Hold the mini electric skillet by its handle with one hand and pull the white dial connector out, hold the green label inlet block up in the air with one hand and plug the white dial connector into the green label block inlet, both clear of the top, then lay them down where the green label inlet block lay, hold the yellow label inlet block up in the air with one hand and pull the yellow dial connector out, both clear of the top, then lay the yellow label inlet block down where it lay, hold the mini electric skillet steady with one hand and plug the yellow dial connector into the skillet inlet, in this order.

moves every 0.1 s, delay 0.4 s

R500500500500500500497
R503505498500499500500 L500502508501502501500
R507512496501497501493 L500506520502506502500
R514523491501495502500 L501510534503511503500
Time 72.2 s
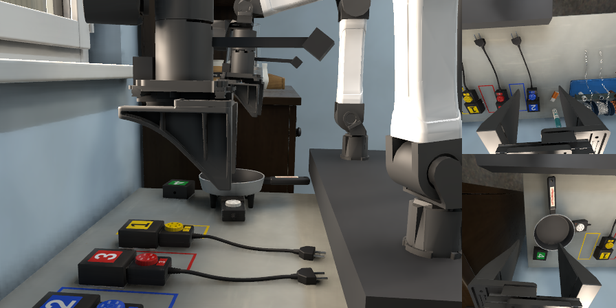C510 R517525535502600499490500401075 L499526364500600498489498401075

R519531487501493503493 L501513546505516505500
R524539484501492503500 L502515554506519506500
R525542484502492503495 L503516558506520506500
R526543484502492503500 L503518560506520505500
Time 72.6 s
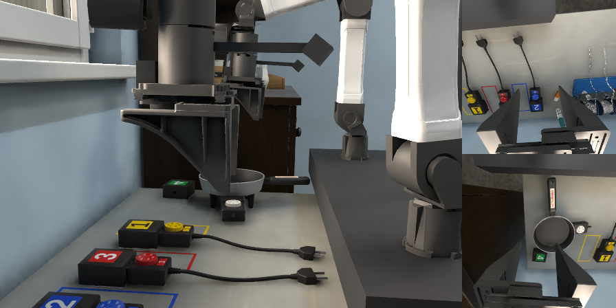C510 R519528534501600500492500400065 L499528368499600500485500401075

R525540485502492503497 L503520560506520504500
R521532487501494502500 L504520560505520504500
R515523490501496501500 L504519560505520505500
R508514494501498501500 L504519560505520505500
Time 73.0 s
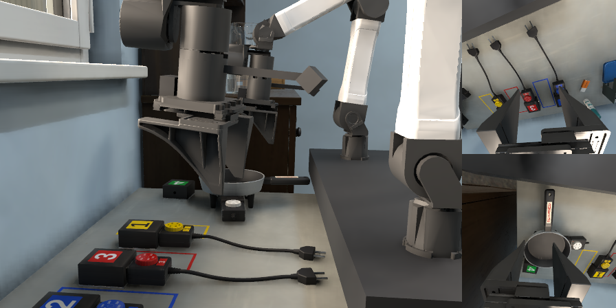C510 R527543528497600501502501400053 L500534388493599508461505408075

R504508497501498501500 L504519561506520504500
R502504499 L504519561506521504500
L504518560506521505500
L502517562506521506500
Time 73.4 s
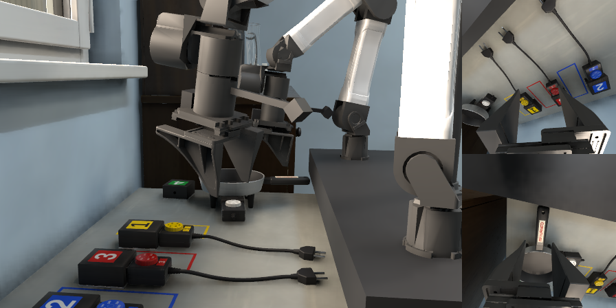C510 R534554523495600502510502401050 L500540411489598518438508422075

L501517563506521506500
L501518563506521505500
L502519562506521505500
L502520562506521505500
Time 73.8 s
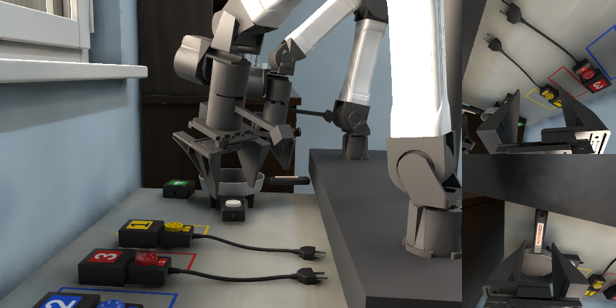C510 R534555522494600502511503401050 L502547433489595528419508442075

L502519561506521505500
L503519560506520505500
L504519559505520505500
L504516550504517504500
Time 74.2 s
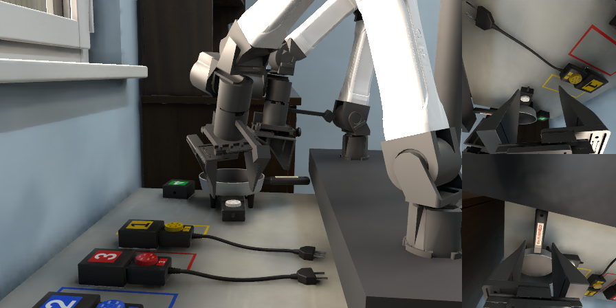C510 R534555522494600502511503401050 L502554456491592538406505466075

L503512538503513503500
L503507522502508501500
L502504512
L501502506501502500500
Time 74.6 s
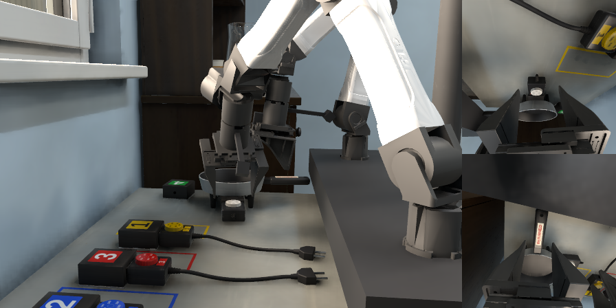C510 R534555522494600502511503401050 L503560478496589546400500491075

hold
L502502502
hold
hold
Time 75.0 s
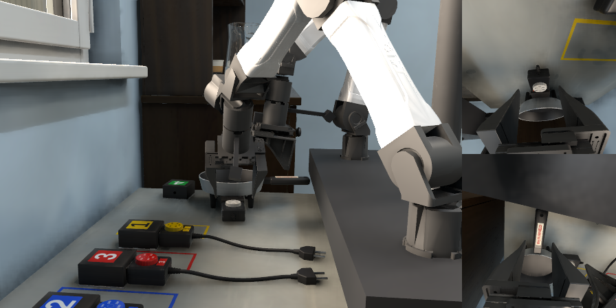C510 R534555522494600502511503401050 L503562485499587549400499499075

R501502500 L502504502
R500510501499500498500 L502510505500502499500
R499519502499500496500 L501517509501503499500
R498526502499500496500 L500523510
R498528502499500498500 L500525510
R498525501 L500522508500500500500
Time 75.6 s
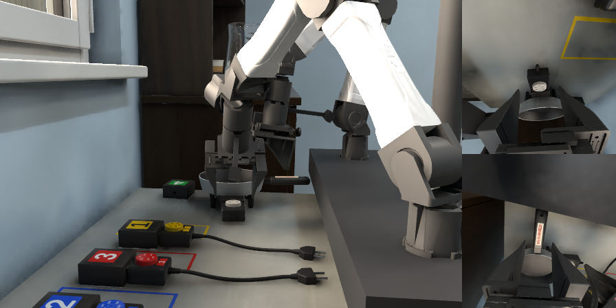C510 R534555522494600502511503401050 L503562486498587549400498500075

R499520500 L500517507
R499513500 L500511505
R500508501
L500503502
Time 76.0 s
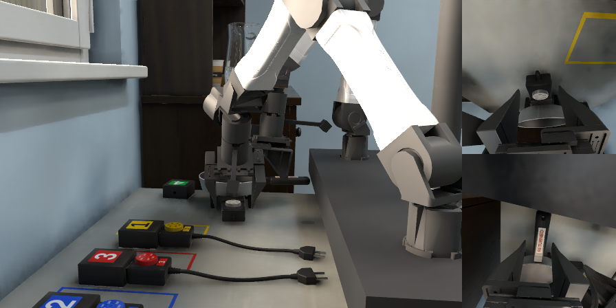C510 R533563523498600501511501401050 L503570488500587549400499502075

hold
hold
R501501499500500499460 L501502501500500500460
R501501499500500499460 L500502501500500500460
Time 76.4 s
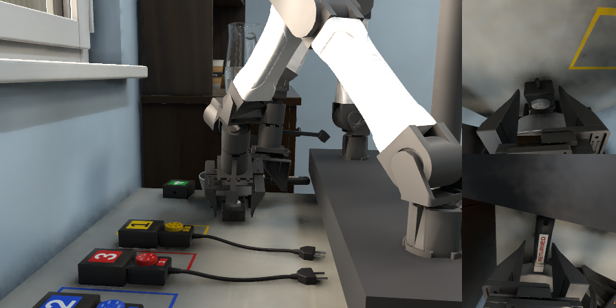C510 R533569523498600501511501401050 L503574490500587549400499501075

R501501500500500500460 L500503501500500500460
L502503501500501501490
L501502501500500501490
L500503500500500500490
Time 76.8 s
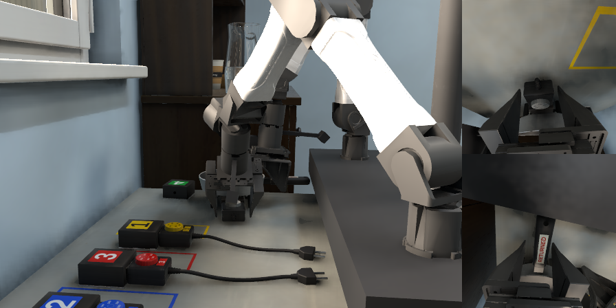C510 R533569523498600501511501401041 L503574490500587550400499501060

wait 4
R500498502495500500500 L499492504497500501500
R501496502489501500500 L497481507493500501500
R500494504483501499500 L497472508487500501500
R499493505480501499500 L497468509484500501500
R499494505482501500500 L497471509485500501500
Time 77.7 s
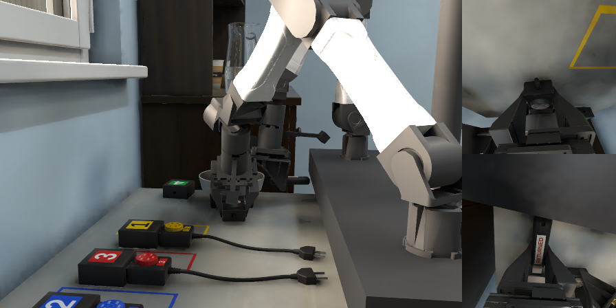C510 R533569523498600500511500401025 L503574490500587550400499501049

R499496508489502500500 L499478500486499500500
R501500526507508498500 L504487460476497497500
R504504548524515495500 L509491414462495493500
R507504567537521494500 L517483374449495490500
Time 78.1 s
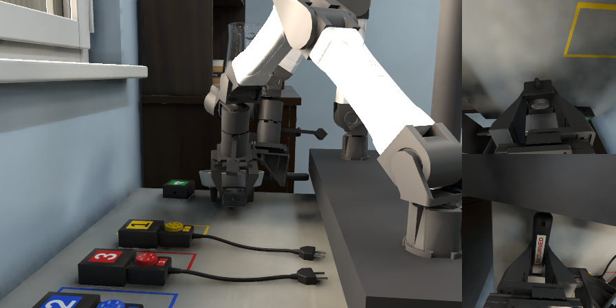C510 R533567524500598479510479403025 L503566491500595532400500501049

R510504583547525492500 L521472341437495487500
R511504586548525492500 L522470332435496486500
L522472333
L522474334
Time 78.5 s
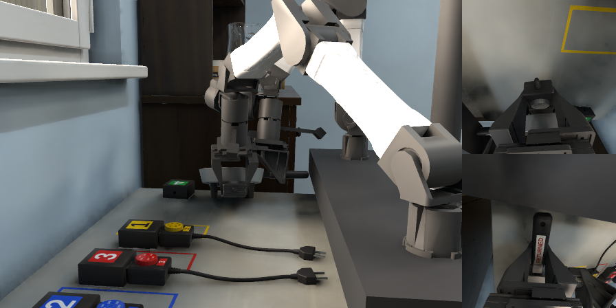C510 R533567525499597474507474404025 L503562490501597522400501500049

L523473332437498483500
L524472327
R510505580545519493500 L524472329437499482500
R507505558535512495500 L516481361453500487500
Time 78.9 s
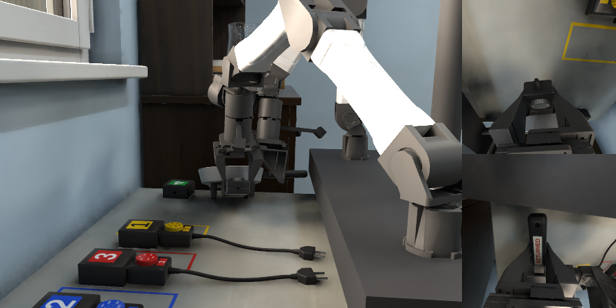C510 R533566526499597476502476403027 L504560485499598521400499497050

R499501503501500500500 L499502502499500501500
hold
hold
hold
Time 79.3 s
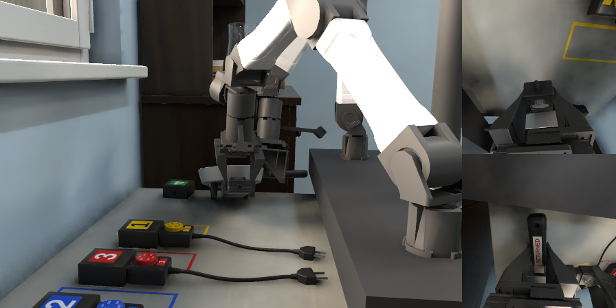C510 R533566524500596473503473404027 L504559483498596526400499496050

R499501510508508498500
R499501507506506499500 L500502490494498500500
R500501503502503499500
R500500500500501500500
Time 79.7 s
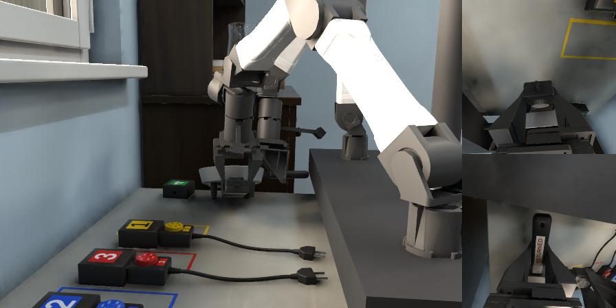C510 R533566523500595469509469405025 L504559487498595530400499498050

R500500500500501500500
R500500501500501499500
hold
hold
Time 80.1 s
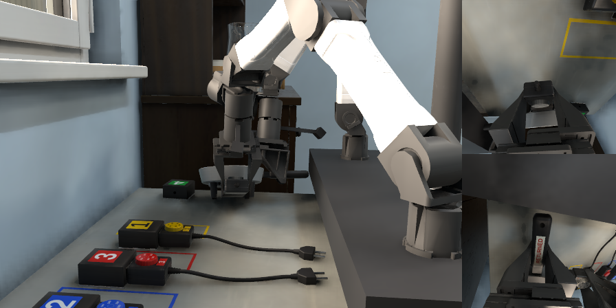C510 R533566523500595469510469405025 L503559487498596529400499499049

L500502491
L500500496498499500500
L498497500501499501500
L499497502501500501500
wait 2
R501503528517508498500 L503503462479499496500
R502505554532515497500 L508506421458498492500
R505505574544521495500 L517495375444497488500
R510505586551525493500 L525483334435496486500
R511504588551524493500 L529479321434495485500
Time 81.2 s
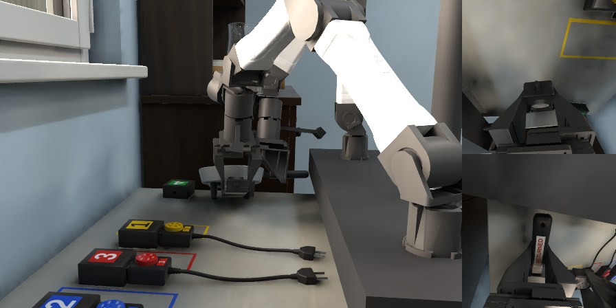C510 R533566523500595468511469406025 L504559487499595530400499499049

R510504589 L529477319433497484500
L528474318
R509504586548518495500 L527475321434499482500
R507506562538510496500 L518486362449500486500
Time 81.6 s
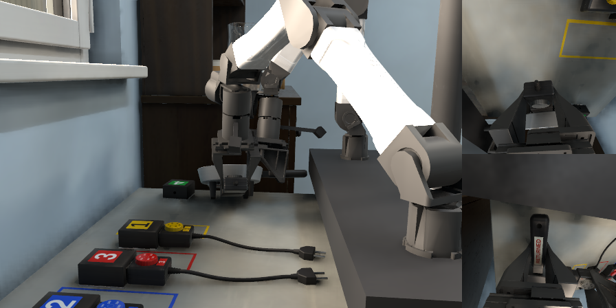C510 R533566525499597475503475403027 L503559484500597523400500499050

R500500502501500500500 L499501501499500500500
hold
hold
hold
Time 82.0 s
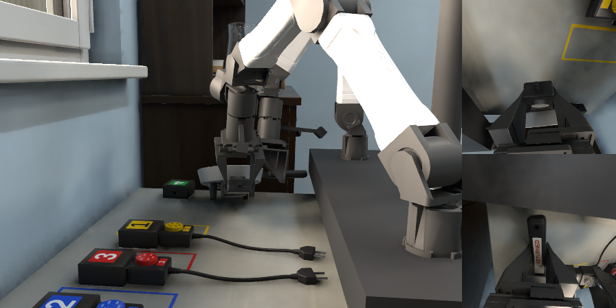C510 R533566524499596473503473404028 L504558482497596528400498496050

hold
R500501507506507497500 L501500489
R500501504503504498500
R500500501501502500500
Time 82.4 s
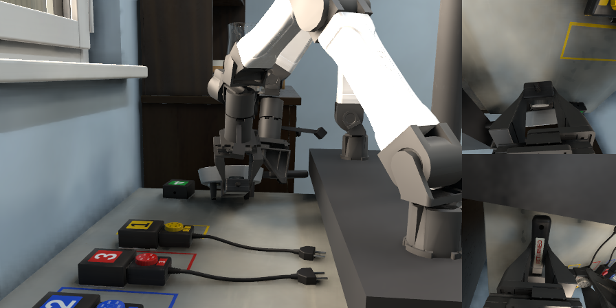C510 R533566522499595468510468406025 L504559485498594533400499498050

R500500500500501500500
hold
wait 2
L500499494497498500500
L499497500500499501500
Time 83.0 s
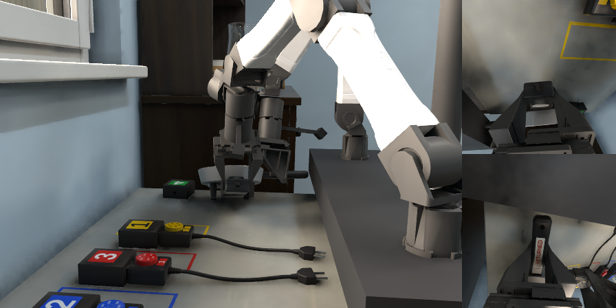C510 R533566522498595468512468406025 L504559485498595533400498498050

L499497502501500501500
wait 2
R500505531517508497500 L501502461477499496500
R501510559533515495500 L506503418454498491500
R504509580545521494500 L519488368441497487500
R509507595553526493500 L530474323434497485500
R510506596554524493500 L534471312434497485500
R500500500500499500500 L500500500500500500500
L498501504498501499500
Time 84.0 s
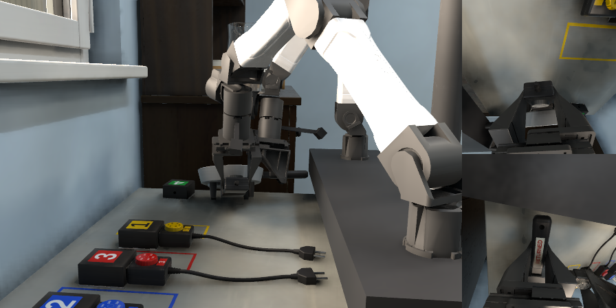C510 R533566523498596471510471405025 L503558484500597525400501499050

hold
hold
L502499492
hold
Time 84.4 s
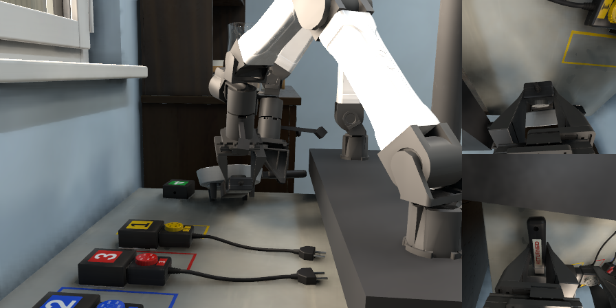C510 R534565522499595468507468405026 L505557480499596526400500495050

R501501505504504498500
R500500501501501499500 L502499491
R500500500500501500500
hold
hold
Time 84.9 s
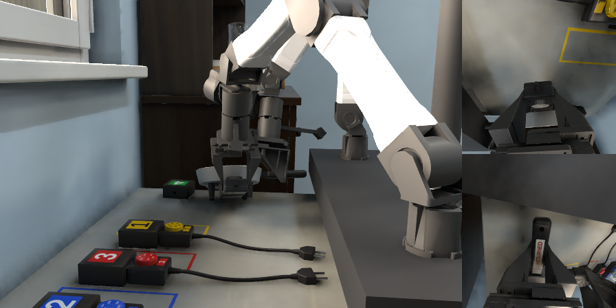C510 R533565522498594467511467406025 L503558484500596529400501497050

hold
L500498494497499500500
L500497499499500500500
L501497503501500501500
L499497501501500501500
L498497501
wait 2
R502506532518508497500 L505504466479500497500
R504512562535515494500 L510506425459500493500
R507511583547522493500 L522492371445499489500
R510509596554526492500 L532477321437498486500
R511508598554525492500 L536472307435498484500
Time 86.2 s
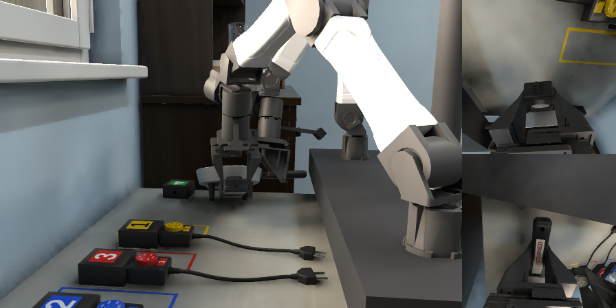C510 R533566521498594466512467406025 L503558484500596529400501498050

R500500500500499500500 L500500501500500500500
L498503504
hold
R499504515
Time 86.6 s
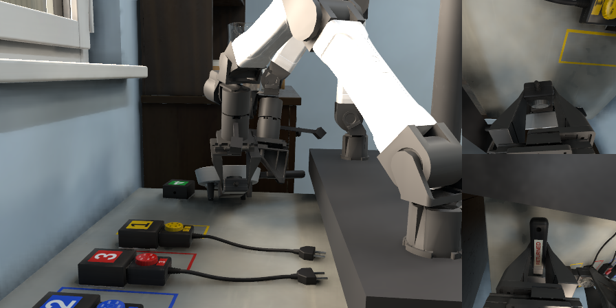C510 R533566524498596472505473404027 L503558481499597524400500496050

hold
R502502508
R501501504504504498500
R500500501500501499500
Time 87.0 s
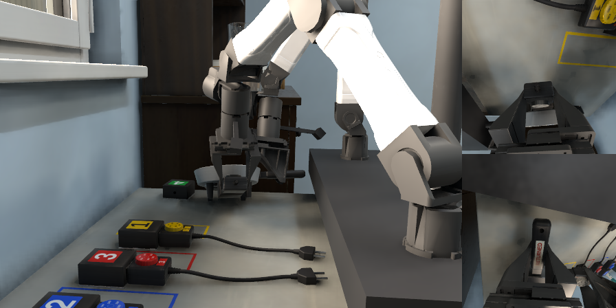C510 R532565521498594466512466407025 L502558482499596529400501496050

R500500501500501500500
R500500500500501500500
hold
hold
L502500491496499500500
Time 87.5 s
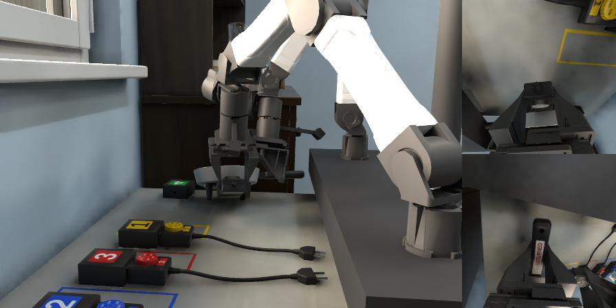C510 R532566521498594466513467407025 L502558483499596529400500497050

L501498496498499500500
L501497502500500501500
L500497502501500501500
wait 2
R504505518517510496500 L506497451484498496500
R509510536533519493500 L512494399468495491500
R519510558549528489500 L527483352451494484500
R529509581561534486500 L538473321438493480500
R531508593563531487500 L540471321436494479500
R528509601 L539470326
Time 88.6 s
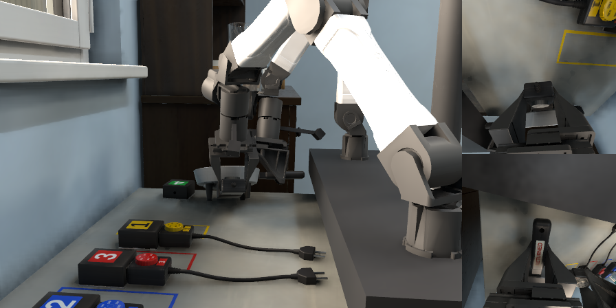C510 R532566520498595469512469406025 L502558481499596528400500497050

L538470330
R526508602558520489500 L537470336441498479500
R521507579543512492500 L527480378458500484500
R514507556529503497500 L514489426477502492500
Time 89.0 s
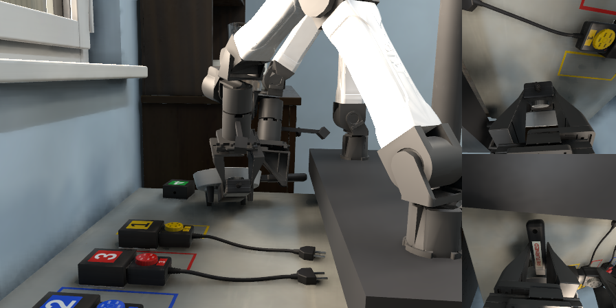C510 R533566515500597474499474403030 L503556470500597524400501493050

R511508546529498501500 L507489458489503496500
R510510540532499502500 L502486480497504500500
R508510540534503501500 L500484483497504501500
hold
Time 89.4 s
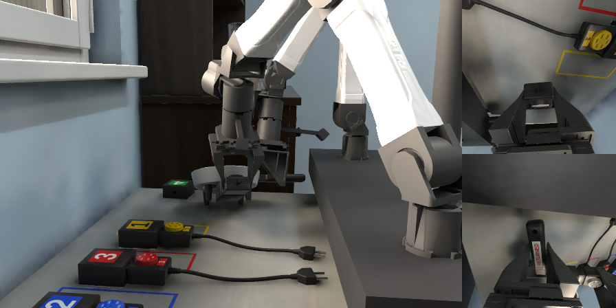C510 R532565513497595470503470405029 L503555470498595530400500493050

R507508542 L500481483
hold
R506508540524506497500 L500484486
R502505523514503497500 L497499495496501500500
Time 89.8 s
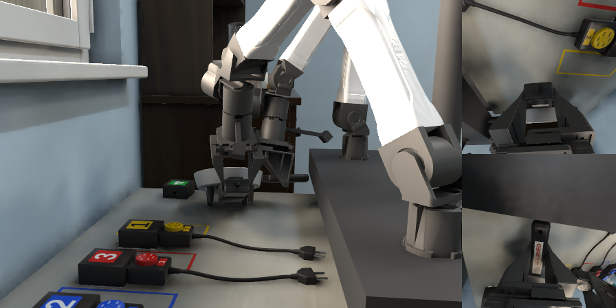C510 R533566512493596474514475404026 L503556471499594534400501496050

R498502506503501495500 L495515502494501499500
R497501504502501496500 L496517498486501498500
R497502507 L498512491479500498500
R500504514508503499500 L503510480478500498500
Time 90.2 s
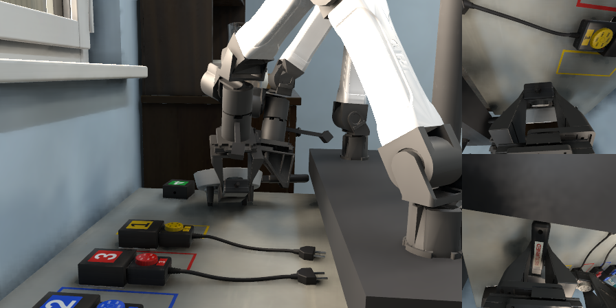C510 R533566511494596474513475404025 L503556471499594534400500496050

R503505520512505498500 L506510468480499497500
R507507529518509495500 L509509454483498495500
R513509541524514493500 L514507440481497494500
R518509557533519491500 L521503416471496490500
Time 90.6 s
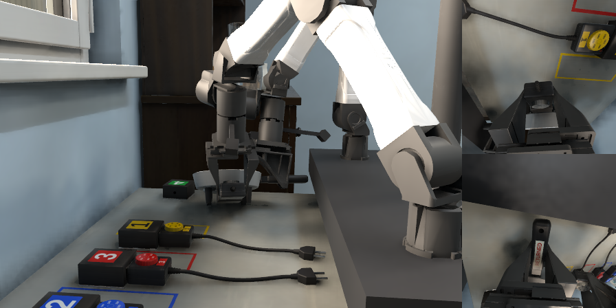C510 R532566511497596472512472405025 L502558472501598520400502497050

R523509571541523489500 L528498395460495486500
R524509573542523489500 L529495392457495485500
L528494392
R523508571540519490500 L527494393
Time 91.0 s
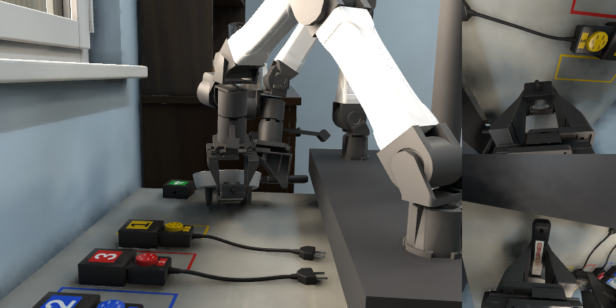C510 R533566512498596474511474404025 L502559470500598520400501497049

hold
R523509572540520490500 L527493393456497485500
R524510574542523489500 L528492390454497485500
R525511577543527489500 L529490386452498484500
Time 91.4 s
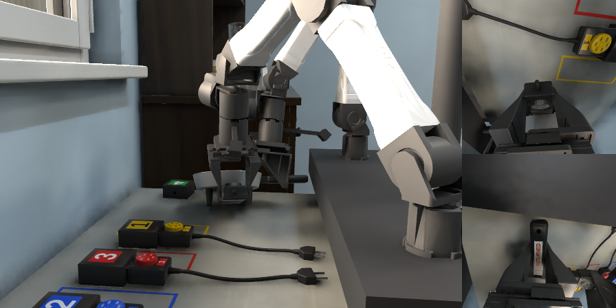C510 R533566513499597476506476403026 L502559469500598520400501496049

R526511580545530488500 L530488381449498483500
R526511583547531488500 L532486375447498483500
R526511584548530488500 L534486374
hold
R526512583
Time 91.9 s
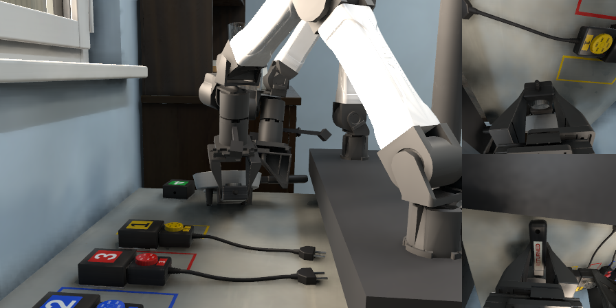C510 R533566513499597476503476403027 L502560469501598520400502495049

L533487373
R525511579545525489500 L531488379449499483500
R518511559533516492500 L522495408461500488500
R509510536520506496500 L512501441476501493500
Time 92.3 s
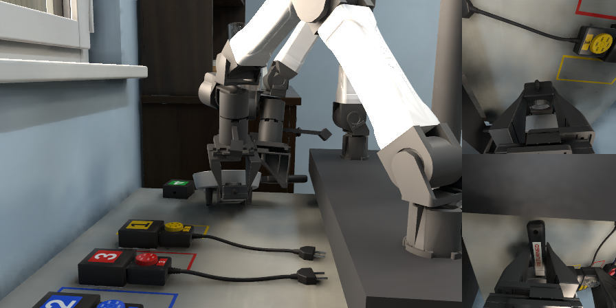C510 R533566513499597476498476403029 L502559469501598520400502495049

R504508515508497500500 L504504475490502497500
R500505499499493502513 L498506502501503500500
R500504496499496501500 L499505505503503500500
L500503502
hold
R501504503 L500500498
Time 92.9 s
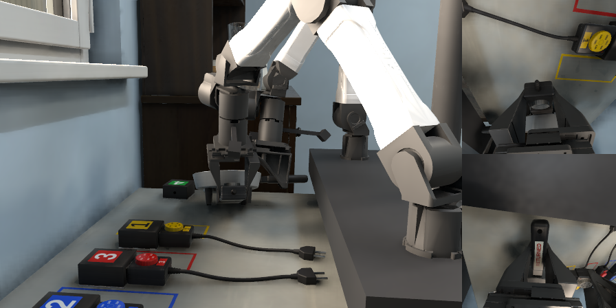C510 R533566512498596472509472404025 L502560472500597523400501497049

R503511499502501497500
R506518496501500495500
R506518496501500495500
R503512497501500497460
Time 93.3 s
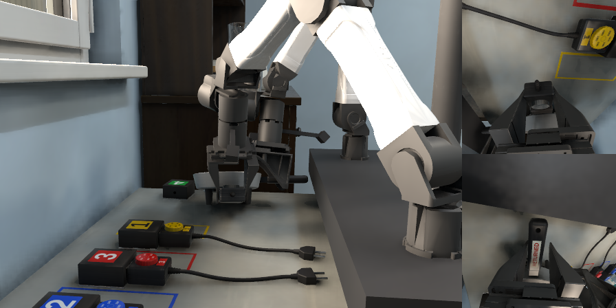C510 R532567510498595469512470405040 L502561473500597525400500498049

R500505499500500499500
L501500499
hold
R500501497
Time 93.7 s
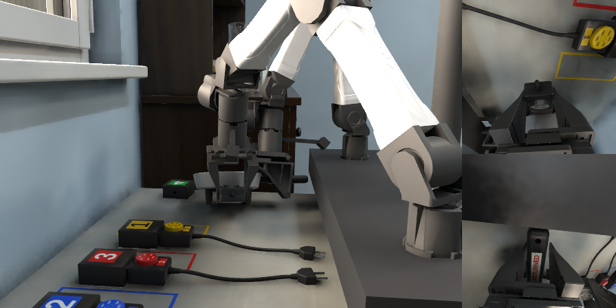C510 R534572509503595470510470405038 L501561473500597525400500498049

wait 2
R508505521512510495500 L510501462485498495500
R517508543525520490500 L518500426470497491500
R525510560536528487500 L528493394457496487500
R531510573544533485500 L534486369447495483500
R532510575545534485500 L536484364445494482500
L537485366
hold
R533511573 L536487370
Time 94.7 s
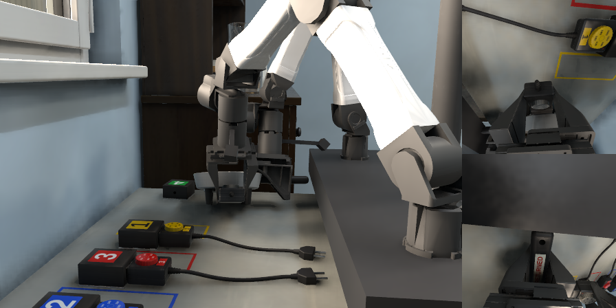C510 R535572510504596474508473404022 L501561471500597523400500499049

hold
R533511574545531485500 L537486369
R535511577547533484500 L540483361442495481500
R537510580549534484500 L543479354439495480500
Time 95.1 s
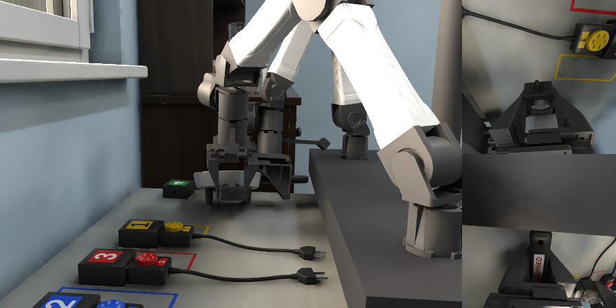C510 R535572511503597475505474403023 L501560469499598522400500499049

R537510581550535484500 L543477350
R537510579 L543478350
L540482385
R529499524517508489500 L521483452481501491500
R519498503502492493500 L497494519512503504500
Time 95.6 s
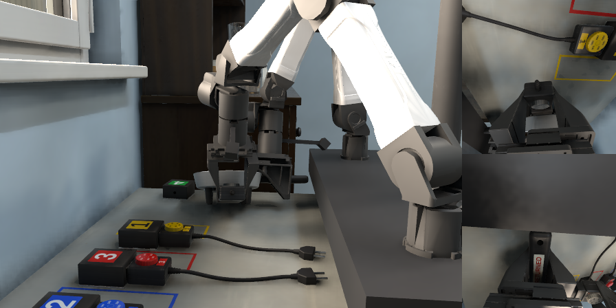C510 R535572512503597476504475403023 L501559468499598521400500498049

R511497489494480498500 L480503563535503513500
R505497487492476502500 L473501577543504515500
R498498491494481505500 L476493566537504512500
R493498496496490505500 L486490539523504508500
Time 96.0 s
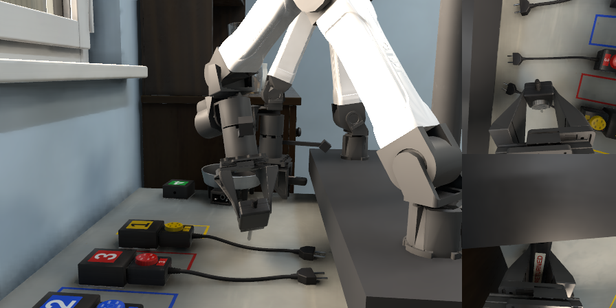C510 R537575526506600504478506403022 L511556431517595473402514489049

L495493517
R489498494496498505500 L499495504503501501500
hold
hold
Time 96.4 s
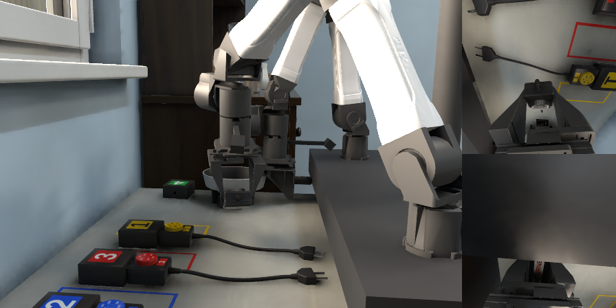C510 R539575524505600501501501400022 L503557454501598518400502497049

R484499492499494504500 L500491495
R479500491500490504500 L499487485501500500500
R478501491500491504500 L499480474
R482501492 L497476468
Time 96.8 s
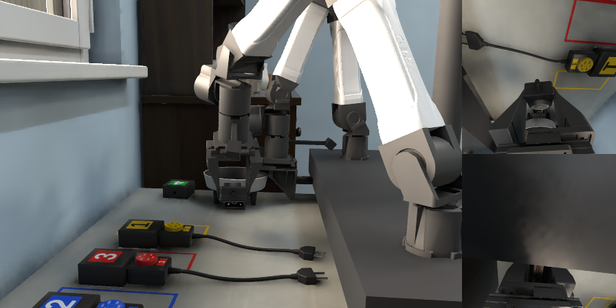C510 R539575525505600500504500400022 L502556458499597526400500498049

R493500498500499502500 L497474464
R499500503501501500500 L497476466
R500500503 L498480473
R500500502501500500528 L499485481
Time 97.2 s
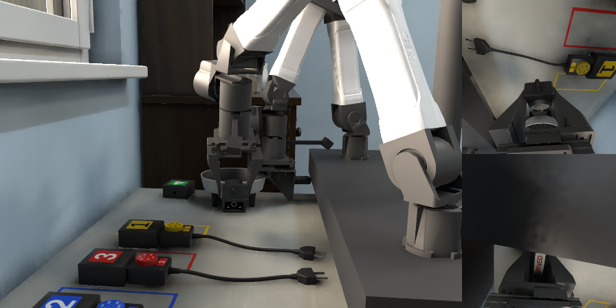C510 R537575524506600503512502401022 L502553453500597526400500498049

L500490490
hold
L500496500
R500498501
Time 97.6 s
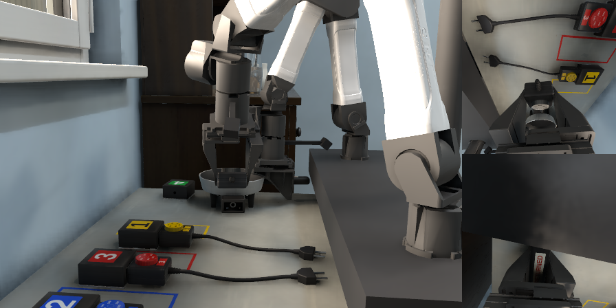C510 R537575524506600503512503401022 L501545440500597526400500498049

R499487501
R498474501501501501500
R497461500
R496454500500499501503
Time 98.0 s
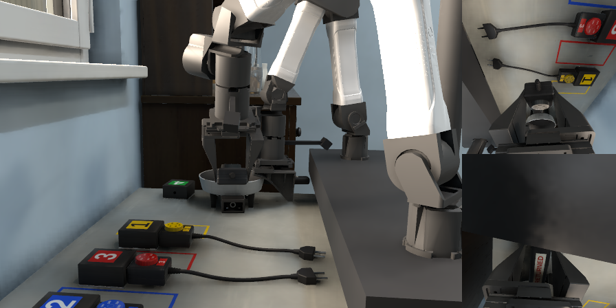C510 R537575524506600504512503401050 L501543438500597526400500498049

R488457499501493498500
R477464497502487496503
R462479495502479494500
R451491495503473494504
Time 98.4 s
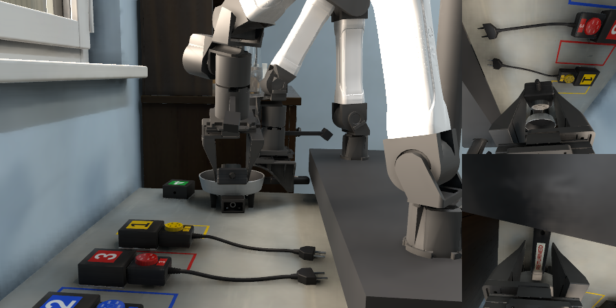C510 R537567524505600504512503401050 L501544438500597526400500498049

R445499495503470493500
R443501495503469493504
R441501495503469494500
R442501496503469494503
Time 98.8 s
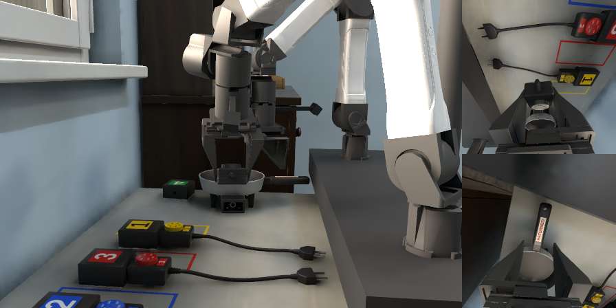C510 R529553523508599506527504404056 L501544438500597526400500498049

R443500495503469493500
R443501494503469493504
R443502493503469493500
R445503495502469493503
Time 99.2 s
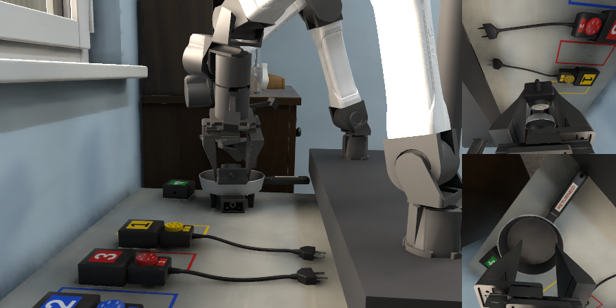C510 R508553521513598514562504421064 L501544438500597526400500498049

R447507502502471493500
R451511511502473494500
R466518521502481496500
R483522531501490499500
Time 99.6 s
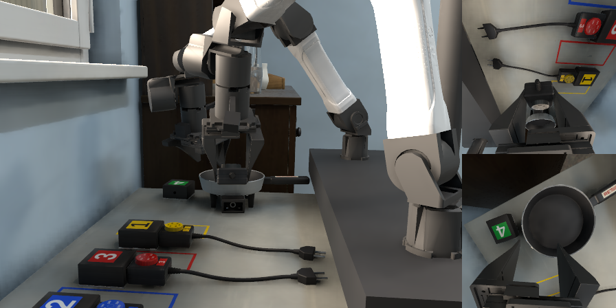C510 R486552519513596523588500452071 L501544438500597526400500498049

R495521531
R503520525500499498500
R501511514
R500505507
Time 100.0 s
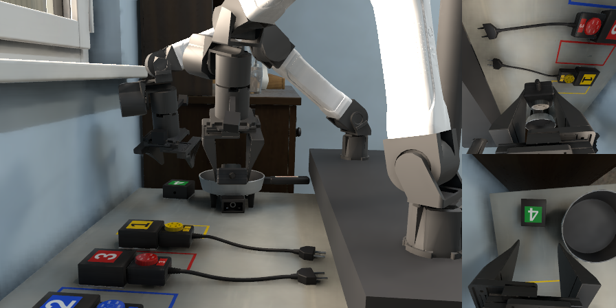C510 R468556522512595529598493484074 L501544438500597526400500498049

hold
hold
hold
R497508501499499500500
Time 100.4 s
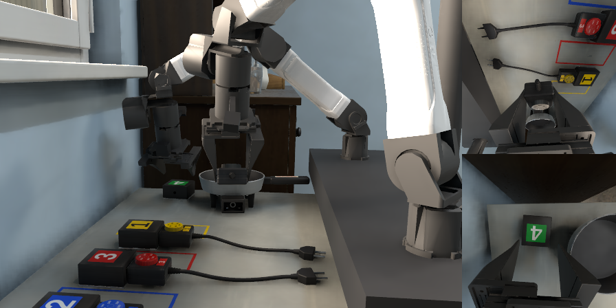C510 R467562532511595530599493486074 L501544438500597526400500498049

R494516501497499500500
R496524502497499499500
R499527504
R500525504500499499500
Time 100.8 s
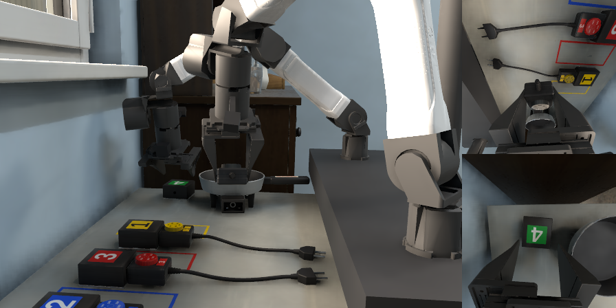C510 R467562532511595529599493486074 L501544438500597526400500498049

R501520503
R501514502
hold
R501505501
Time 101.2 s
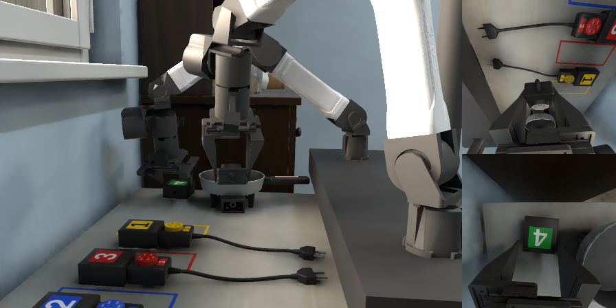C510 R466570533511596527599492488074 L501544438500597526400500498049

hold
R501504503500500499460
R501504502500500499460
R500504501500500500460
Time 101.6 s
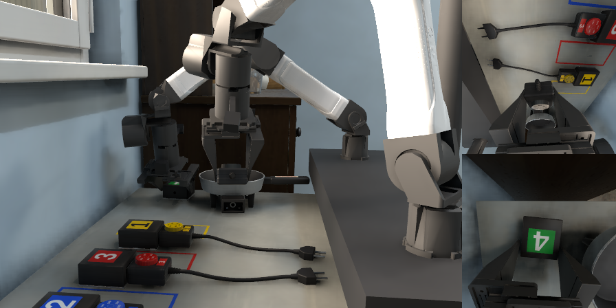C510 R466574533511596527599492488074 L501544438500597526400500498049

R500504501500500500490
R501504501500500499490
R501504502500501499490
hold
R500504501500500500500
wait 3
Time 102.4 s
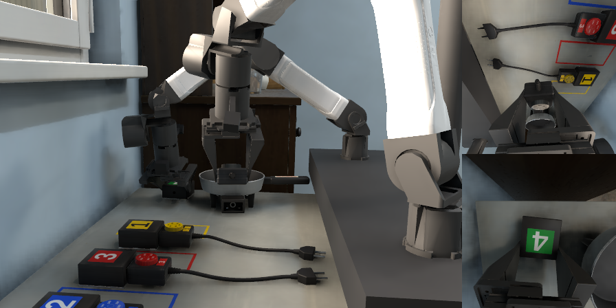C510 R466574533511596527599492488065 L501544438500597526400500498049

R500486503501500500500
R500468505502501502500
R504452510502507507500
R508442516503514513500
R515441519503524518500
R521446517503531519500
R525458500500537514500
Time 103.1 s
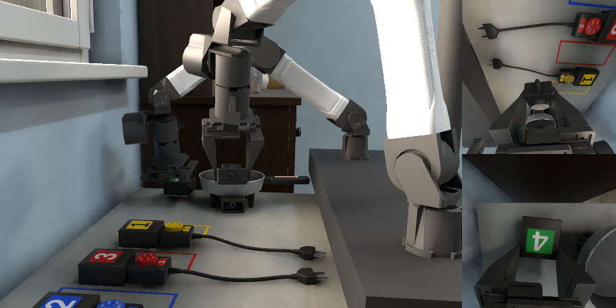C510 R467570534512595527599491487065 L501544438500597526400500498049

R526470480497539508500
R526482468495541503500
R524487461494540501500
R520487458494539502500
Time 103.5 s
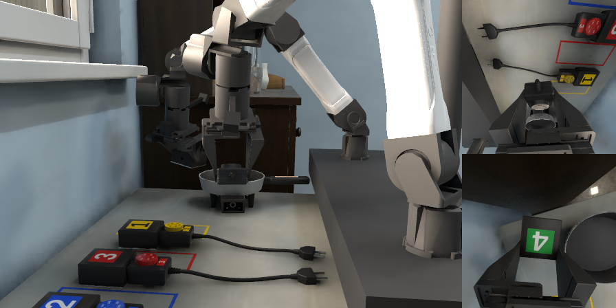C510 R473551538500596527589512456065 L501544438500597526400500498049

R518486457493539503500
R518489458493540503500
R515491458493541502500
R511496459494541500500
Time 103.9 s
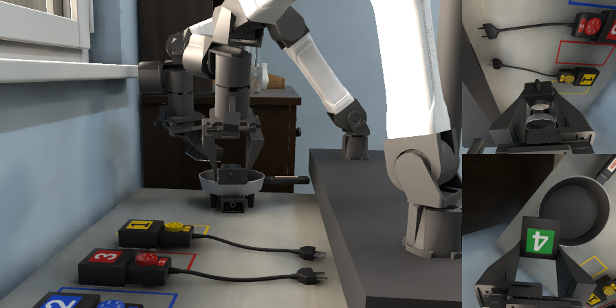C510 R482546526509598517554510417065 L501544438500597526400500498049

R504502461495541498500
R496508463495542497500
R487515466495542496500
R479525470496543494500
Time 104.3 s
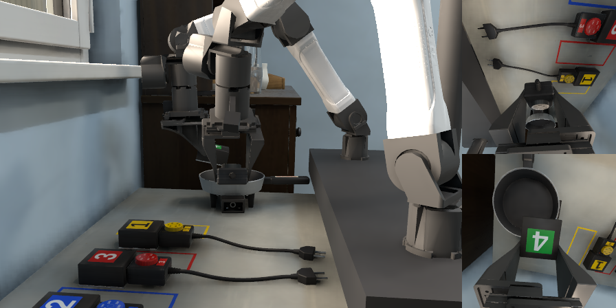C510 R488544510512599503505502400065 L501544438500597526400500498049

R472531471496543493500
R468533474496542493500
R466533476496540493500
R474533482496530495500
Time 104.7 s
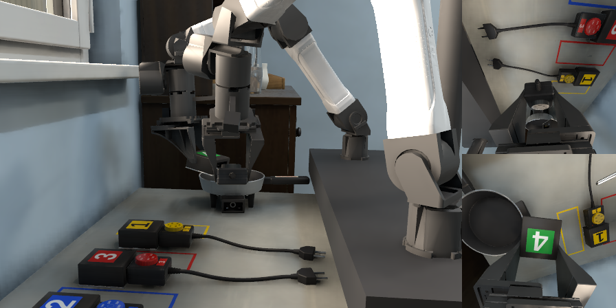C510 R485549497513599490452498412065 L501544438500597526400500498049

R483532487497519497500
R492526493498509499500
R495520497498504499500
R498514499
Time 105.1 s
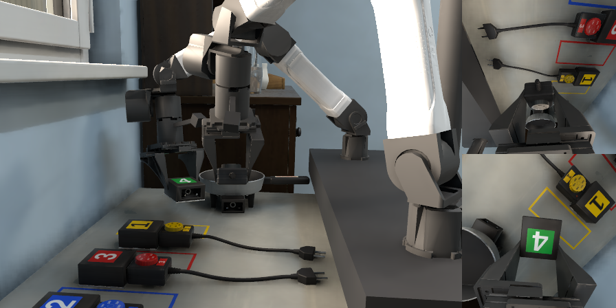C510 R474562488515597480415503448065 L501544438500597526400500498049

R500510499499501499500
R500504499
R499502500
hold
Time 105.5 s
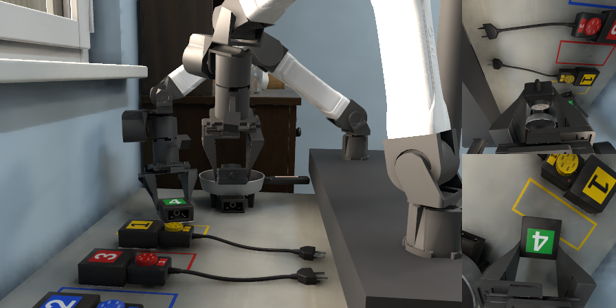C510 R471573487514596478409504458065 L501544438500597526400500498049

hold
R499502499500500500510
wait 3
R499501500497501499500
R499499501494501498500
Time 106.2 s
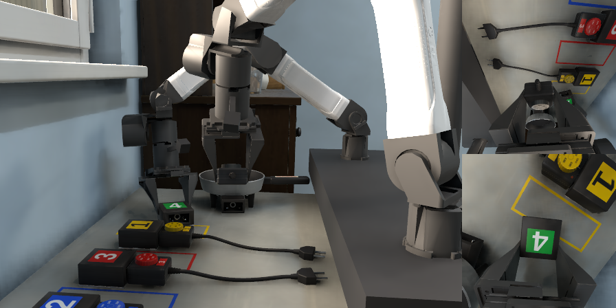C510 R472574486515596478409505458071 L501544438500597526400500498049

R500497501490501496500
R500496501486501495500
R500497500483501494500
R500500499483502494500
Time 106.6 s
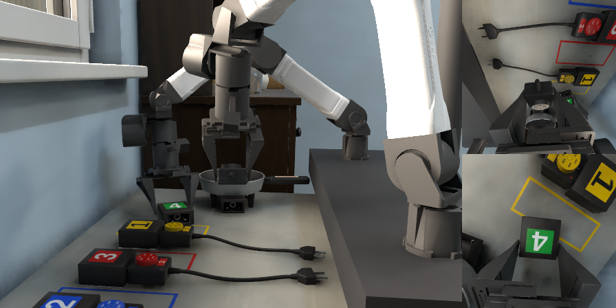C510 R471574487516596476409505459075 L501544438500597526400500498049

R500502498485502495500
R500502499488501496500
R500502499492500498500
R500502500496500499500
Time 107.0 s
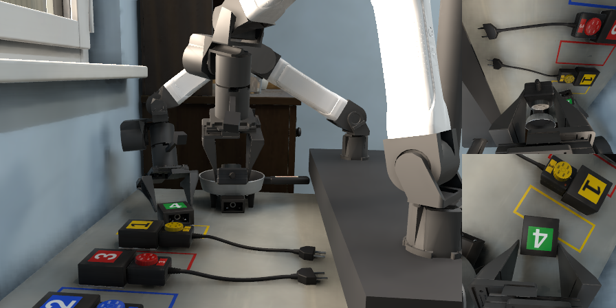C510 R471572487521589459409503459075 L501544438500597526400500498049

hold
hold
R501504501498500498500
R502505501498500497460
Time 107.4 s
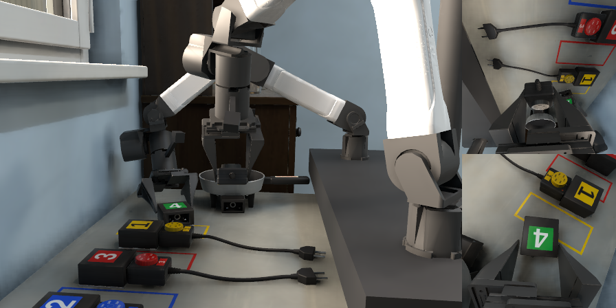C510 R471573486524582447408501460075 L501544438500597526400500498049

R502505501498500497460
R501502500499500498460
hold
hold
R500501501500501500460
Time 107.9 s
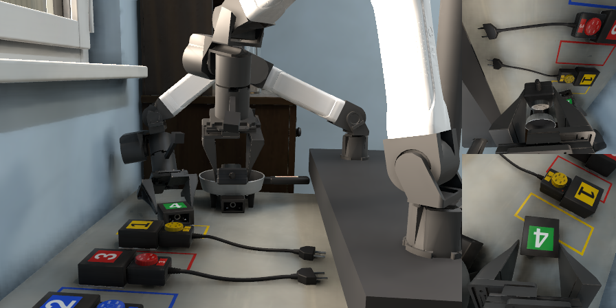C510 R472574486526580446408502460075 L501544438500597526400500498049

R500498500499501500490
R499485500499501500490 L500497500
R499469497498501501490 L500497500501500501500
R500453499497502505500 L500497501502500505500
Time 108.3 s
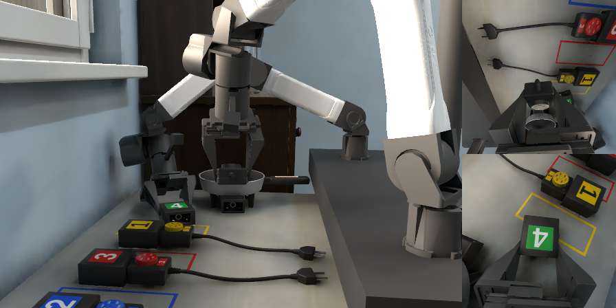C510 R472574486527580446409504460064 L501544438500597526400500498049

R500444501496504510500 L500496502503500510500
R504447501494505515500 L502494503504500515500
R508457502493506518500 L504493504504500518500
R514466504493506519500 L505492504505500520500
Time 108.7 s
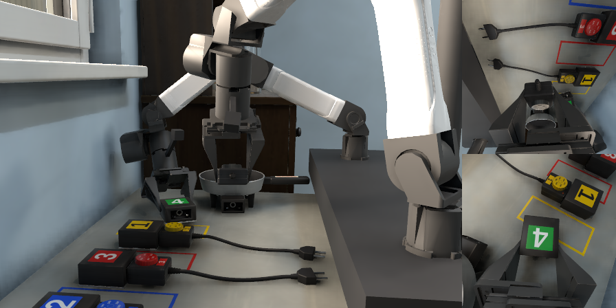C510 R472570486526580446408503460065 L501543437499597526400500498049

R518470505492506519500 L504492504505500521500
R521471504492506519500 L505492503505500522500
R524471503492506520500 L505492503505500522500
R529472502492505521500 L506491503505500522500
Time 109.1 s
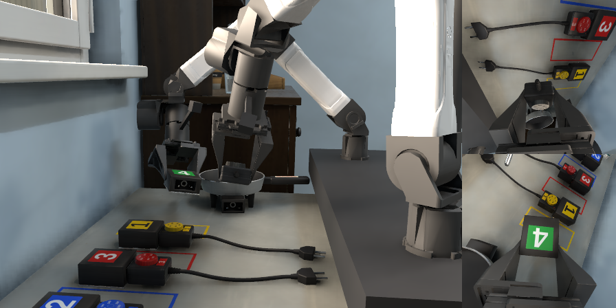C510 R474554488506581442408482466065 L502542438482594529402482498049

R533474502492504522500 L505490504505500522500
R535477503492503521500 L505489504505500522500
R534480503493503519500 L504490505505499522500
R527482502494502516500 L503491511505499519500
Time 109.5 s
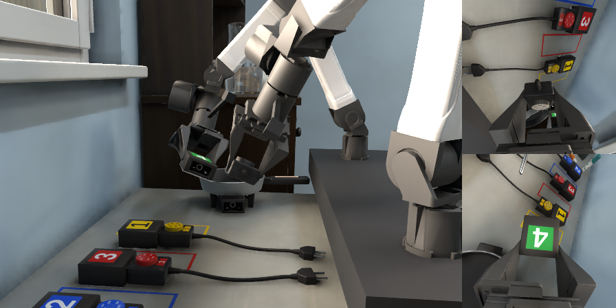C510 R482548490482576438413458474065 L505541438459585534410457497049

R519484500494501512500 L502492519504500515500
R511488499495500507500 L498492525504500510500
R506491499 L496494524
L495494518
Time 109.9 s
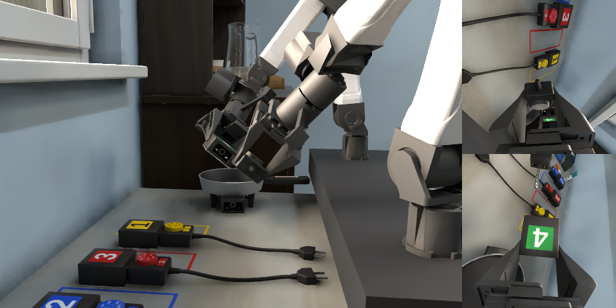C510 R495542492461565435425437482065 L508539439438570537424435495049

R499491498 L496493512
hold
hold
hold
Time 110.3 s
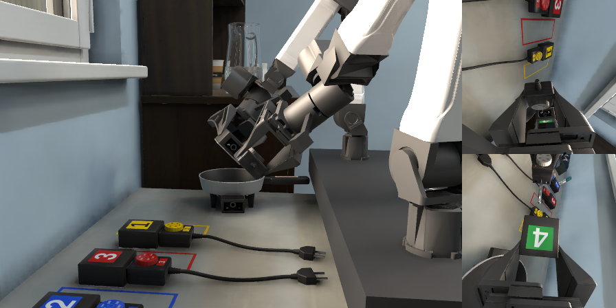C510 R500541493456561434428432484065 L508538446432563539430429494049

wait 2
L496494510503499503500
L495494515
L494494517504498503500
L493493514
L494493510
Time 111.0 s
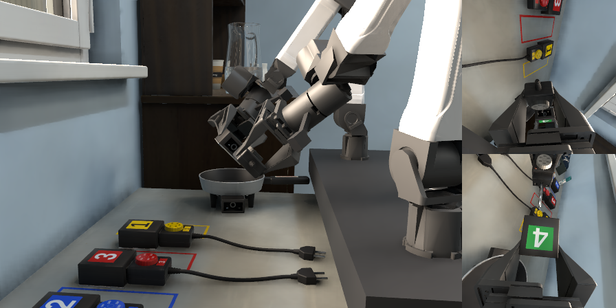C510 R500541493456561434428432484065 L508538447432563539430429494049

L497493508
hold
hold
hold
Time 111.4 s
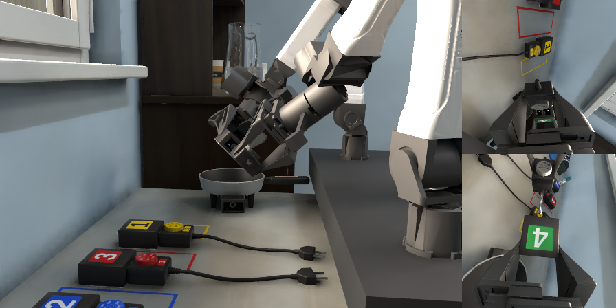C510 R500541493456561434428432484065 L506538451431561539431428492049

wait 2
L495494509501499501500
L492493513501500500500
L494493516501500500500
L496493513
L496494510
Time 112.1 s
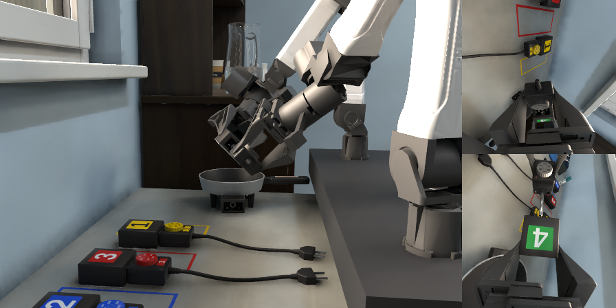C510 R500541493456561434428432484065 L506538452431561539431428492049

L496494507
L496494506502499502500
L496494507
L496495508
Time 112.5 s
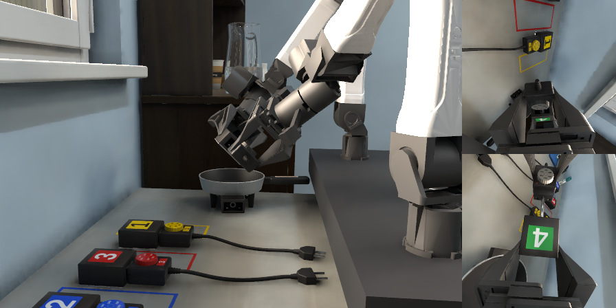C510 R500541493456561434428432484065 L505537456432563539430429493049

L496494510
L496494512
L496493516
R498491498497499503500 L496492520504500502500
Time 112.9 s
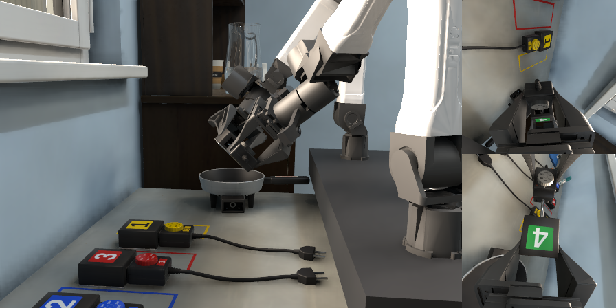C510 R500541493456561434428432484065 L505537458432563538430429493049

L496491521505500502500
L497491517
hold
L498491510
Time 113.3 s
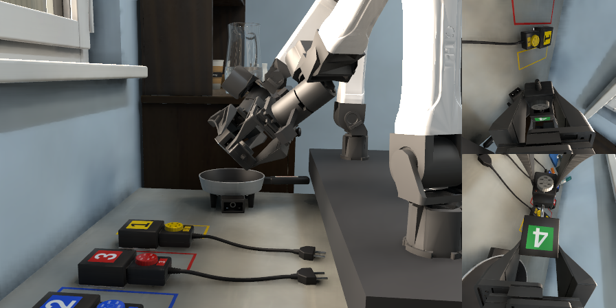C510 R500541493456561434428432484065 L504537461432563539430429493049

hold
R501490494496498502500 L499488515507501502500
R514483482489491500500 L502472543520507502500
R529474468482483498500 L507451575534514502500
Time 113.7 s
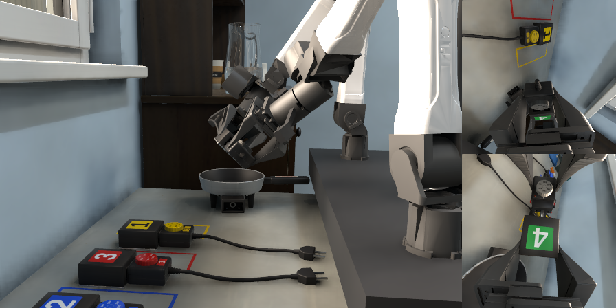C510 R500541493456561434428432484065 L504537464432562538430429493049

R543467454476475496500 L513425603548520503500
R554463442472469493500 L520401624558525504500
R557462439471468494500 L522396628560527505500
R557461438472468494500 L522395628
R557462442473469494500 L524395624
R556461445 L524395623559526504500
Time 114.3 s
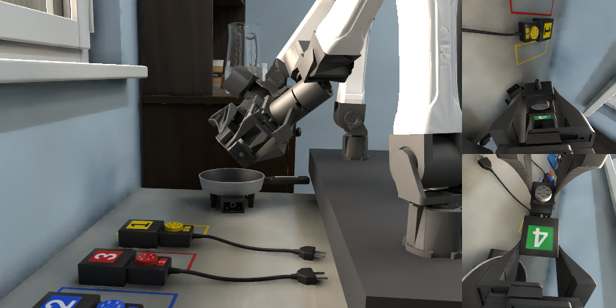C510 R501539492458559431429432485065 L504537467433561542430429491049

R557460445473469494500 L525394625
R557458443473468495500 L525394627
R558457443 L525393628
R556458446473468495500 L524399623559528504500
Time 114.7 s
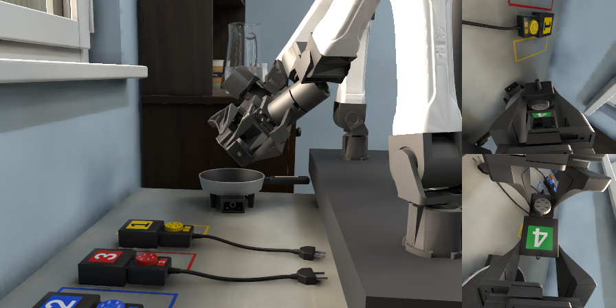C510 R501539488459559430429431484065 L503537470433561543430429491049

R540467460479476496500 L516427591545520503500
R521479476487486498500 L507458552527512503500
R504489493495495501500 L503481514510504502500
R490497508502504502500 L500499482495498502500
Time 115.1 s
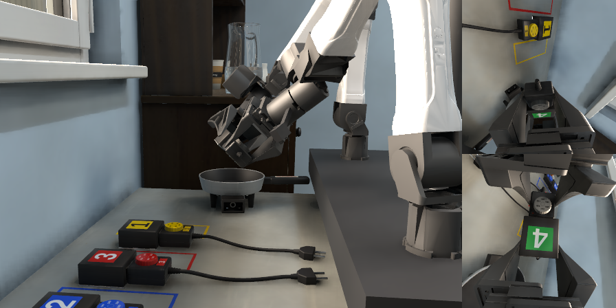C510 R501540487457560433429431484065 L503537470432562540430429491049

R487500513504506502500 L499504475491496502500
R488500514 L499505476
R494496506501502502500 L500499489497499502500
R498493501498500501500 L501494502502501501500
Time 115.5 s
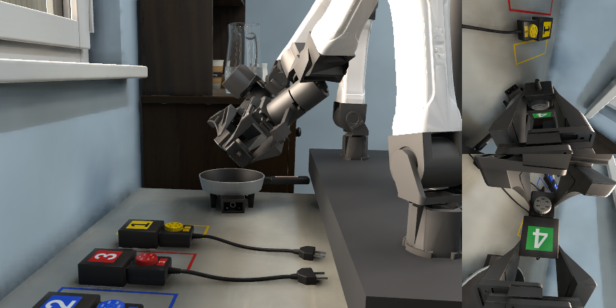C510 R500541487456561434429431484065 L503537468432562538430429492049

R498494500498499501500 L499494503502501501500
hold
L499493502
hold
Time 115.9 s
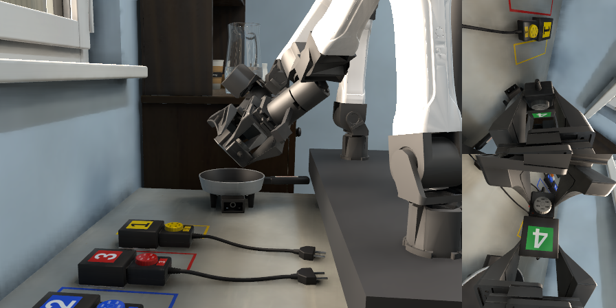C510 R500540488456561434429432484065 L503537468432562538430429492049

L499493503502501502526
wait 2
R497493500
R496492499 L502495499
R495488497496499504500 L509491493500500500500
R493484494495498506500 L517488486499499499500
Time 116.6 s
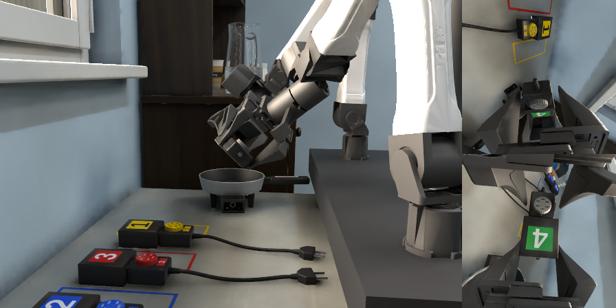C510 R500541488457561434429432484065 L502537468431561539431428492075

R493484494 L523484476499497498500
R493485497 L522484465501495498500
R490486506497500501500 L509493454504491496500
R486485517499502498500 L494506447507487494500
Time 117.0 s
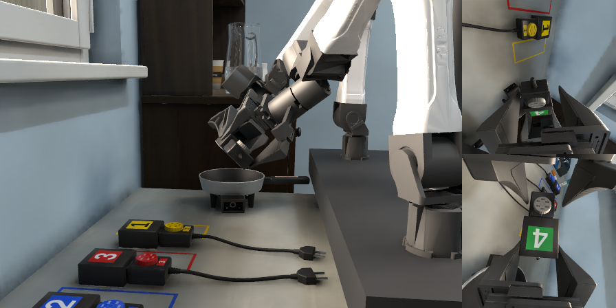C510 R500541488457562434428433483065 L503536467431561539431428491075

R479485532502505495500 L484516443509484492500
R476485542504507492500 L479520443510481491500
R474487547505509489500 L475524448512476489500
R474488548505509488500 L473528456514473487500
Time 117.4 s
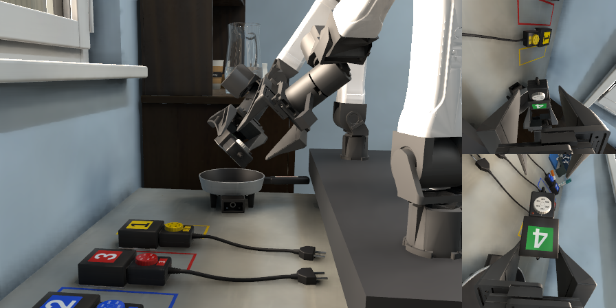C510 R500541489457562434428433484065 L510530456431563536429431486075

R473491546506509488500 L471529468516470485500
R472494543506510488500 L470529479517468485500
R472498537507510488500 L472531492516468484500
R472502530507510487500 L474531504516468484500
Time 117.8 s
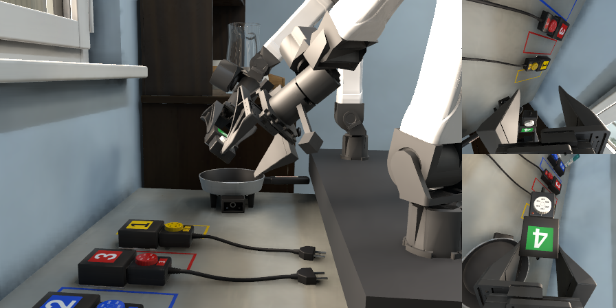C510 R493540504461574445417446486065 L502537436431567527429442460075

R471508522508510487500 L477530522516469485500
R471513515508511487500 L481528538515472487500
R470517512508511486500 L485524547512475488500
R469519508508511486500 L490520549510480490500
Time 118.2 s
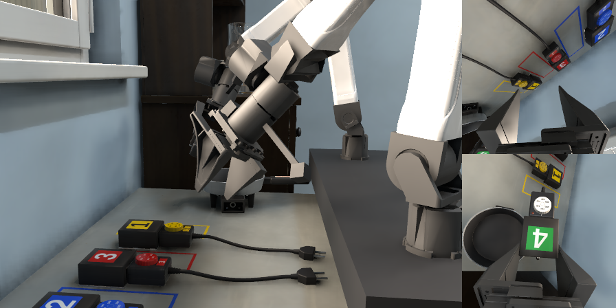C510 R485541521472587459406466492065 L491548427436575515443467425075

R470521506508510487500 L495515544507485492500
R474521505507509489500 L498512533505490494500
R481520502504506494500 L500507519
R488520502502503498500 L500504508501498498500
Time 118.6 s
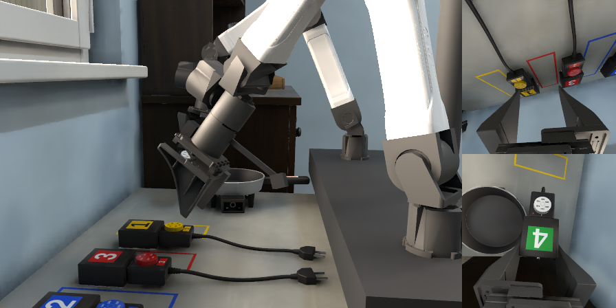C510 R477548530488596475401488501065 L484558439446584508472491404075

R498525509504501498500
R504530517508499497500 L501501503
R504529517509499498500
R505536519511499498500
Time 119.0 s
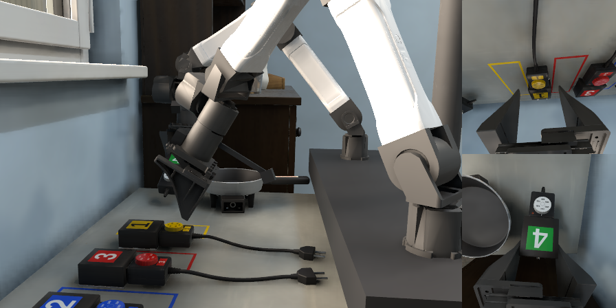C510 R469558533503599487401504512065 L482562452451587507486500401075

R505542521514499497500
R506547520515499496500
R507541519514500495500
R506530514
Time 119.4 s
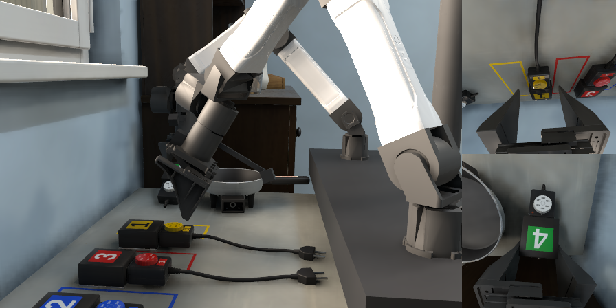C510 R470565536505599491401506512065 L482562452451587507487500401075

R503517508507500498500
R500509503503499500500
R500508502
hold
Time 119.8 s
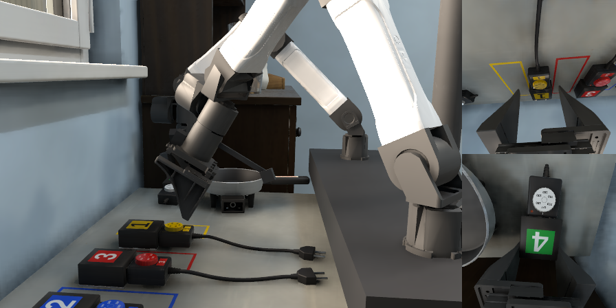C510 R470573539506600498401507512064 L482562452451587507487500401075

R500508503503500500500
hold
R500508503503500500510 L500503501
L497510501500499499500
L494518502499499499500
R501505500 L492525502
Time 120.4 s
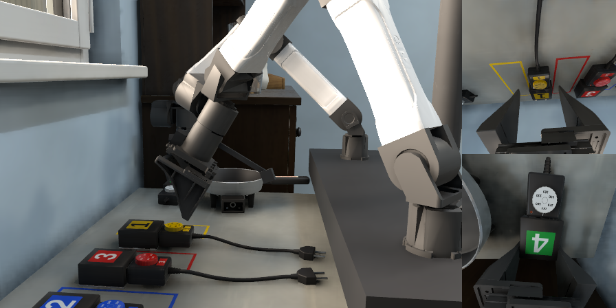C510 R470574539507600499401507513065 L482562452451587507487500401075

L491528502
L491525501
L492519501
L495512501
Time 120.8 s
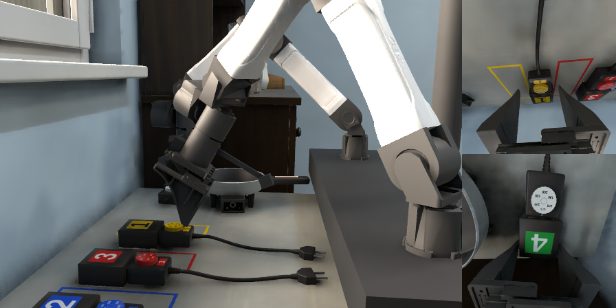C510 R470575540506600500401506513075 L481566452452588505488499401075

L497507502
hold
hold
hold
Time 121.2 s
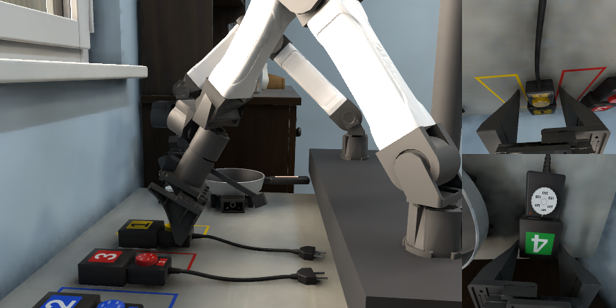C510 R470575540506600500401506513075 L478575452452588505488499401075

L499502500500501499460
L499502500500501499460
L499502500500500500460
L499501501500500500490
L498501500501500500490
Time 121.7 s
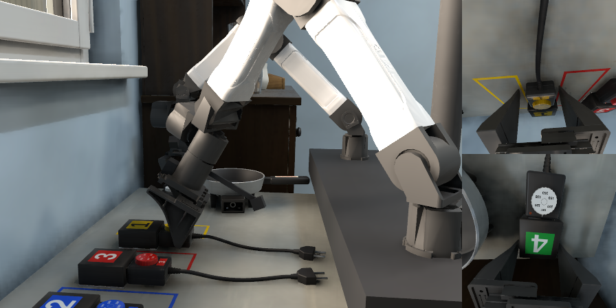C510 R470575540506600500401506513075 L478575453452588505488499401075

L498501500501500500490
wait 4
R500489500500500500500 L494481504502500503500
R500473499 L489461507503500505500
R500456496499497501500 L487439506504499506500
R501447495499494503500 L486424508
R509450486497483507500 L487416510505501508500
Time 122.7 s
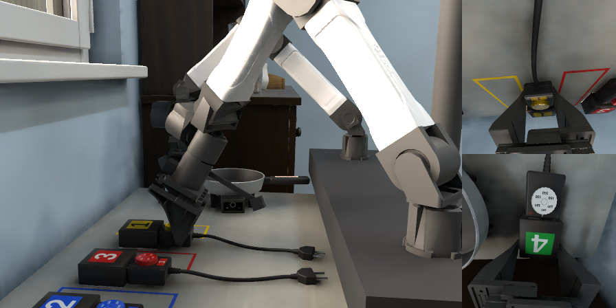C510 R470575540506600500401506513075 L478576452452588505488499401050

R519457477495471509500 L489417510504503508500
R528463471493462509500 L492424506501507509500
R529466470493460509500 L496436503498512510500
R527469472493460509500 L498453501496516511500
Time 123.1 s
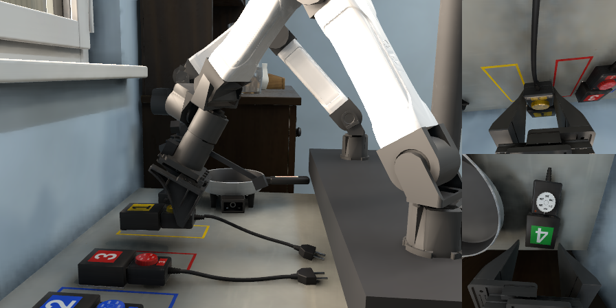C510 R471563539506600499401507510075 L478563451453588504488498401050

R524471474494461510500 L498467501496518511500
R521473475495461512500 L498474501496519512500
R520475475496461513500 L498477501496519512500
R515479477497461514500 L497477502497519512500
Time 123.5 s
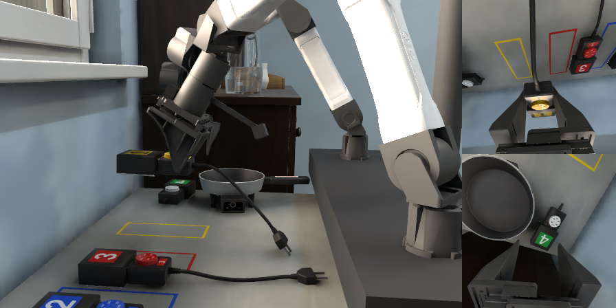C510 R479549529496600492406494467075 L478540452450586507479496402050

R511482479498462515500 L496477502497519512500
R507485481499463517500 L497477503497519513500
R505486481499463517500 L497477503497519513500
R504487481498463517500 L497476504498519512500
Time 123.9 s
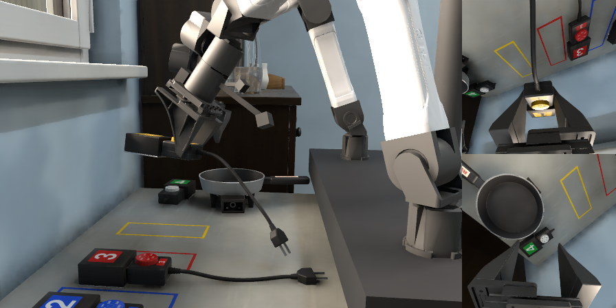C510 R487539520488598481435478427075 L481534450446583512456485412050

R503487480498463518500 L497476504498519512500
R503487480498464518500 L497476504498519513500
R503486479499463518500 L497476504498519513500
R503486479499464518500 L497475504498519513500
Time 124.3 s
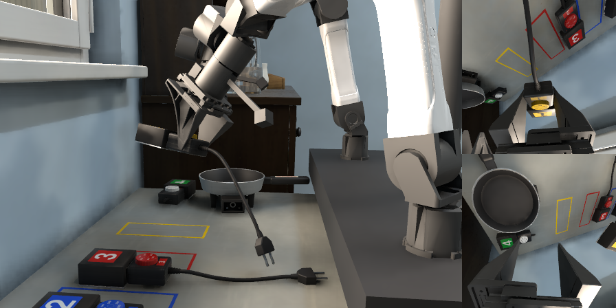C510 R490533513480594472483468407075 L482532449443580519437473427050

R503486479499464518500 L496474504498518513500
R502486479498463518500 L497475504498518512500
R501486478498463519500 L497476505499517512500
R498486477498464521500 L497477505501514511500
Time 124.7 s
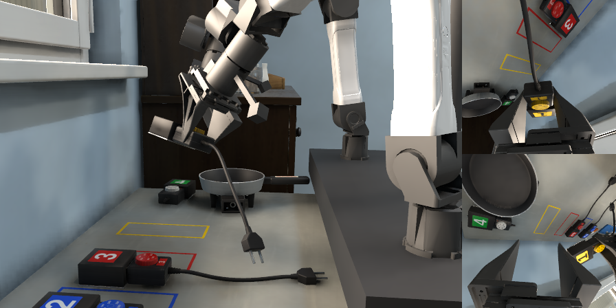C510 R491529505476588459535468412075 L484529447443578527423462448050

R495486476498465523500 L495478506502510510500
R493487475497466524500 L493479507
R492489474497466524500 L492480508505503507500
R490492473497467524500
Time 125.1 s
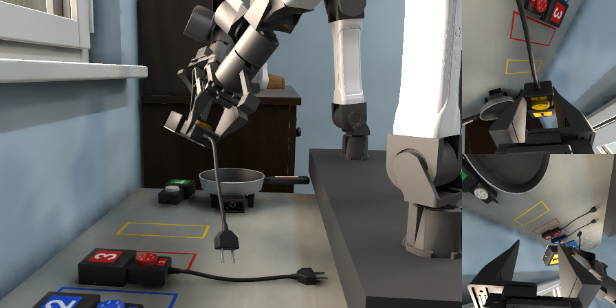C510 R491524498479582447577480439075 L486526446445576534417453471050

R488494472496468524500
R486494472495469525500
R486493475495472524500
R488493480496477520500
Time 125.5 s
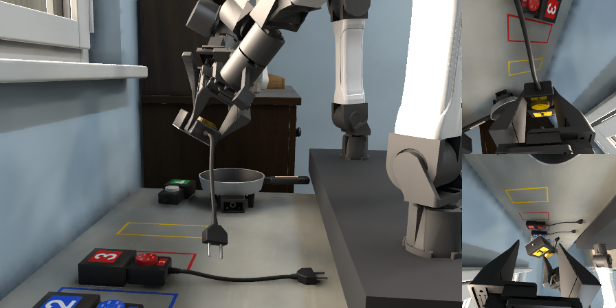C510 R489520489482574435598506480075 L487525445446576536416449480050

R492495486498484514500
R495498491499491508500
R497499494499495504500
hold
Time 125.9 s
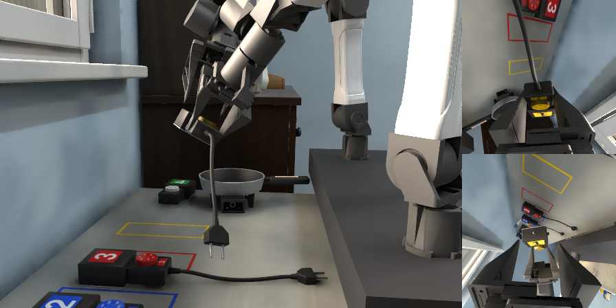C510 R485518479488566426592536517075 L487525445446576537416449481050

hold
hold
hold
hold
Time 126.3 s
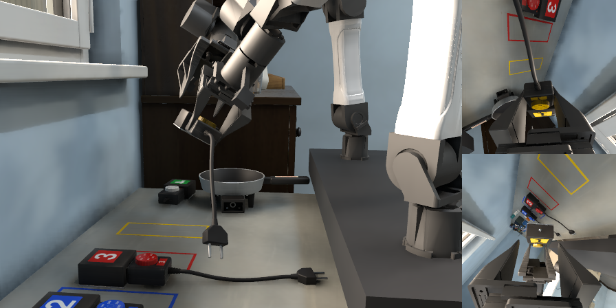C510 R483517476491564424583547529075 L487525445446576537416449481050

hold
R499505492499501502500
R498511486500502502500
R498519482
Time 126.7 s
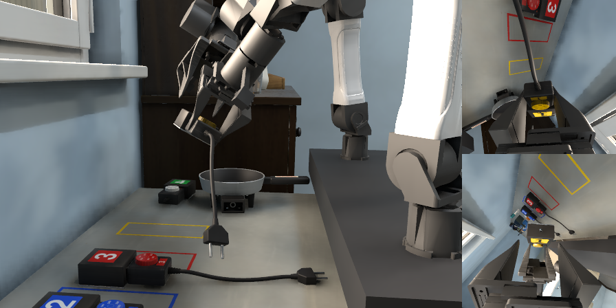C510 R483517476491564423583547530075 L487525445446576537416449481050

R497521481501501500500
R497520482
R497517485
R498511491
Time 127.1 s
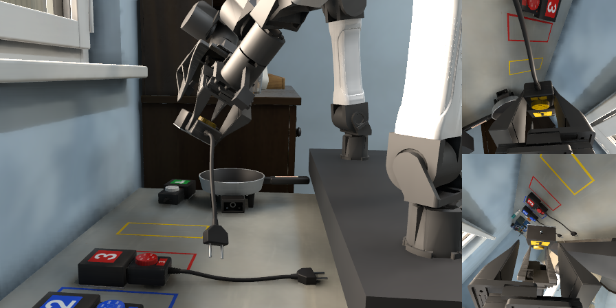C510 R482520473489563423583549528075 L487525445446576537416449481050

R499507495
hold
R501504499
hold
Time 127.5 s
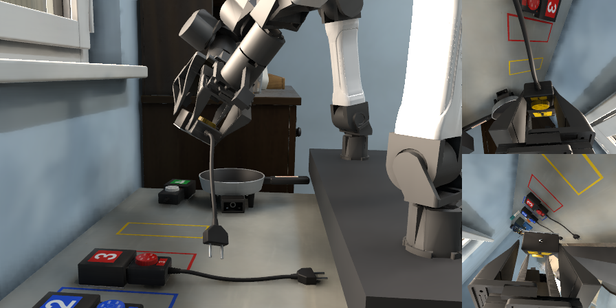C510 R481525467488563424583549528075 L487525445446576537416449481050

R501504500501500499460
R501504500501500499460
R501503499500500500460
R500502499500500500490
R499502499500500500490
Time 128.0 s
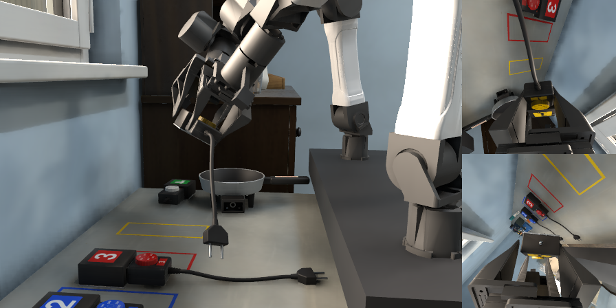C510 R481526466488563424582549528075 L487525445446576537416449481050

R499502499500500500490
hold
hold
hold
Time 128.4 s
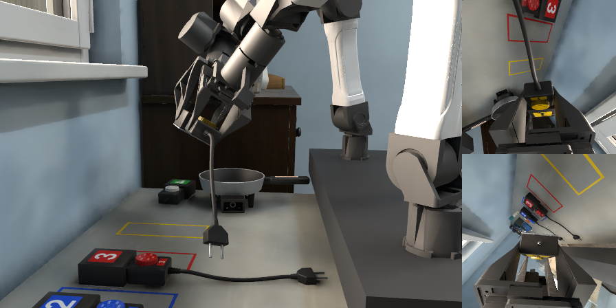C510 R481526466489564424583549528065 L487525445446576537416449481050

hold
R483507529509510503500 L506504467487494498500
R468513559519520506500 L521523426469489491500
R460518590528528507500 L538529387453485484500
R453520618535535508500 L550529356440481480500
R451519625536536508500 L552530351439481479500
R451517626 L551530354
R452514626 L550530357442482480500
R453513623 L550530360
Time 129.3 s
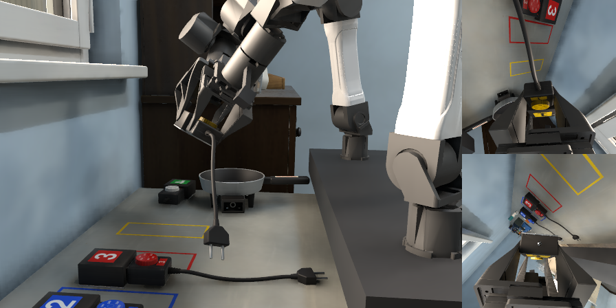C510 R480527467487565426583548528065 L488526442447578533415450482050

R468503584 L544519399457489482500
R490493522510503505500 L520497463483499493500
R503484472493487504500 L487484522512505509500
R512477440479476502500 L468477564535509518500
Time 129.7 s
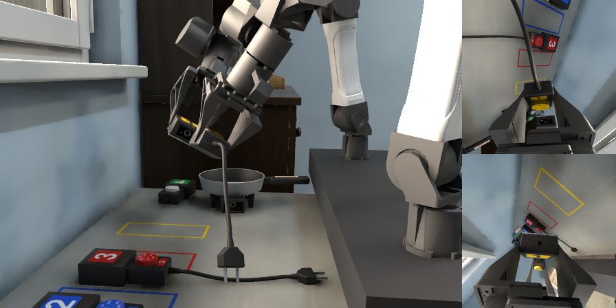C510 R472532489473576441587545519065 L494532420451587505414452484050

R518472432473474501500 L463468579543512521500
R517471444475478500500 L470464569536513518500
R509479467484487501500 L483473541521509512500
R501485484
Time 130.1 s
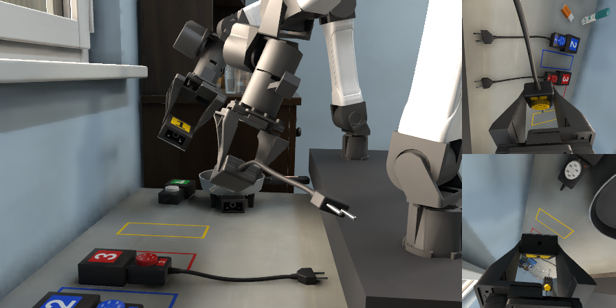C510 R471532496471579446587545520065 L500535411458591496410458488050

L497493504
R495491495
hold
hold
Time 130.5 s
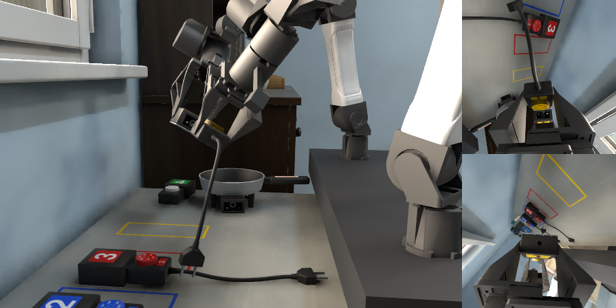C510 R478526479489563423583548528065 L491525433446575537416449480050

hold
hold
hold
hold
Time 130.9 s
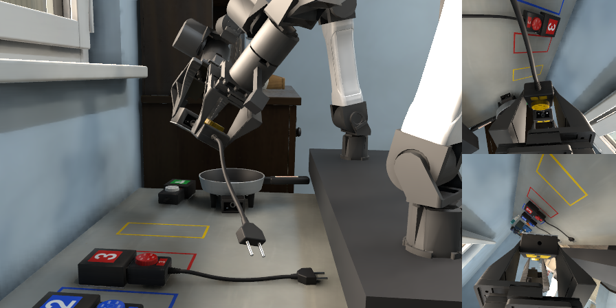C510 R478526479490563423583548528065 L491525433446575537416449480050

hold
hold
hold
hold
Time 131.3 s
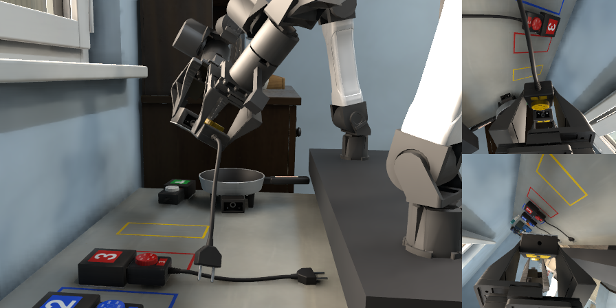C510 R478526479490563423583548528065 L491525433446575537416449480050

hold
hold
hold
hold
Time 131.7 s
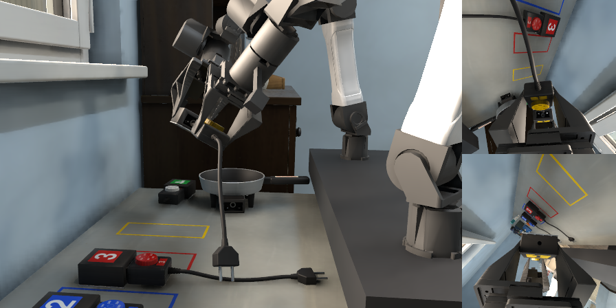C510 R478526479490563423583548528065 L491525433446575537416449480050

hold
hold
hold
hold
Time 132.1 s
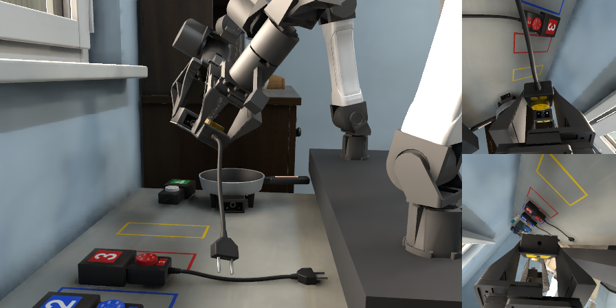C510 R478526479490563423583548528065 L491525433446575537416449480050

hold
hold
hold
hold
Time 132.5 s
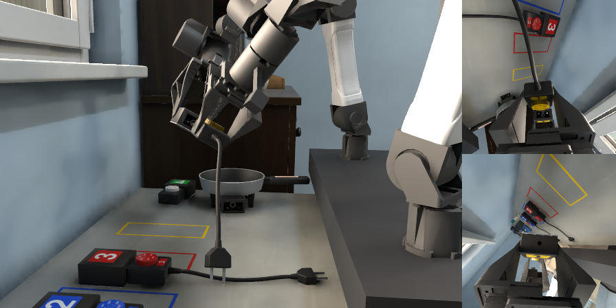C510 R478526479490563423583548528065 L491525433446575537416449480050

hold
hold
hold
hold
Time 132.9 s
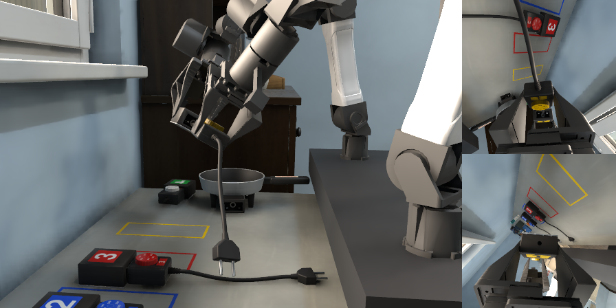C510 R478526479490563423583548528065 L491525433446575537416449480050

hold
hold
hold
hold
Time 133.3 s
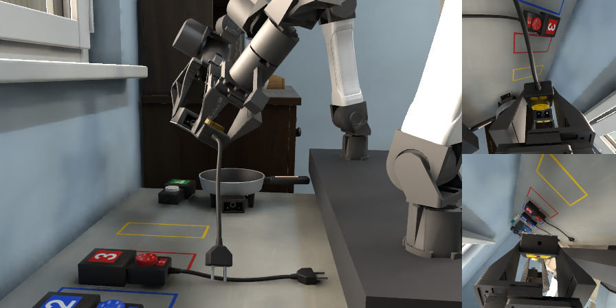C510 R478526479490563423583548528065 L491525433446575537416449480050

hold
hold
hold
hold
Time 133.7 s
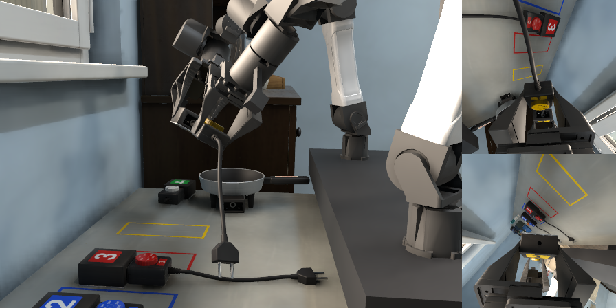C510 R478526479490563423583548528065 L491525433446575537416449480050

hold
hold
hold
hold
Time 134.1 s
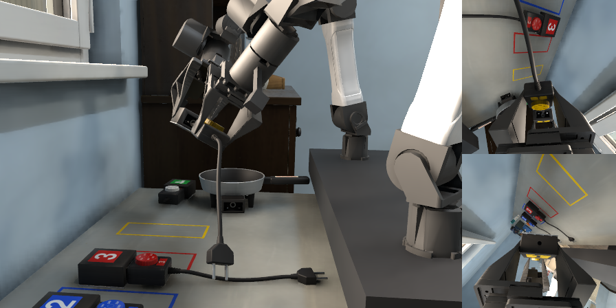C510 R478526479490563423583548528065 L491525433446575537416449480050

hold
hold
hold
hold
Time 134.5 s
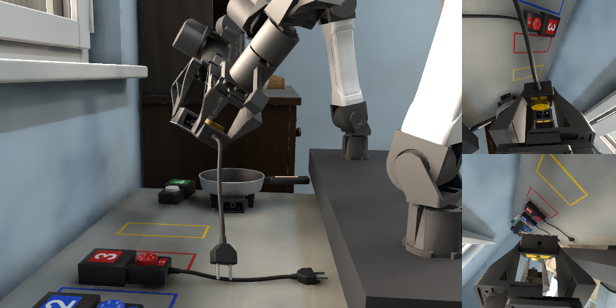C510 R478526479490563423583548528065 L491525433446575537416449480050

hold
hold
hold
hold
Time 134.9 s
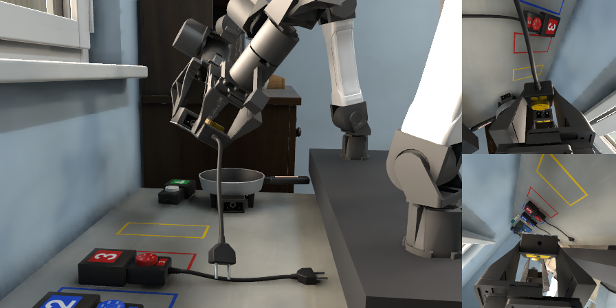C510 R478526479490563423583548528065 L491525433446575537416449480050

R491501492498502500500 L497493492501502501500
R486512487498505497500 L498493481501504500500
R479525481498509492500 L498493465501506498500
R476531478498511489500 L498493452500508497500
R473536475498513487500 L498493444499509496500
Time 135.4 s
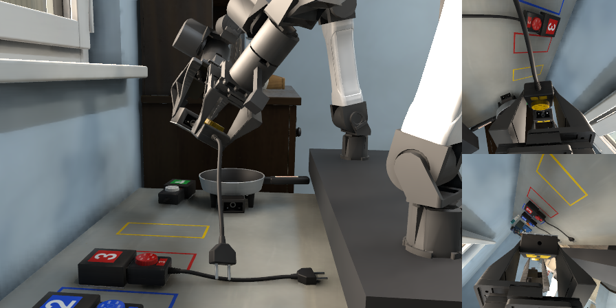C510 R478526479490563423583548528065 L491525433446575537416449480050

R473538474498514487500 L499493443499509496500
R472539473498514487500 L499495446499509495500
R472539473498514486500 L498495449500509495500
R472539474498514487500 L496493460500507498500
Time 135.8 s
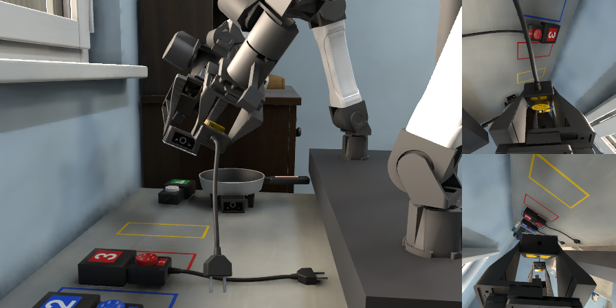C510 R473537474489565425591536518065 L491525421452578540413454486050

R475538476498513488500 L496493472500505500500
R481534481498509492500 L496494485500503501500
R487528487498504496500 L496494494
R492520492 L495495499501501502500
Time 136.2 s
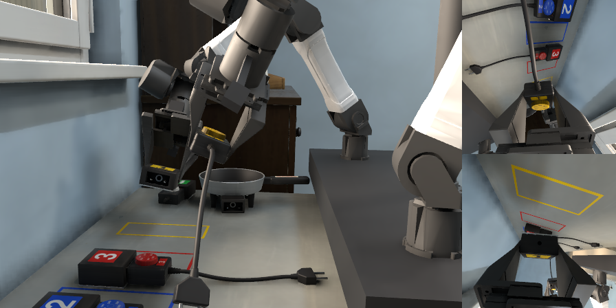C510 R465554466489567427599516500065 L492525400465583543407463497050

R494514494498500502500
R496510497499500501500
R499508499500500500500
R500504497
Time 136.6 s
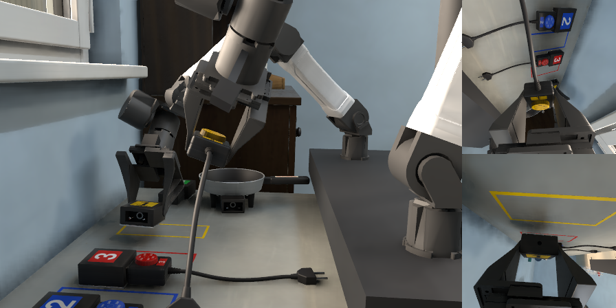C510 R459570461490569429599500486065 L492525392469584544406465502050

hold
hold
hold
hold
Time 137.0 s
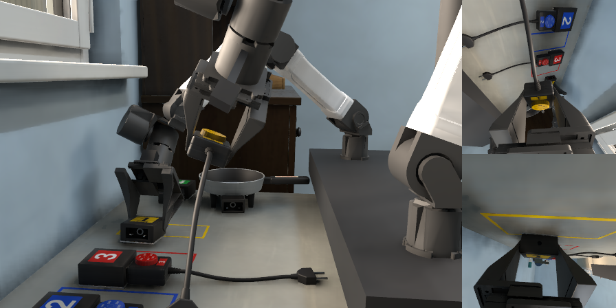C510 R460576461491570430599499486065 L492525392470584544406465502050

hold
hold
hold
hold
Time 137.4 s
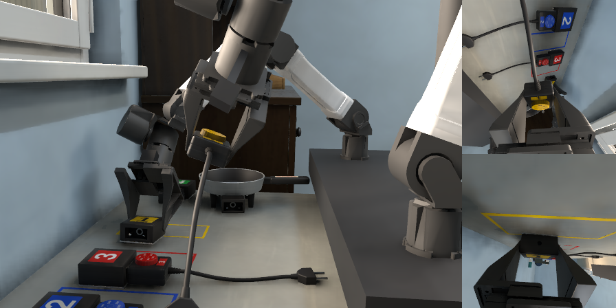C510 R460576461491570430599499486065 L492525392470584544406465501050

hold
hold
hold
hold
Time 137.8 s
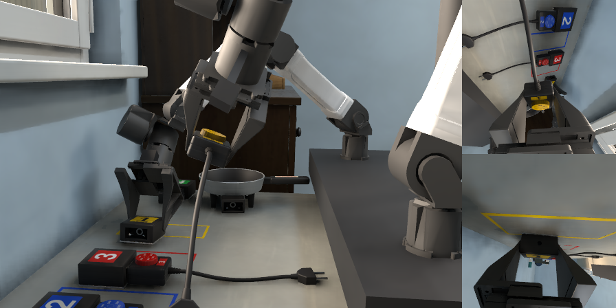C510 R460576461491570430599499486065 L492525392470584544406465501050

R499498489502500501500
R499495482504499500500
R501499483505499499500
R502503490504499499500
R502504496502500499500
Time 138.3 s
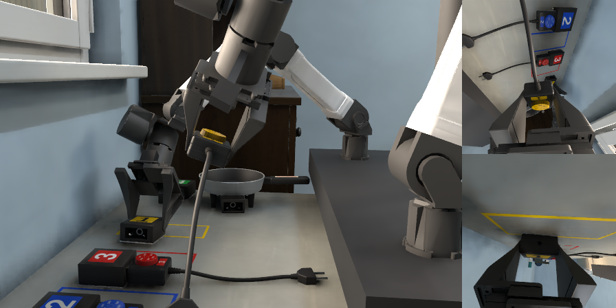C510 R460576461491570430599499486065 L492525392470584544406465501050

hold
hold
R501504497500500499510
hold
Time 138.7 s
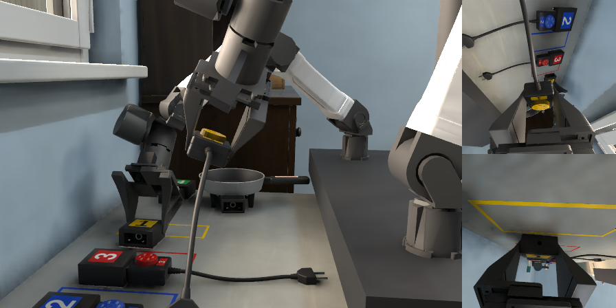C510 R460576457492575434599499486065 L492525392470584544406465501050

hold
hold
R503497502 L496495507
R504486509 L498496517
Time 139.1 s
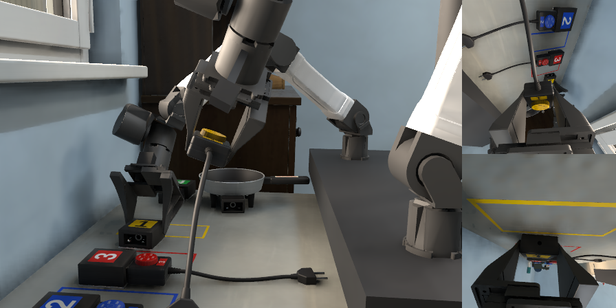C510 R460576457492575435599499486074 L492525392470584544406465502050

R507472514 L500498531500500502500
R505458519 L502501544
R505455526499504500495 L503500552500500501500
R510462536499511500500 L503498555
R518474545500518497494 L504497557
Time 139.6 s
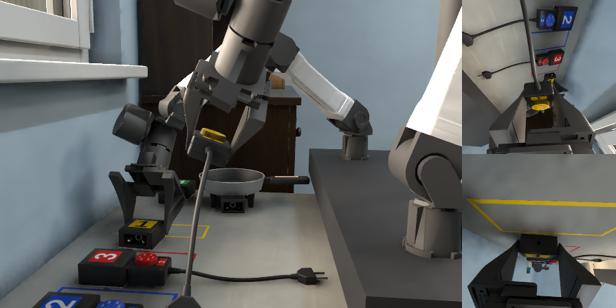C510 R460575458492576435599498486075 L492525394470584544406465501050

R524484549500522496500 L503498557501501502500
R527489551500524495493 L503497558501501502500
R529490551500525494500 L503496558
R528488551500525495494 L504495558501500502500
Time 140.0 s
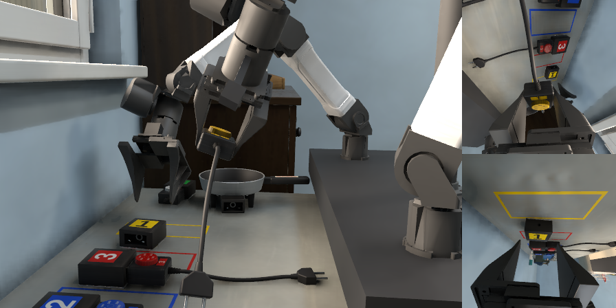C510 R463561467489575435598498481070 L495526412471585544406467501050

R529487552500525495500 L505495559502500502500
R531487552500525495494 L506497560502500501500
R532488552499525494500 L506498560
R532488551499525494495 L506501557501500500500
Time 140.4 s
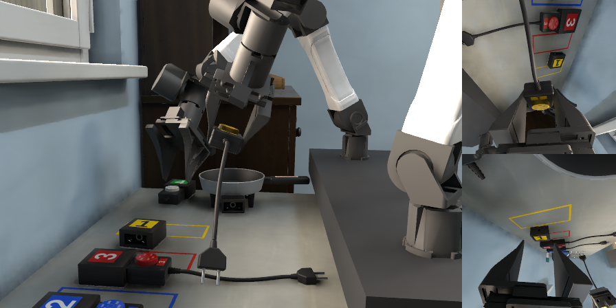C510 R472556486475577441588492452057 L498527432472585544405467502050

R532489551499525494500 L505504555501500499500
R531492550499525494496 L503512544502500496500
R530498549499524494500 L501522527502500493500
R530506548499524494500 L500530512502500490500
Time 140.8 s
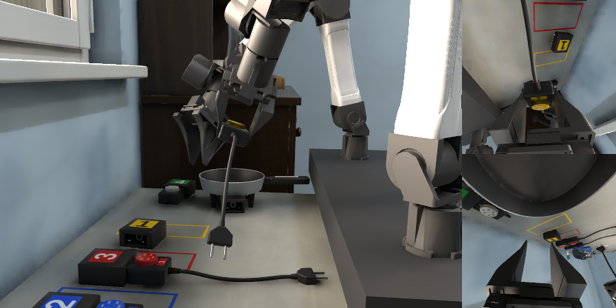C510 R483552505462578451567487427045 L501527453472585544405468502050

R529515545499522495500 L499531506502501490500
R524517537498518495500 L497531502502500490500
R518514527499514496500 L496533499502500490500
R510508516499509498500 L497535498501500491500
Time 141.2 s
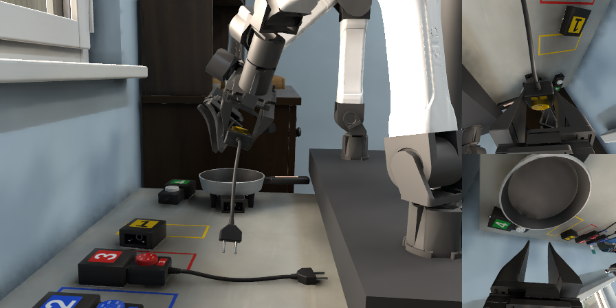C510 R493549524453580464540483410036 L503533468478587544403475502050

R506506508 L498537498501501493500
R503503503 L498535498501500494500
R501502501500501500500 L499532496500500495500
L499523495
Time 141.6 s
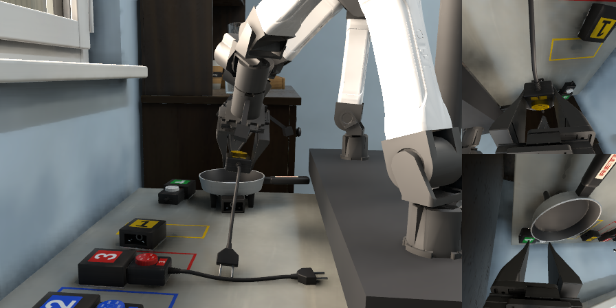C510 R502554538450583475515480403036 L503546469491589545401489502050

R501501501 L500513496
hold
hold
hold
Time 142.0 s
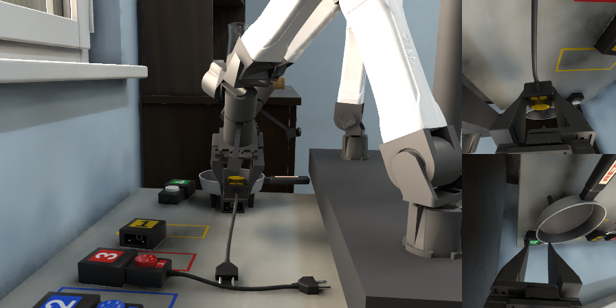C510 R503555540450583477511480403036 L503558469499588547400497503050

R501510498501501499500 L498508501501500500500
R500520497501501498500 L498516502
R498528496501501498500 L498522500
R494528496 L498524497
R493524496 L499521496
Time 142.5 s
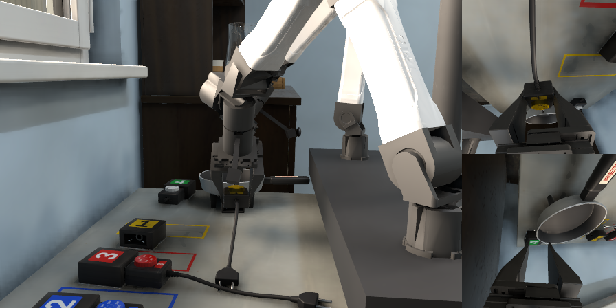C510 R503555541450583477511480403036 L503561468500589546400498503050

R494519498 L499517497
R496512498 L499511498
R498507499 L499506498
hold
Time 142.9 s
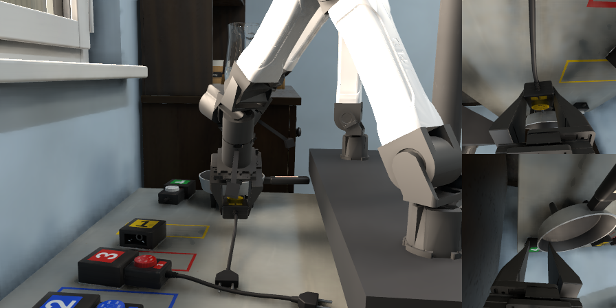C510 R502563539451584478510481402036 L503568469500588547400498503050

hold
L500502499
R501502500501500500464
hold
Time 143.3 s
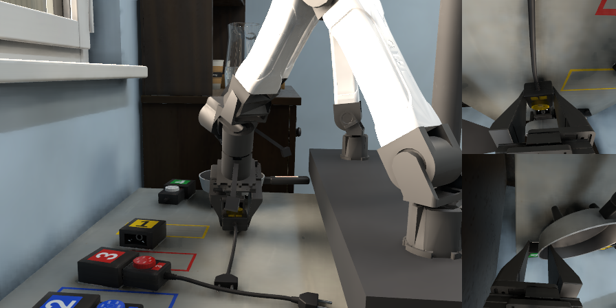C510 R500568539451584478510481402036 L503573468500588547400498503050

hold
hold
hold
R501501501501500499500
R504504502502500498500
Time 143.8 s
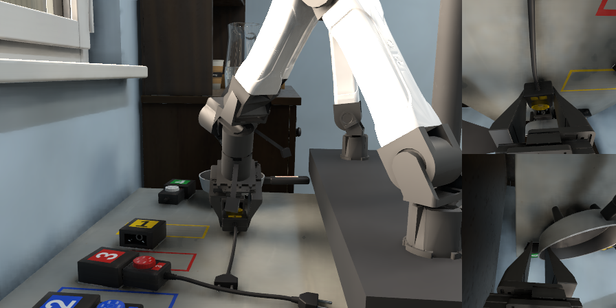C510 R500568539450584479510481402014 L503573468500588547400498503050

R510508504503500495500
R516512506505500493500
R523516507506500490500
R526517508507500489500
hold
R526518508
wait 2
L502502504500499500500
L504503509500498500500
L503502508
L501499508
hold
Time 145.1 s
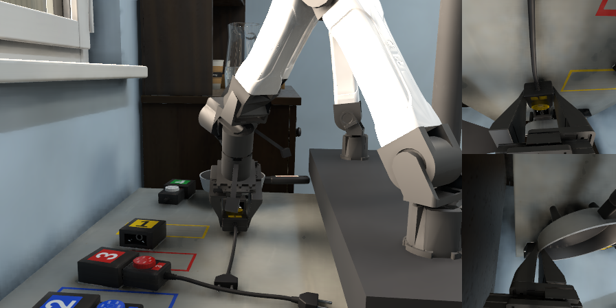C510 R500568539451584479510481402003 L503573468500588547400498503050

hold
hold
L498498505501499501500
hold
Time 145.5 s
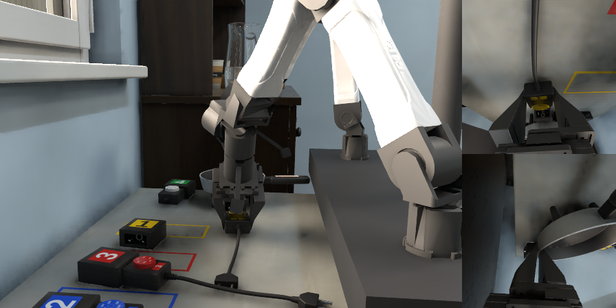C510 R500568539451584479510481402003 L505574469499589546400499501050

hold
hold
hold
L500497510
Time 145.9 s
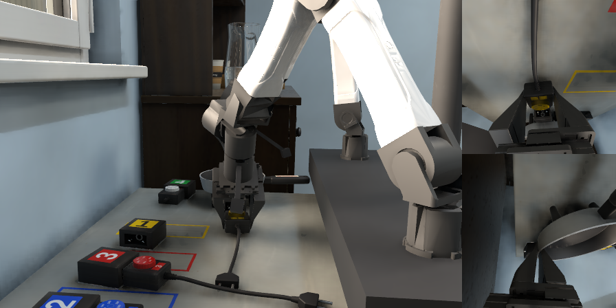C510 R500568539451584479510481402003 L504574470499589546400499500050

L501497516
L501496518
L499496515
L498497512
L498498510
L498498509
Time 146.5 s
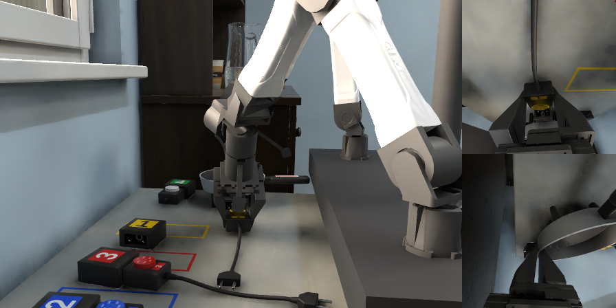C510 R500568539451584479510481402003 L505574472499589545400499500050

L498497508
L498497509
L498497511
L498498514502501501500
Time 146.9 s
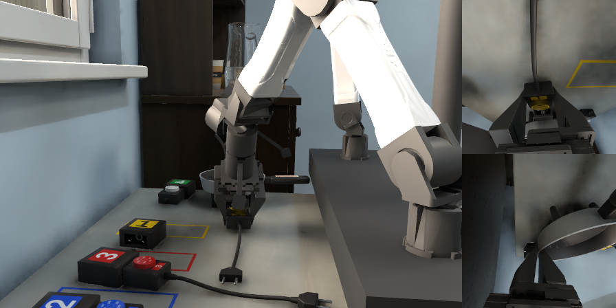C510 R500568539451584479510481402003 L505574475499589546400499500050

L498498518503501501500
L498496522505501501500
L498495524506501501500
L498494521
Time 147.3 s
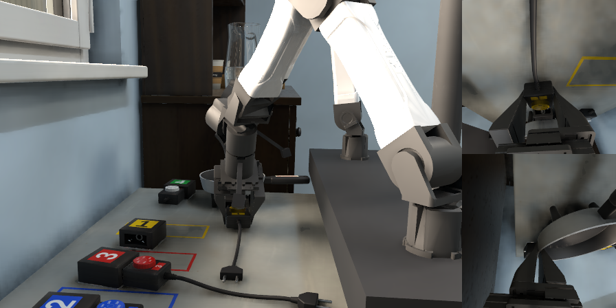C510 R500568539451584479510481402003 L505574477499589545400499500050

hold
L498493514505501502500
hold
hold
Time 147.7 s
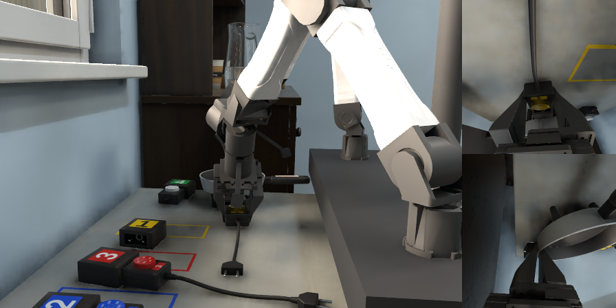C510 R500568539451584479510481402003 L505575482499588548400498500050

R534516484495497486500 L492467555522506507500
R543515462485495482500 L487437595540511513500
R560516446477493476500 L488402634556516518500
R574517435472492470500 L491371665569521523500
R577517433472491469500 L494361667569521524500
R577517432472491469500 L496358662568521524500
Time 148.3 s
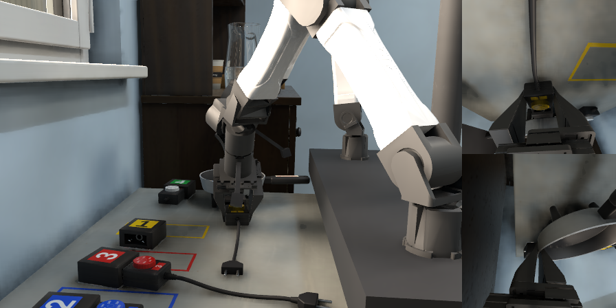C510 R501568538451584478510480403003 L505574482499588548400498500050

L498358659568521524500
L498358659
R577517432 L499357657570522524500
L499356658571522523500
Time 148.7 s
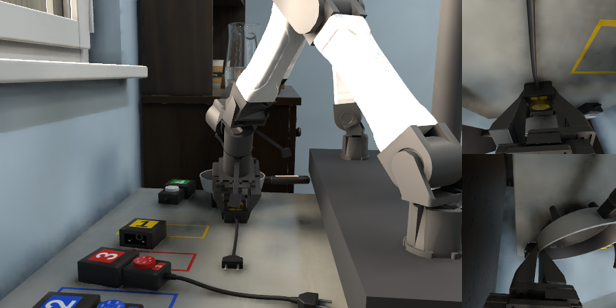C510 R501568537451584476509478403003 L504574490498586551400498500050

L500356658
R573516432472490471500 L500364649569520522500
R555514447478492478500 L497402611552515517500
R534512467488494486500 L496446567531509510500
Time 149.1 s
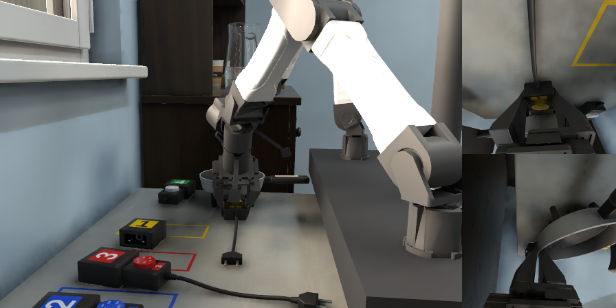C510 R501569538452585477509479403003 L503573494498587550400498500050

R514507492499497494500 L500479520511503503500
R498503514508500500500 L505503481493499498500
R495501520511501501500 L507508470489497497500
L507507470489497496500
R499502506505499500500 L505501486496499498500
R504503493499497499500 L503494502502500500500
R504503493498497498500 L501494503503500501500
R504503494
R505503495500498498500 L499494503
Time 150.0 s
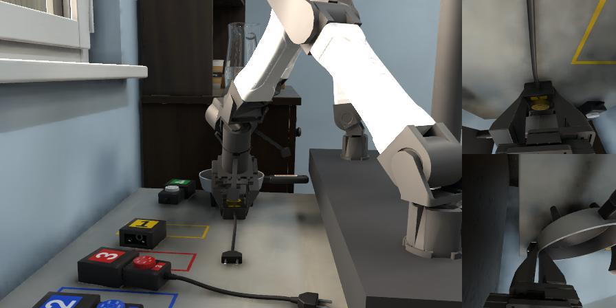C510 R500568541450585482507483402003 L503574492499588547400499500050

R505504496
hold
R505504496500498498527 L500493504502500501526
hold
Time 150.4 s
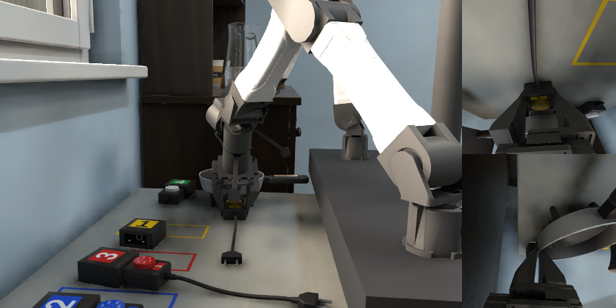C510 R500568540450584480508481402003 L503574492499588548400498500050

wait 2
R505502497 L500493502501500500500
R509492501499500499500 L501487497500500500500
R513480505499501500506 L503478492499500499500
R515466507499500502500 L503466485499499499500
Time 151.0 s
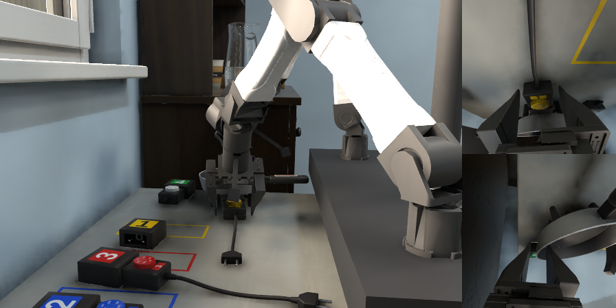C510 R500568540450584480509481402030 L503574492498587549400498500075

R513456509499500502517 L502460476498496498495
R509448507 L505471459494488496500
R502443504499500501515 L509489444491480493495
R499442502 L512503434488476490500
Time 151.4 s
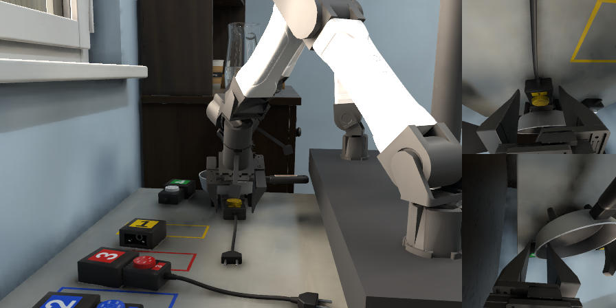C510 R502565540451585479508481402036 L503571491499588548400498500075

R499447502499499500507 L512506433488475490496
R500457502 L512504434488474490500
R500469502 L514502434489474491496
R500482501 L514502434489474490500
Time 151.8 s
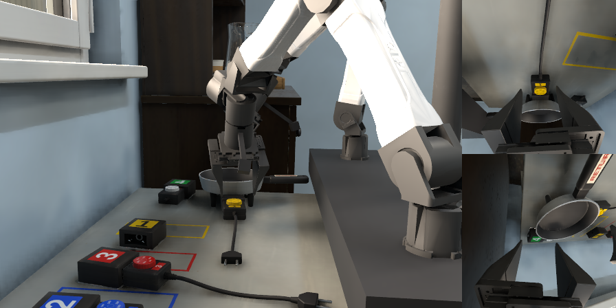C510 R505548543449583479508480402068 L505560478497591542401502487065

L514504433488474490495
L514504435488474490500
L515504436488474490496
L514503436489474490500
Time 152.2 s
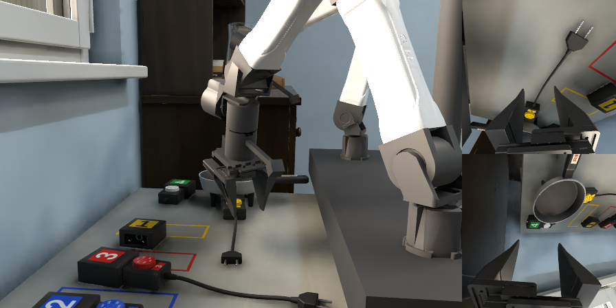C510 R505532544450583478509479403075 L509563453498596526412510454057

L513503437489474491496
L513503438489474491500
L514503443490476491500
L513503454492481492500
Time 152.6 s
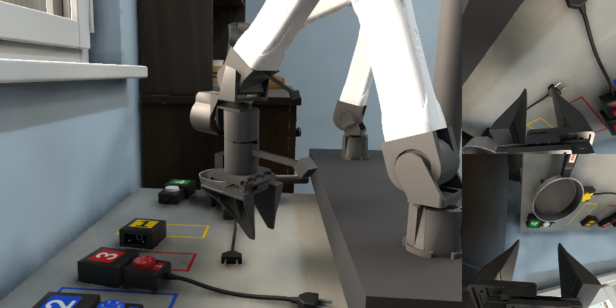C510 R505530544450584478509479403075 L514565429504599511433511426048

L512503466494487494500
L508502480496492496500
L505501489498496498497
L502501495499498499497
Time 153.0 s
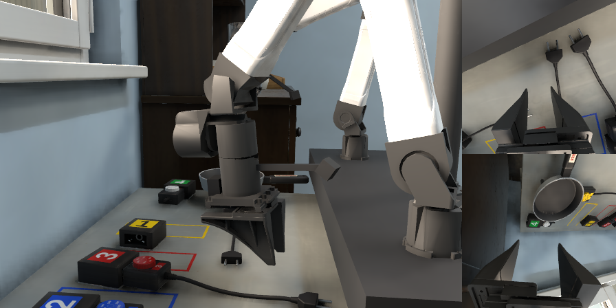C510 R505530544450584478509479403075 L518566406514599500462505408044

L502501497499499499497
L502501498499500499497
hold
hold
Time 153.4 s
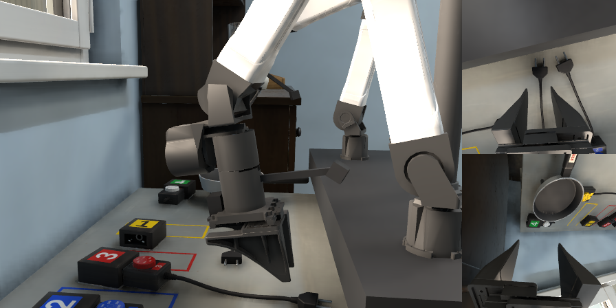C510 R505530544450584478509479403075 L521567397519598497474502404044

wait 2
L510503497499500500507
L518507495499501500511
L523514494
L521519495500501499500
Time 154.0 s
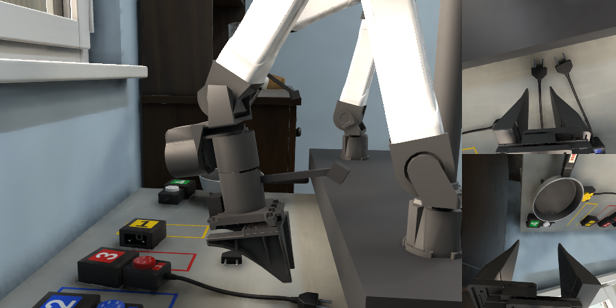C510 R505530544450584478509479403075 L521567397520598497474502403041

L513520496
L507518497
L503512499
L502507500
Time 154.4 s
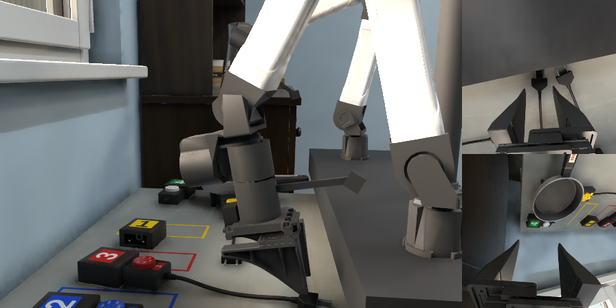C510 R505530544450584478509479403075 L528571395521598496473502404052

hold
hold
hold
L501501499499500500460
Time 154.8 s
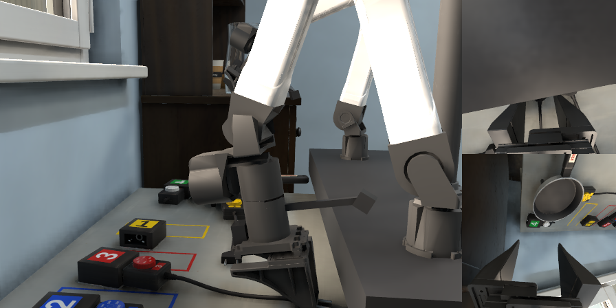C510 R505530544450584478509479403075 L530576394520598496473502404052

L501501500499500500460
L502501500500500500460
L502501500500500499490
L502501499500500499490
L502501500500501500490
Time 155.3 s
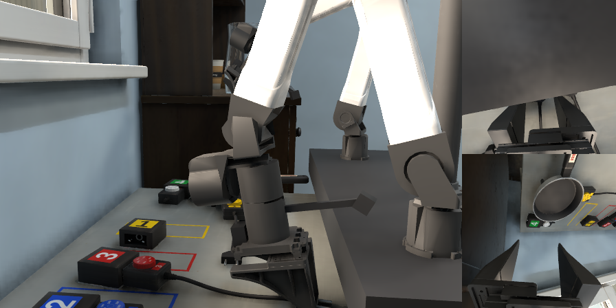C510 R505530544450584478509479403075 L530577394520598496473501404050

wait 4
L502497510500497500500
L502494521501493500500
L503492531500490499500
L503494535500488499500
L502499537500487500500
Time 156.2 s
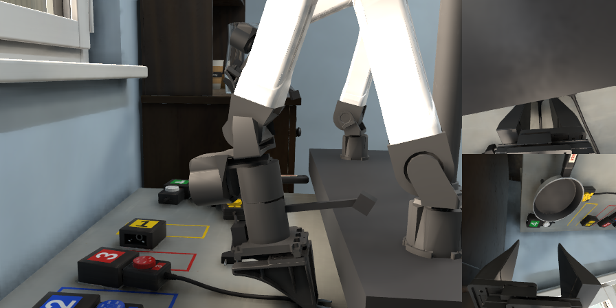C510 R505530544450584478509479403075 L530577394520598496473501404034

L501504537501488501500
L501506531501490501500
L503505523501493500500
L503503514500495499500
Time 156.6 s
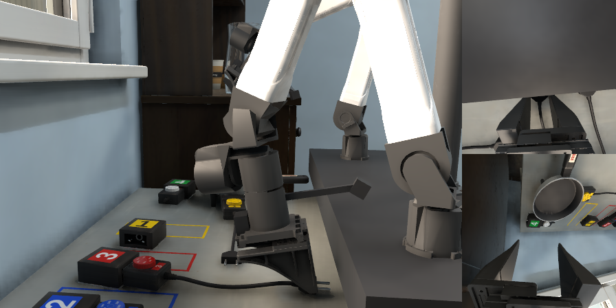C510 R505530544450584478509479403075 L531574405522598498486501401034

L501501509
hold
hold
hold
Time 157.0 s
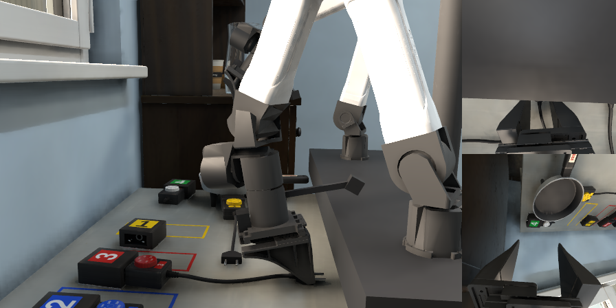C510 R505530544450584478509479403075 L532576415521598501499501400034

hold
hold
L501501503501500500522
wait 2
L501500501
L500493500
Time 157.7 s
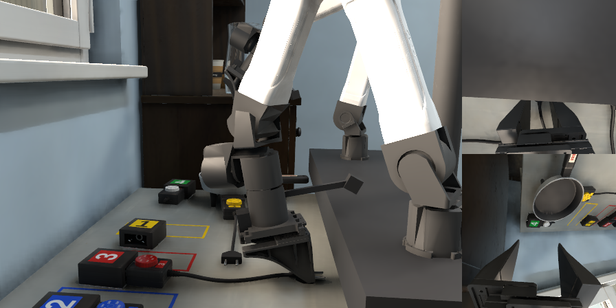C510 R505530544450584478509479403075 L532576416521598500500500400034

L499481500
L497467499500500500500
L494456499
L488452493500500500506
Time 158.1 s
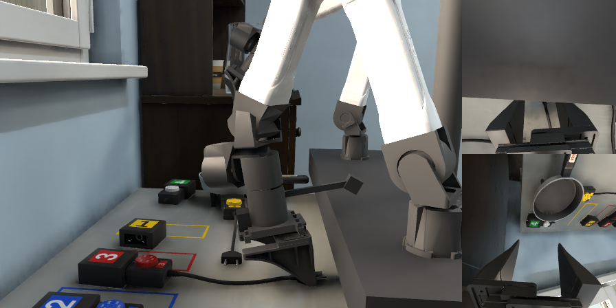C510 R505530544450584478509479403075 L532576416520598501500501400056

L481451483500500500500
L475453474500500500506
L472454469
L472456468501500500505
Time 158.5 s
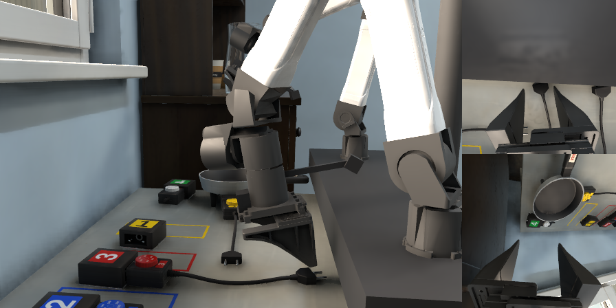C510 R505530544450584478509479403075 L531567416521598500500500400056

L473458468
L477464471
L482471477
L488482486
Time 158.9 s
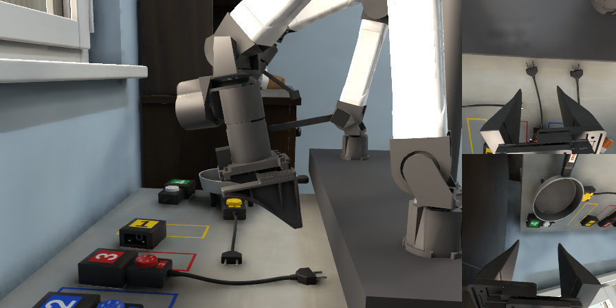C510 R505530544450584478509479403075 L523549408521598500500500400068

L494492493
L498497497
hold
hold
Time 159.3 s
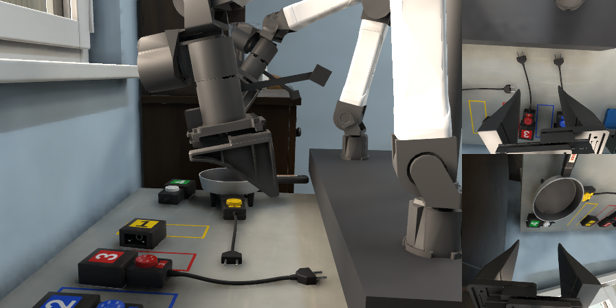C510 R505530544450584478509479403075 L514536397520598501500501400073

hold
hold
hold
hold
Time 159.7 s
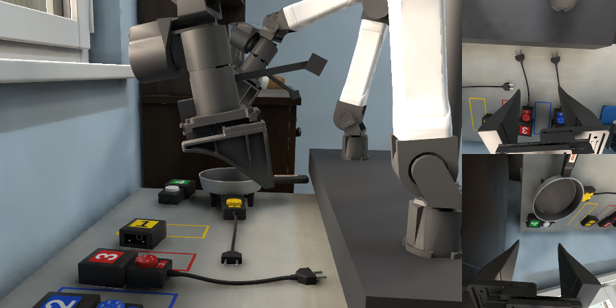C510 R505530544450584478509479403075 L513534396521598501500501400073

hold
hold
hold
hold
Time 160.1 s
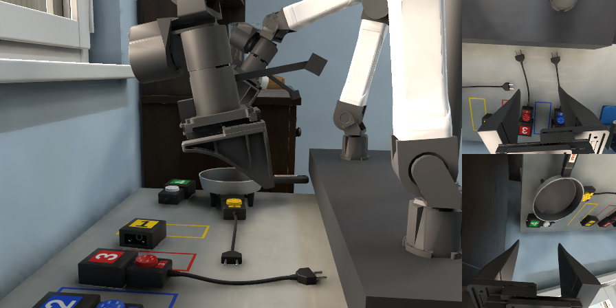C510 R505530544450584478509479403075 L513534396521598501500501400073

hold
hold
hold
hold
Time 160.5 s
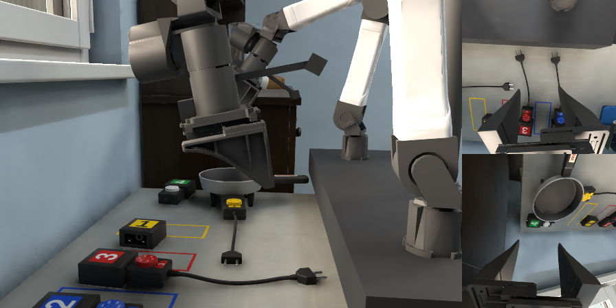C510 R505530544450584478509479403075 L513534396521598501500501400073

done
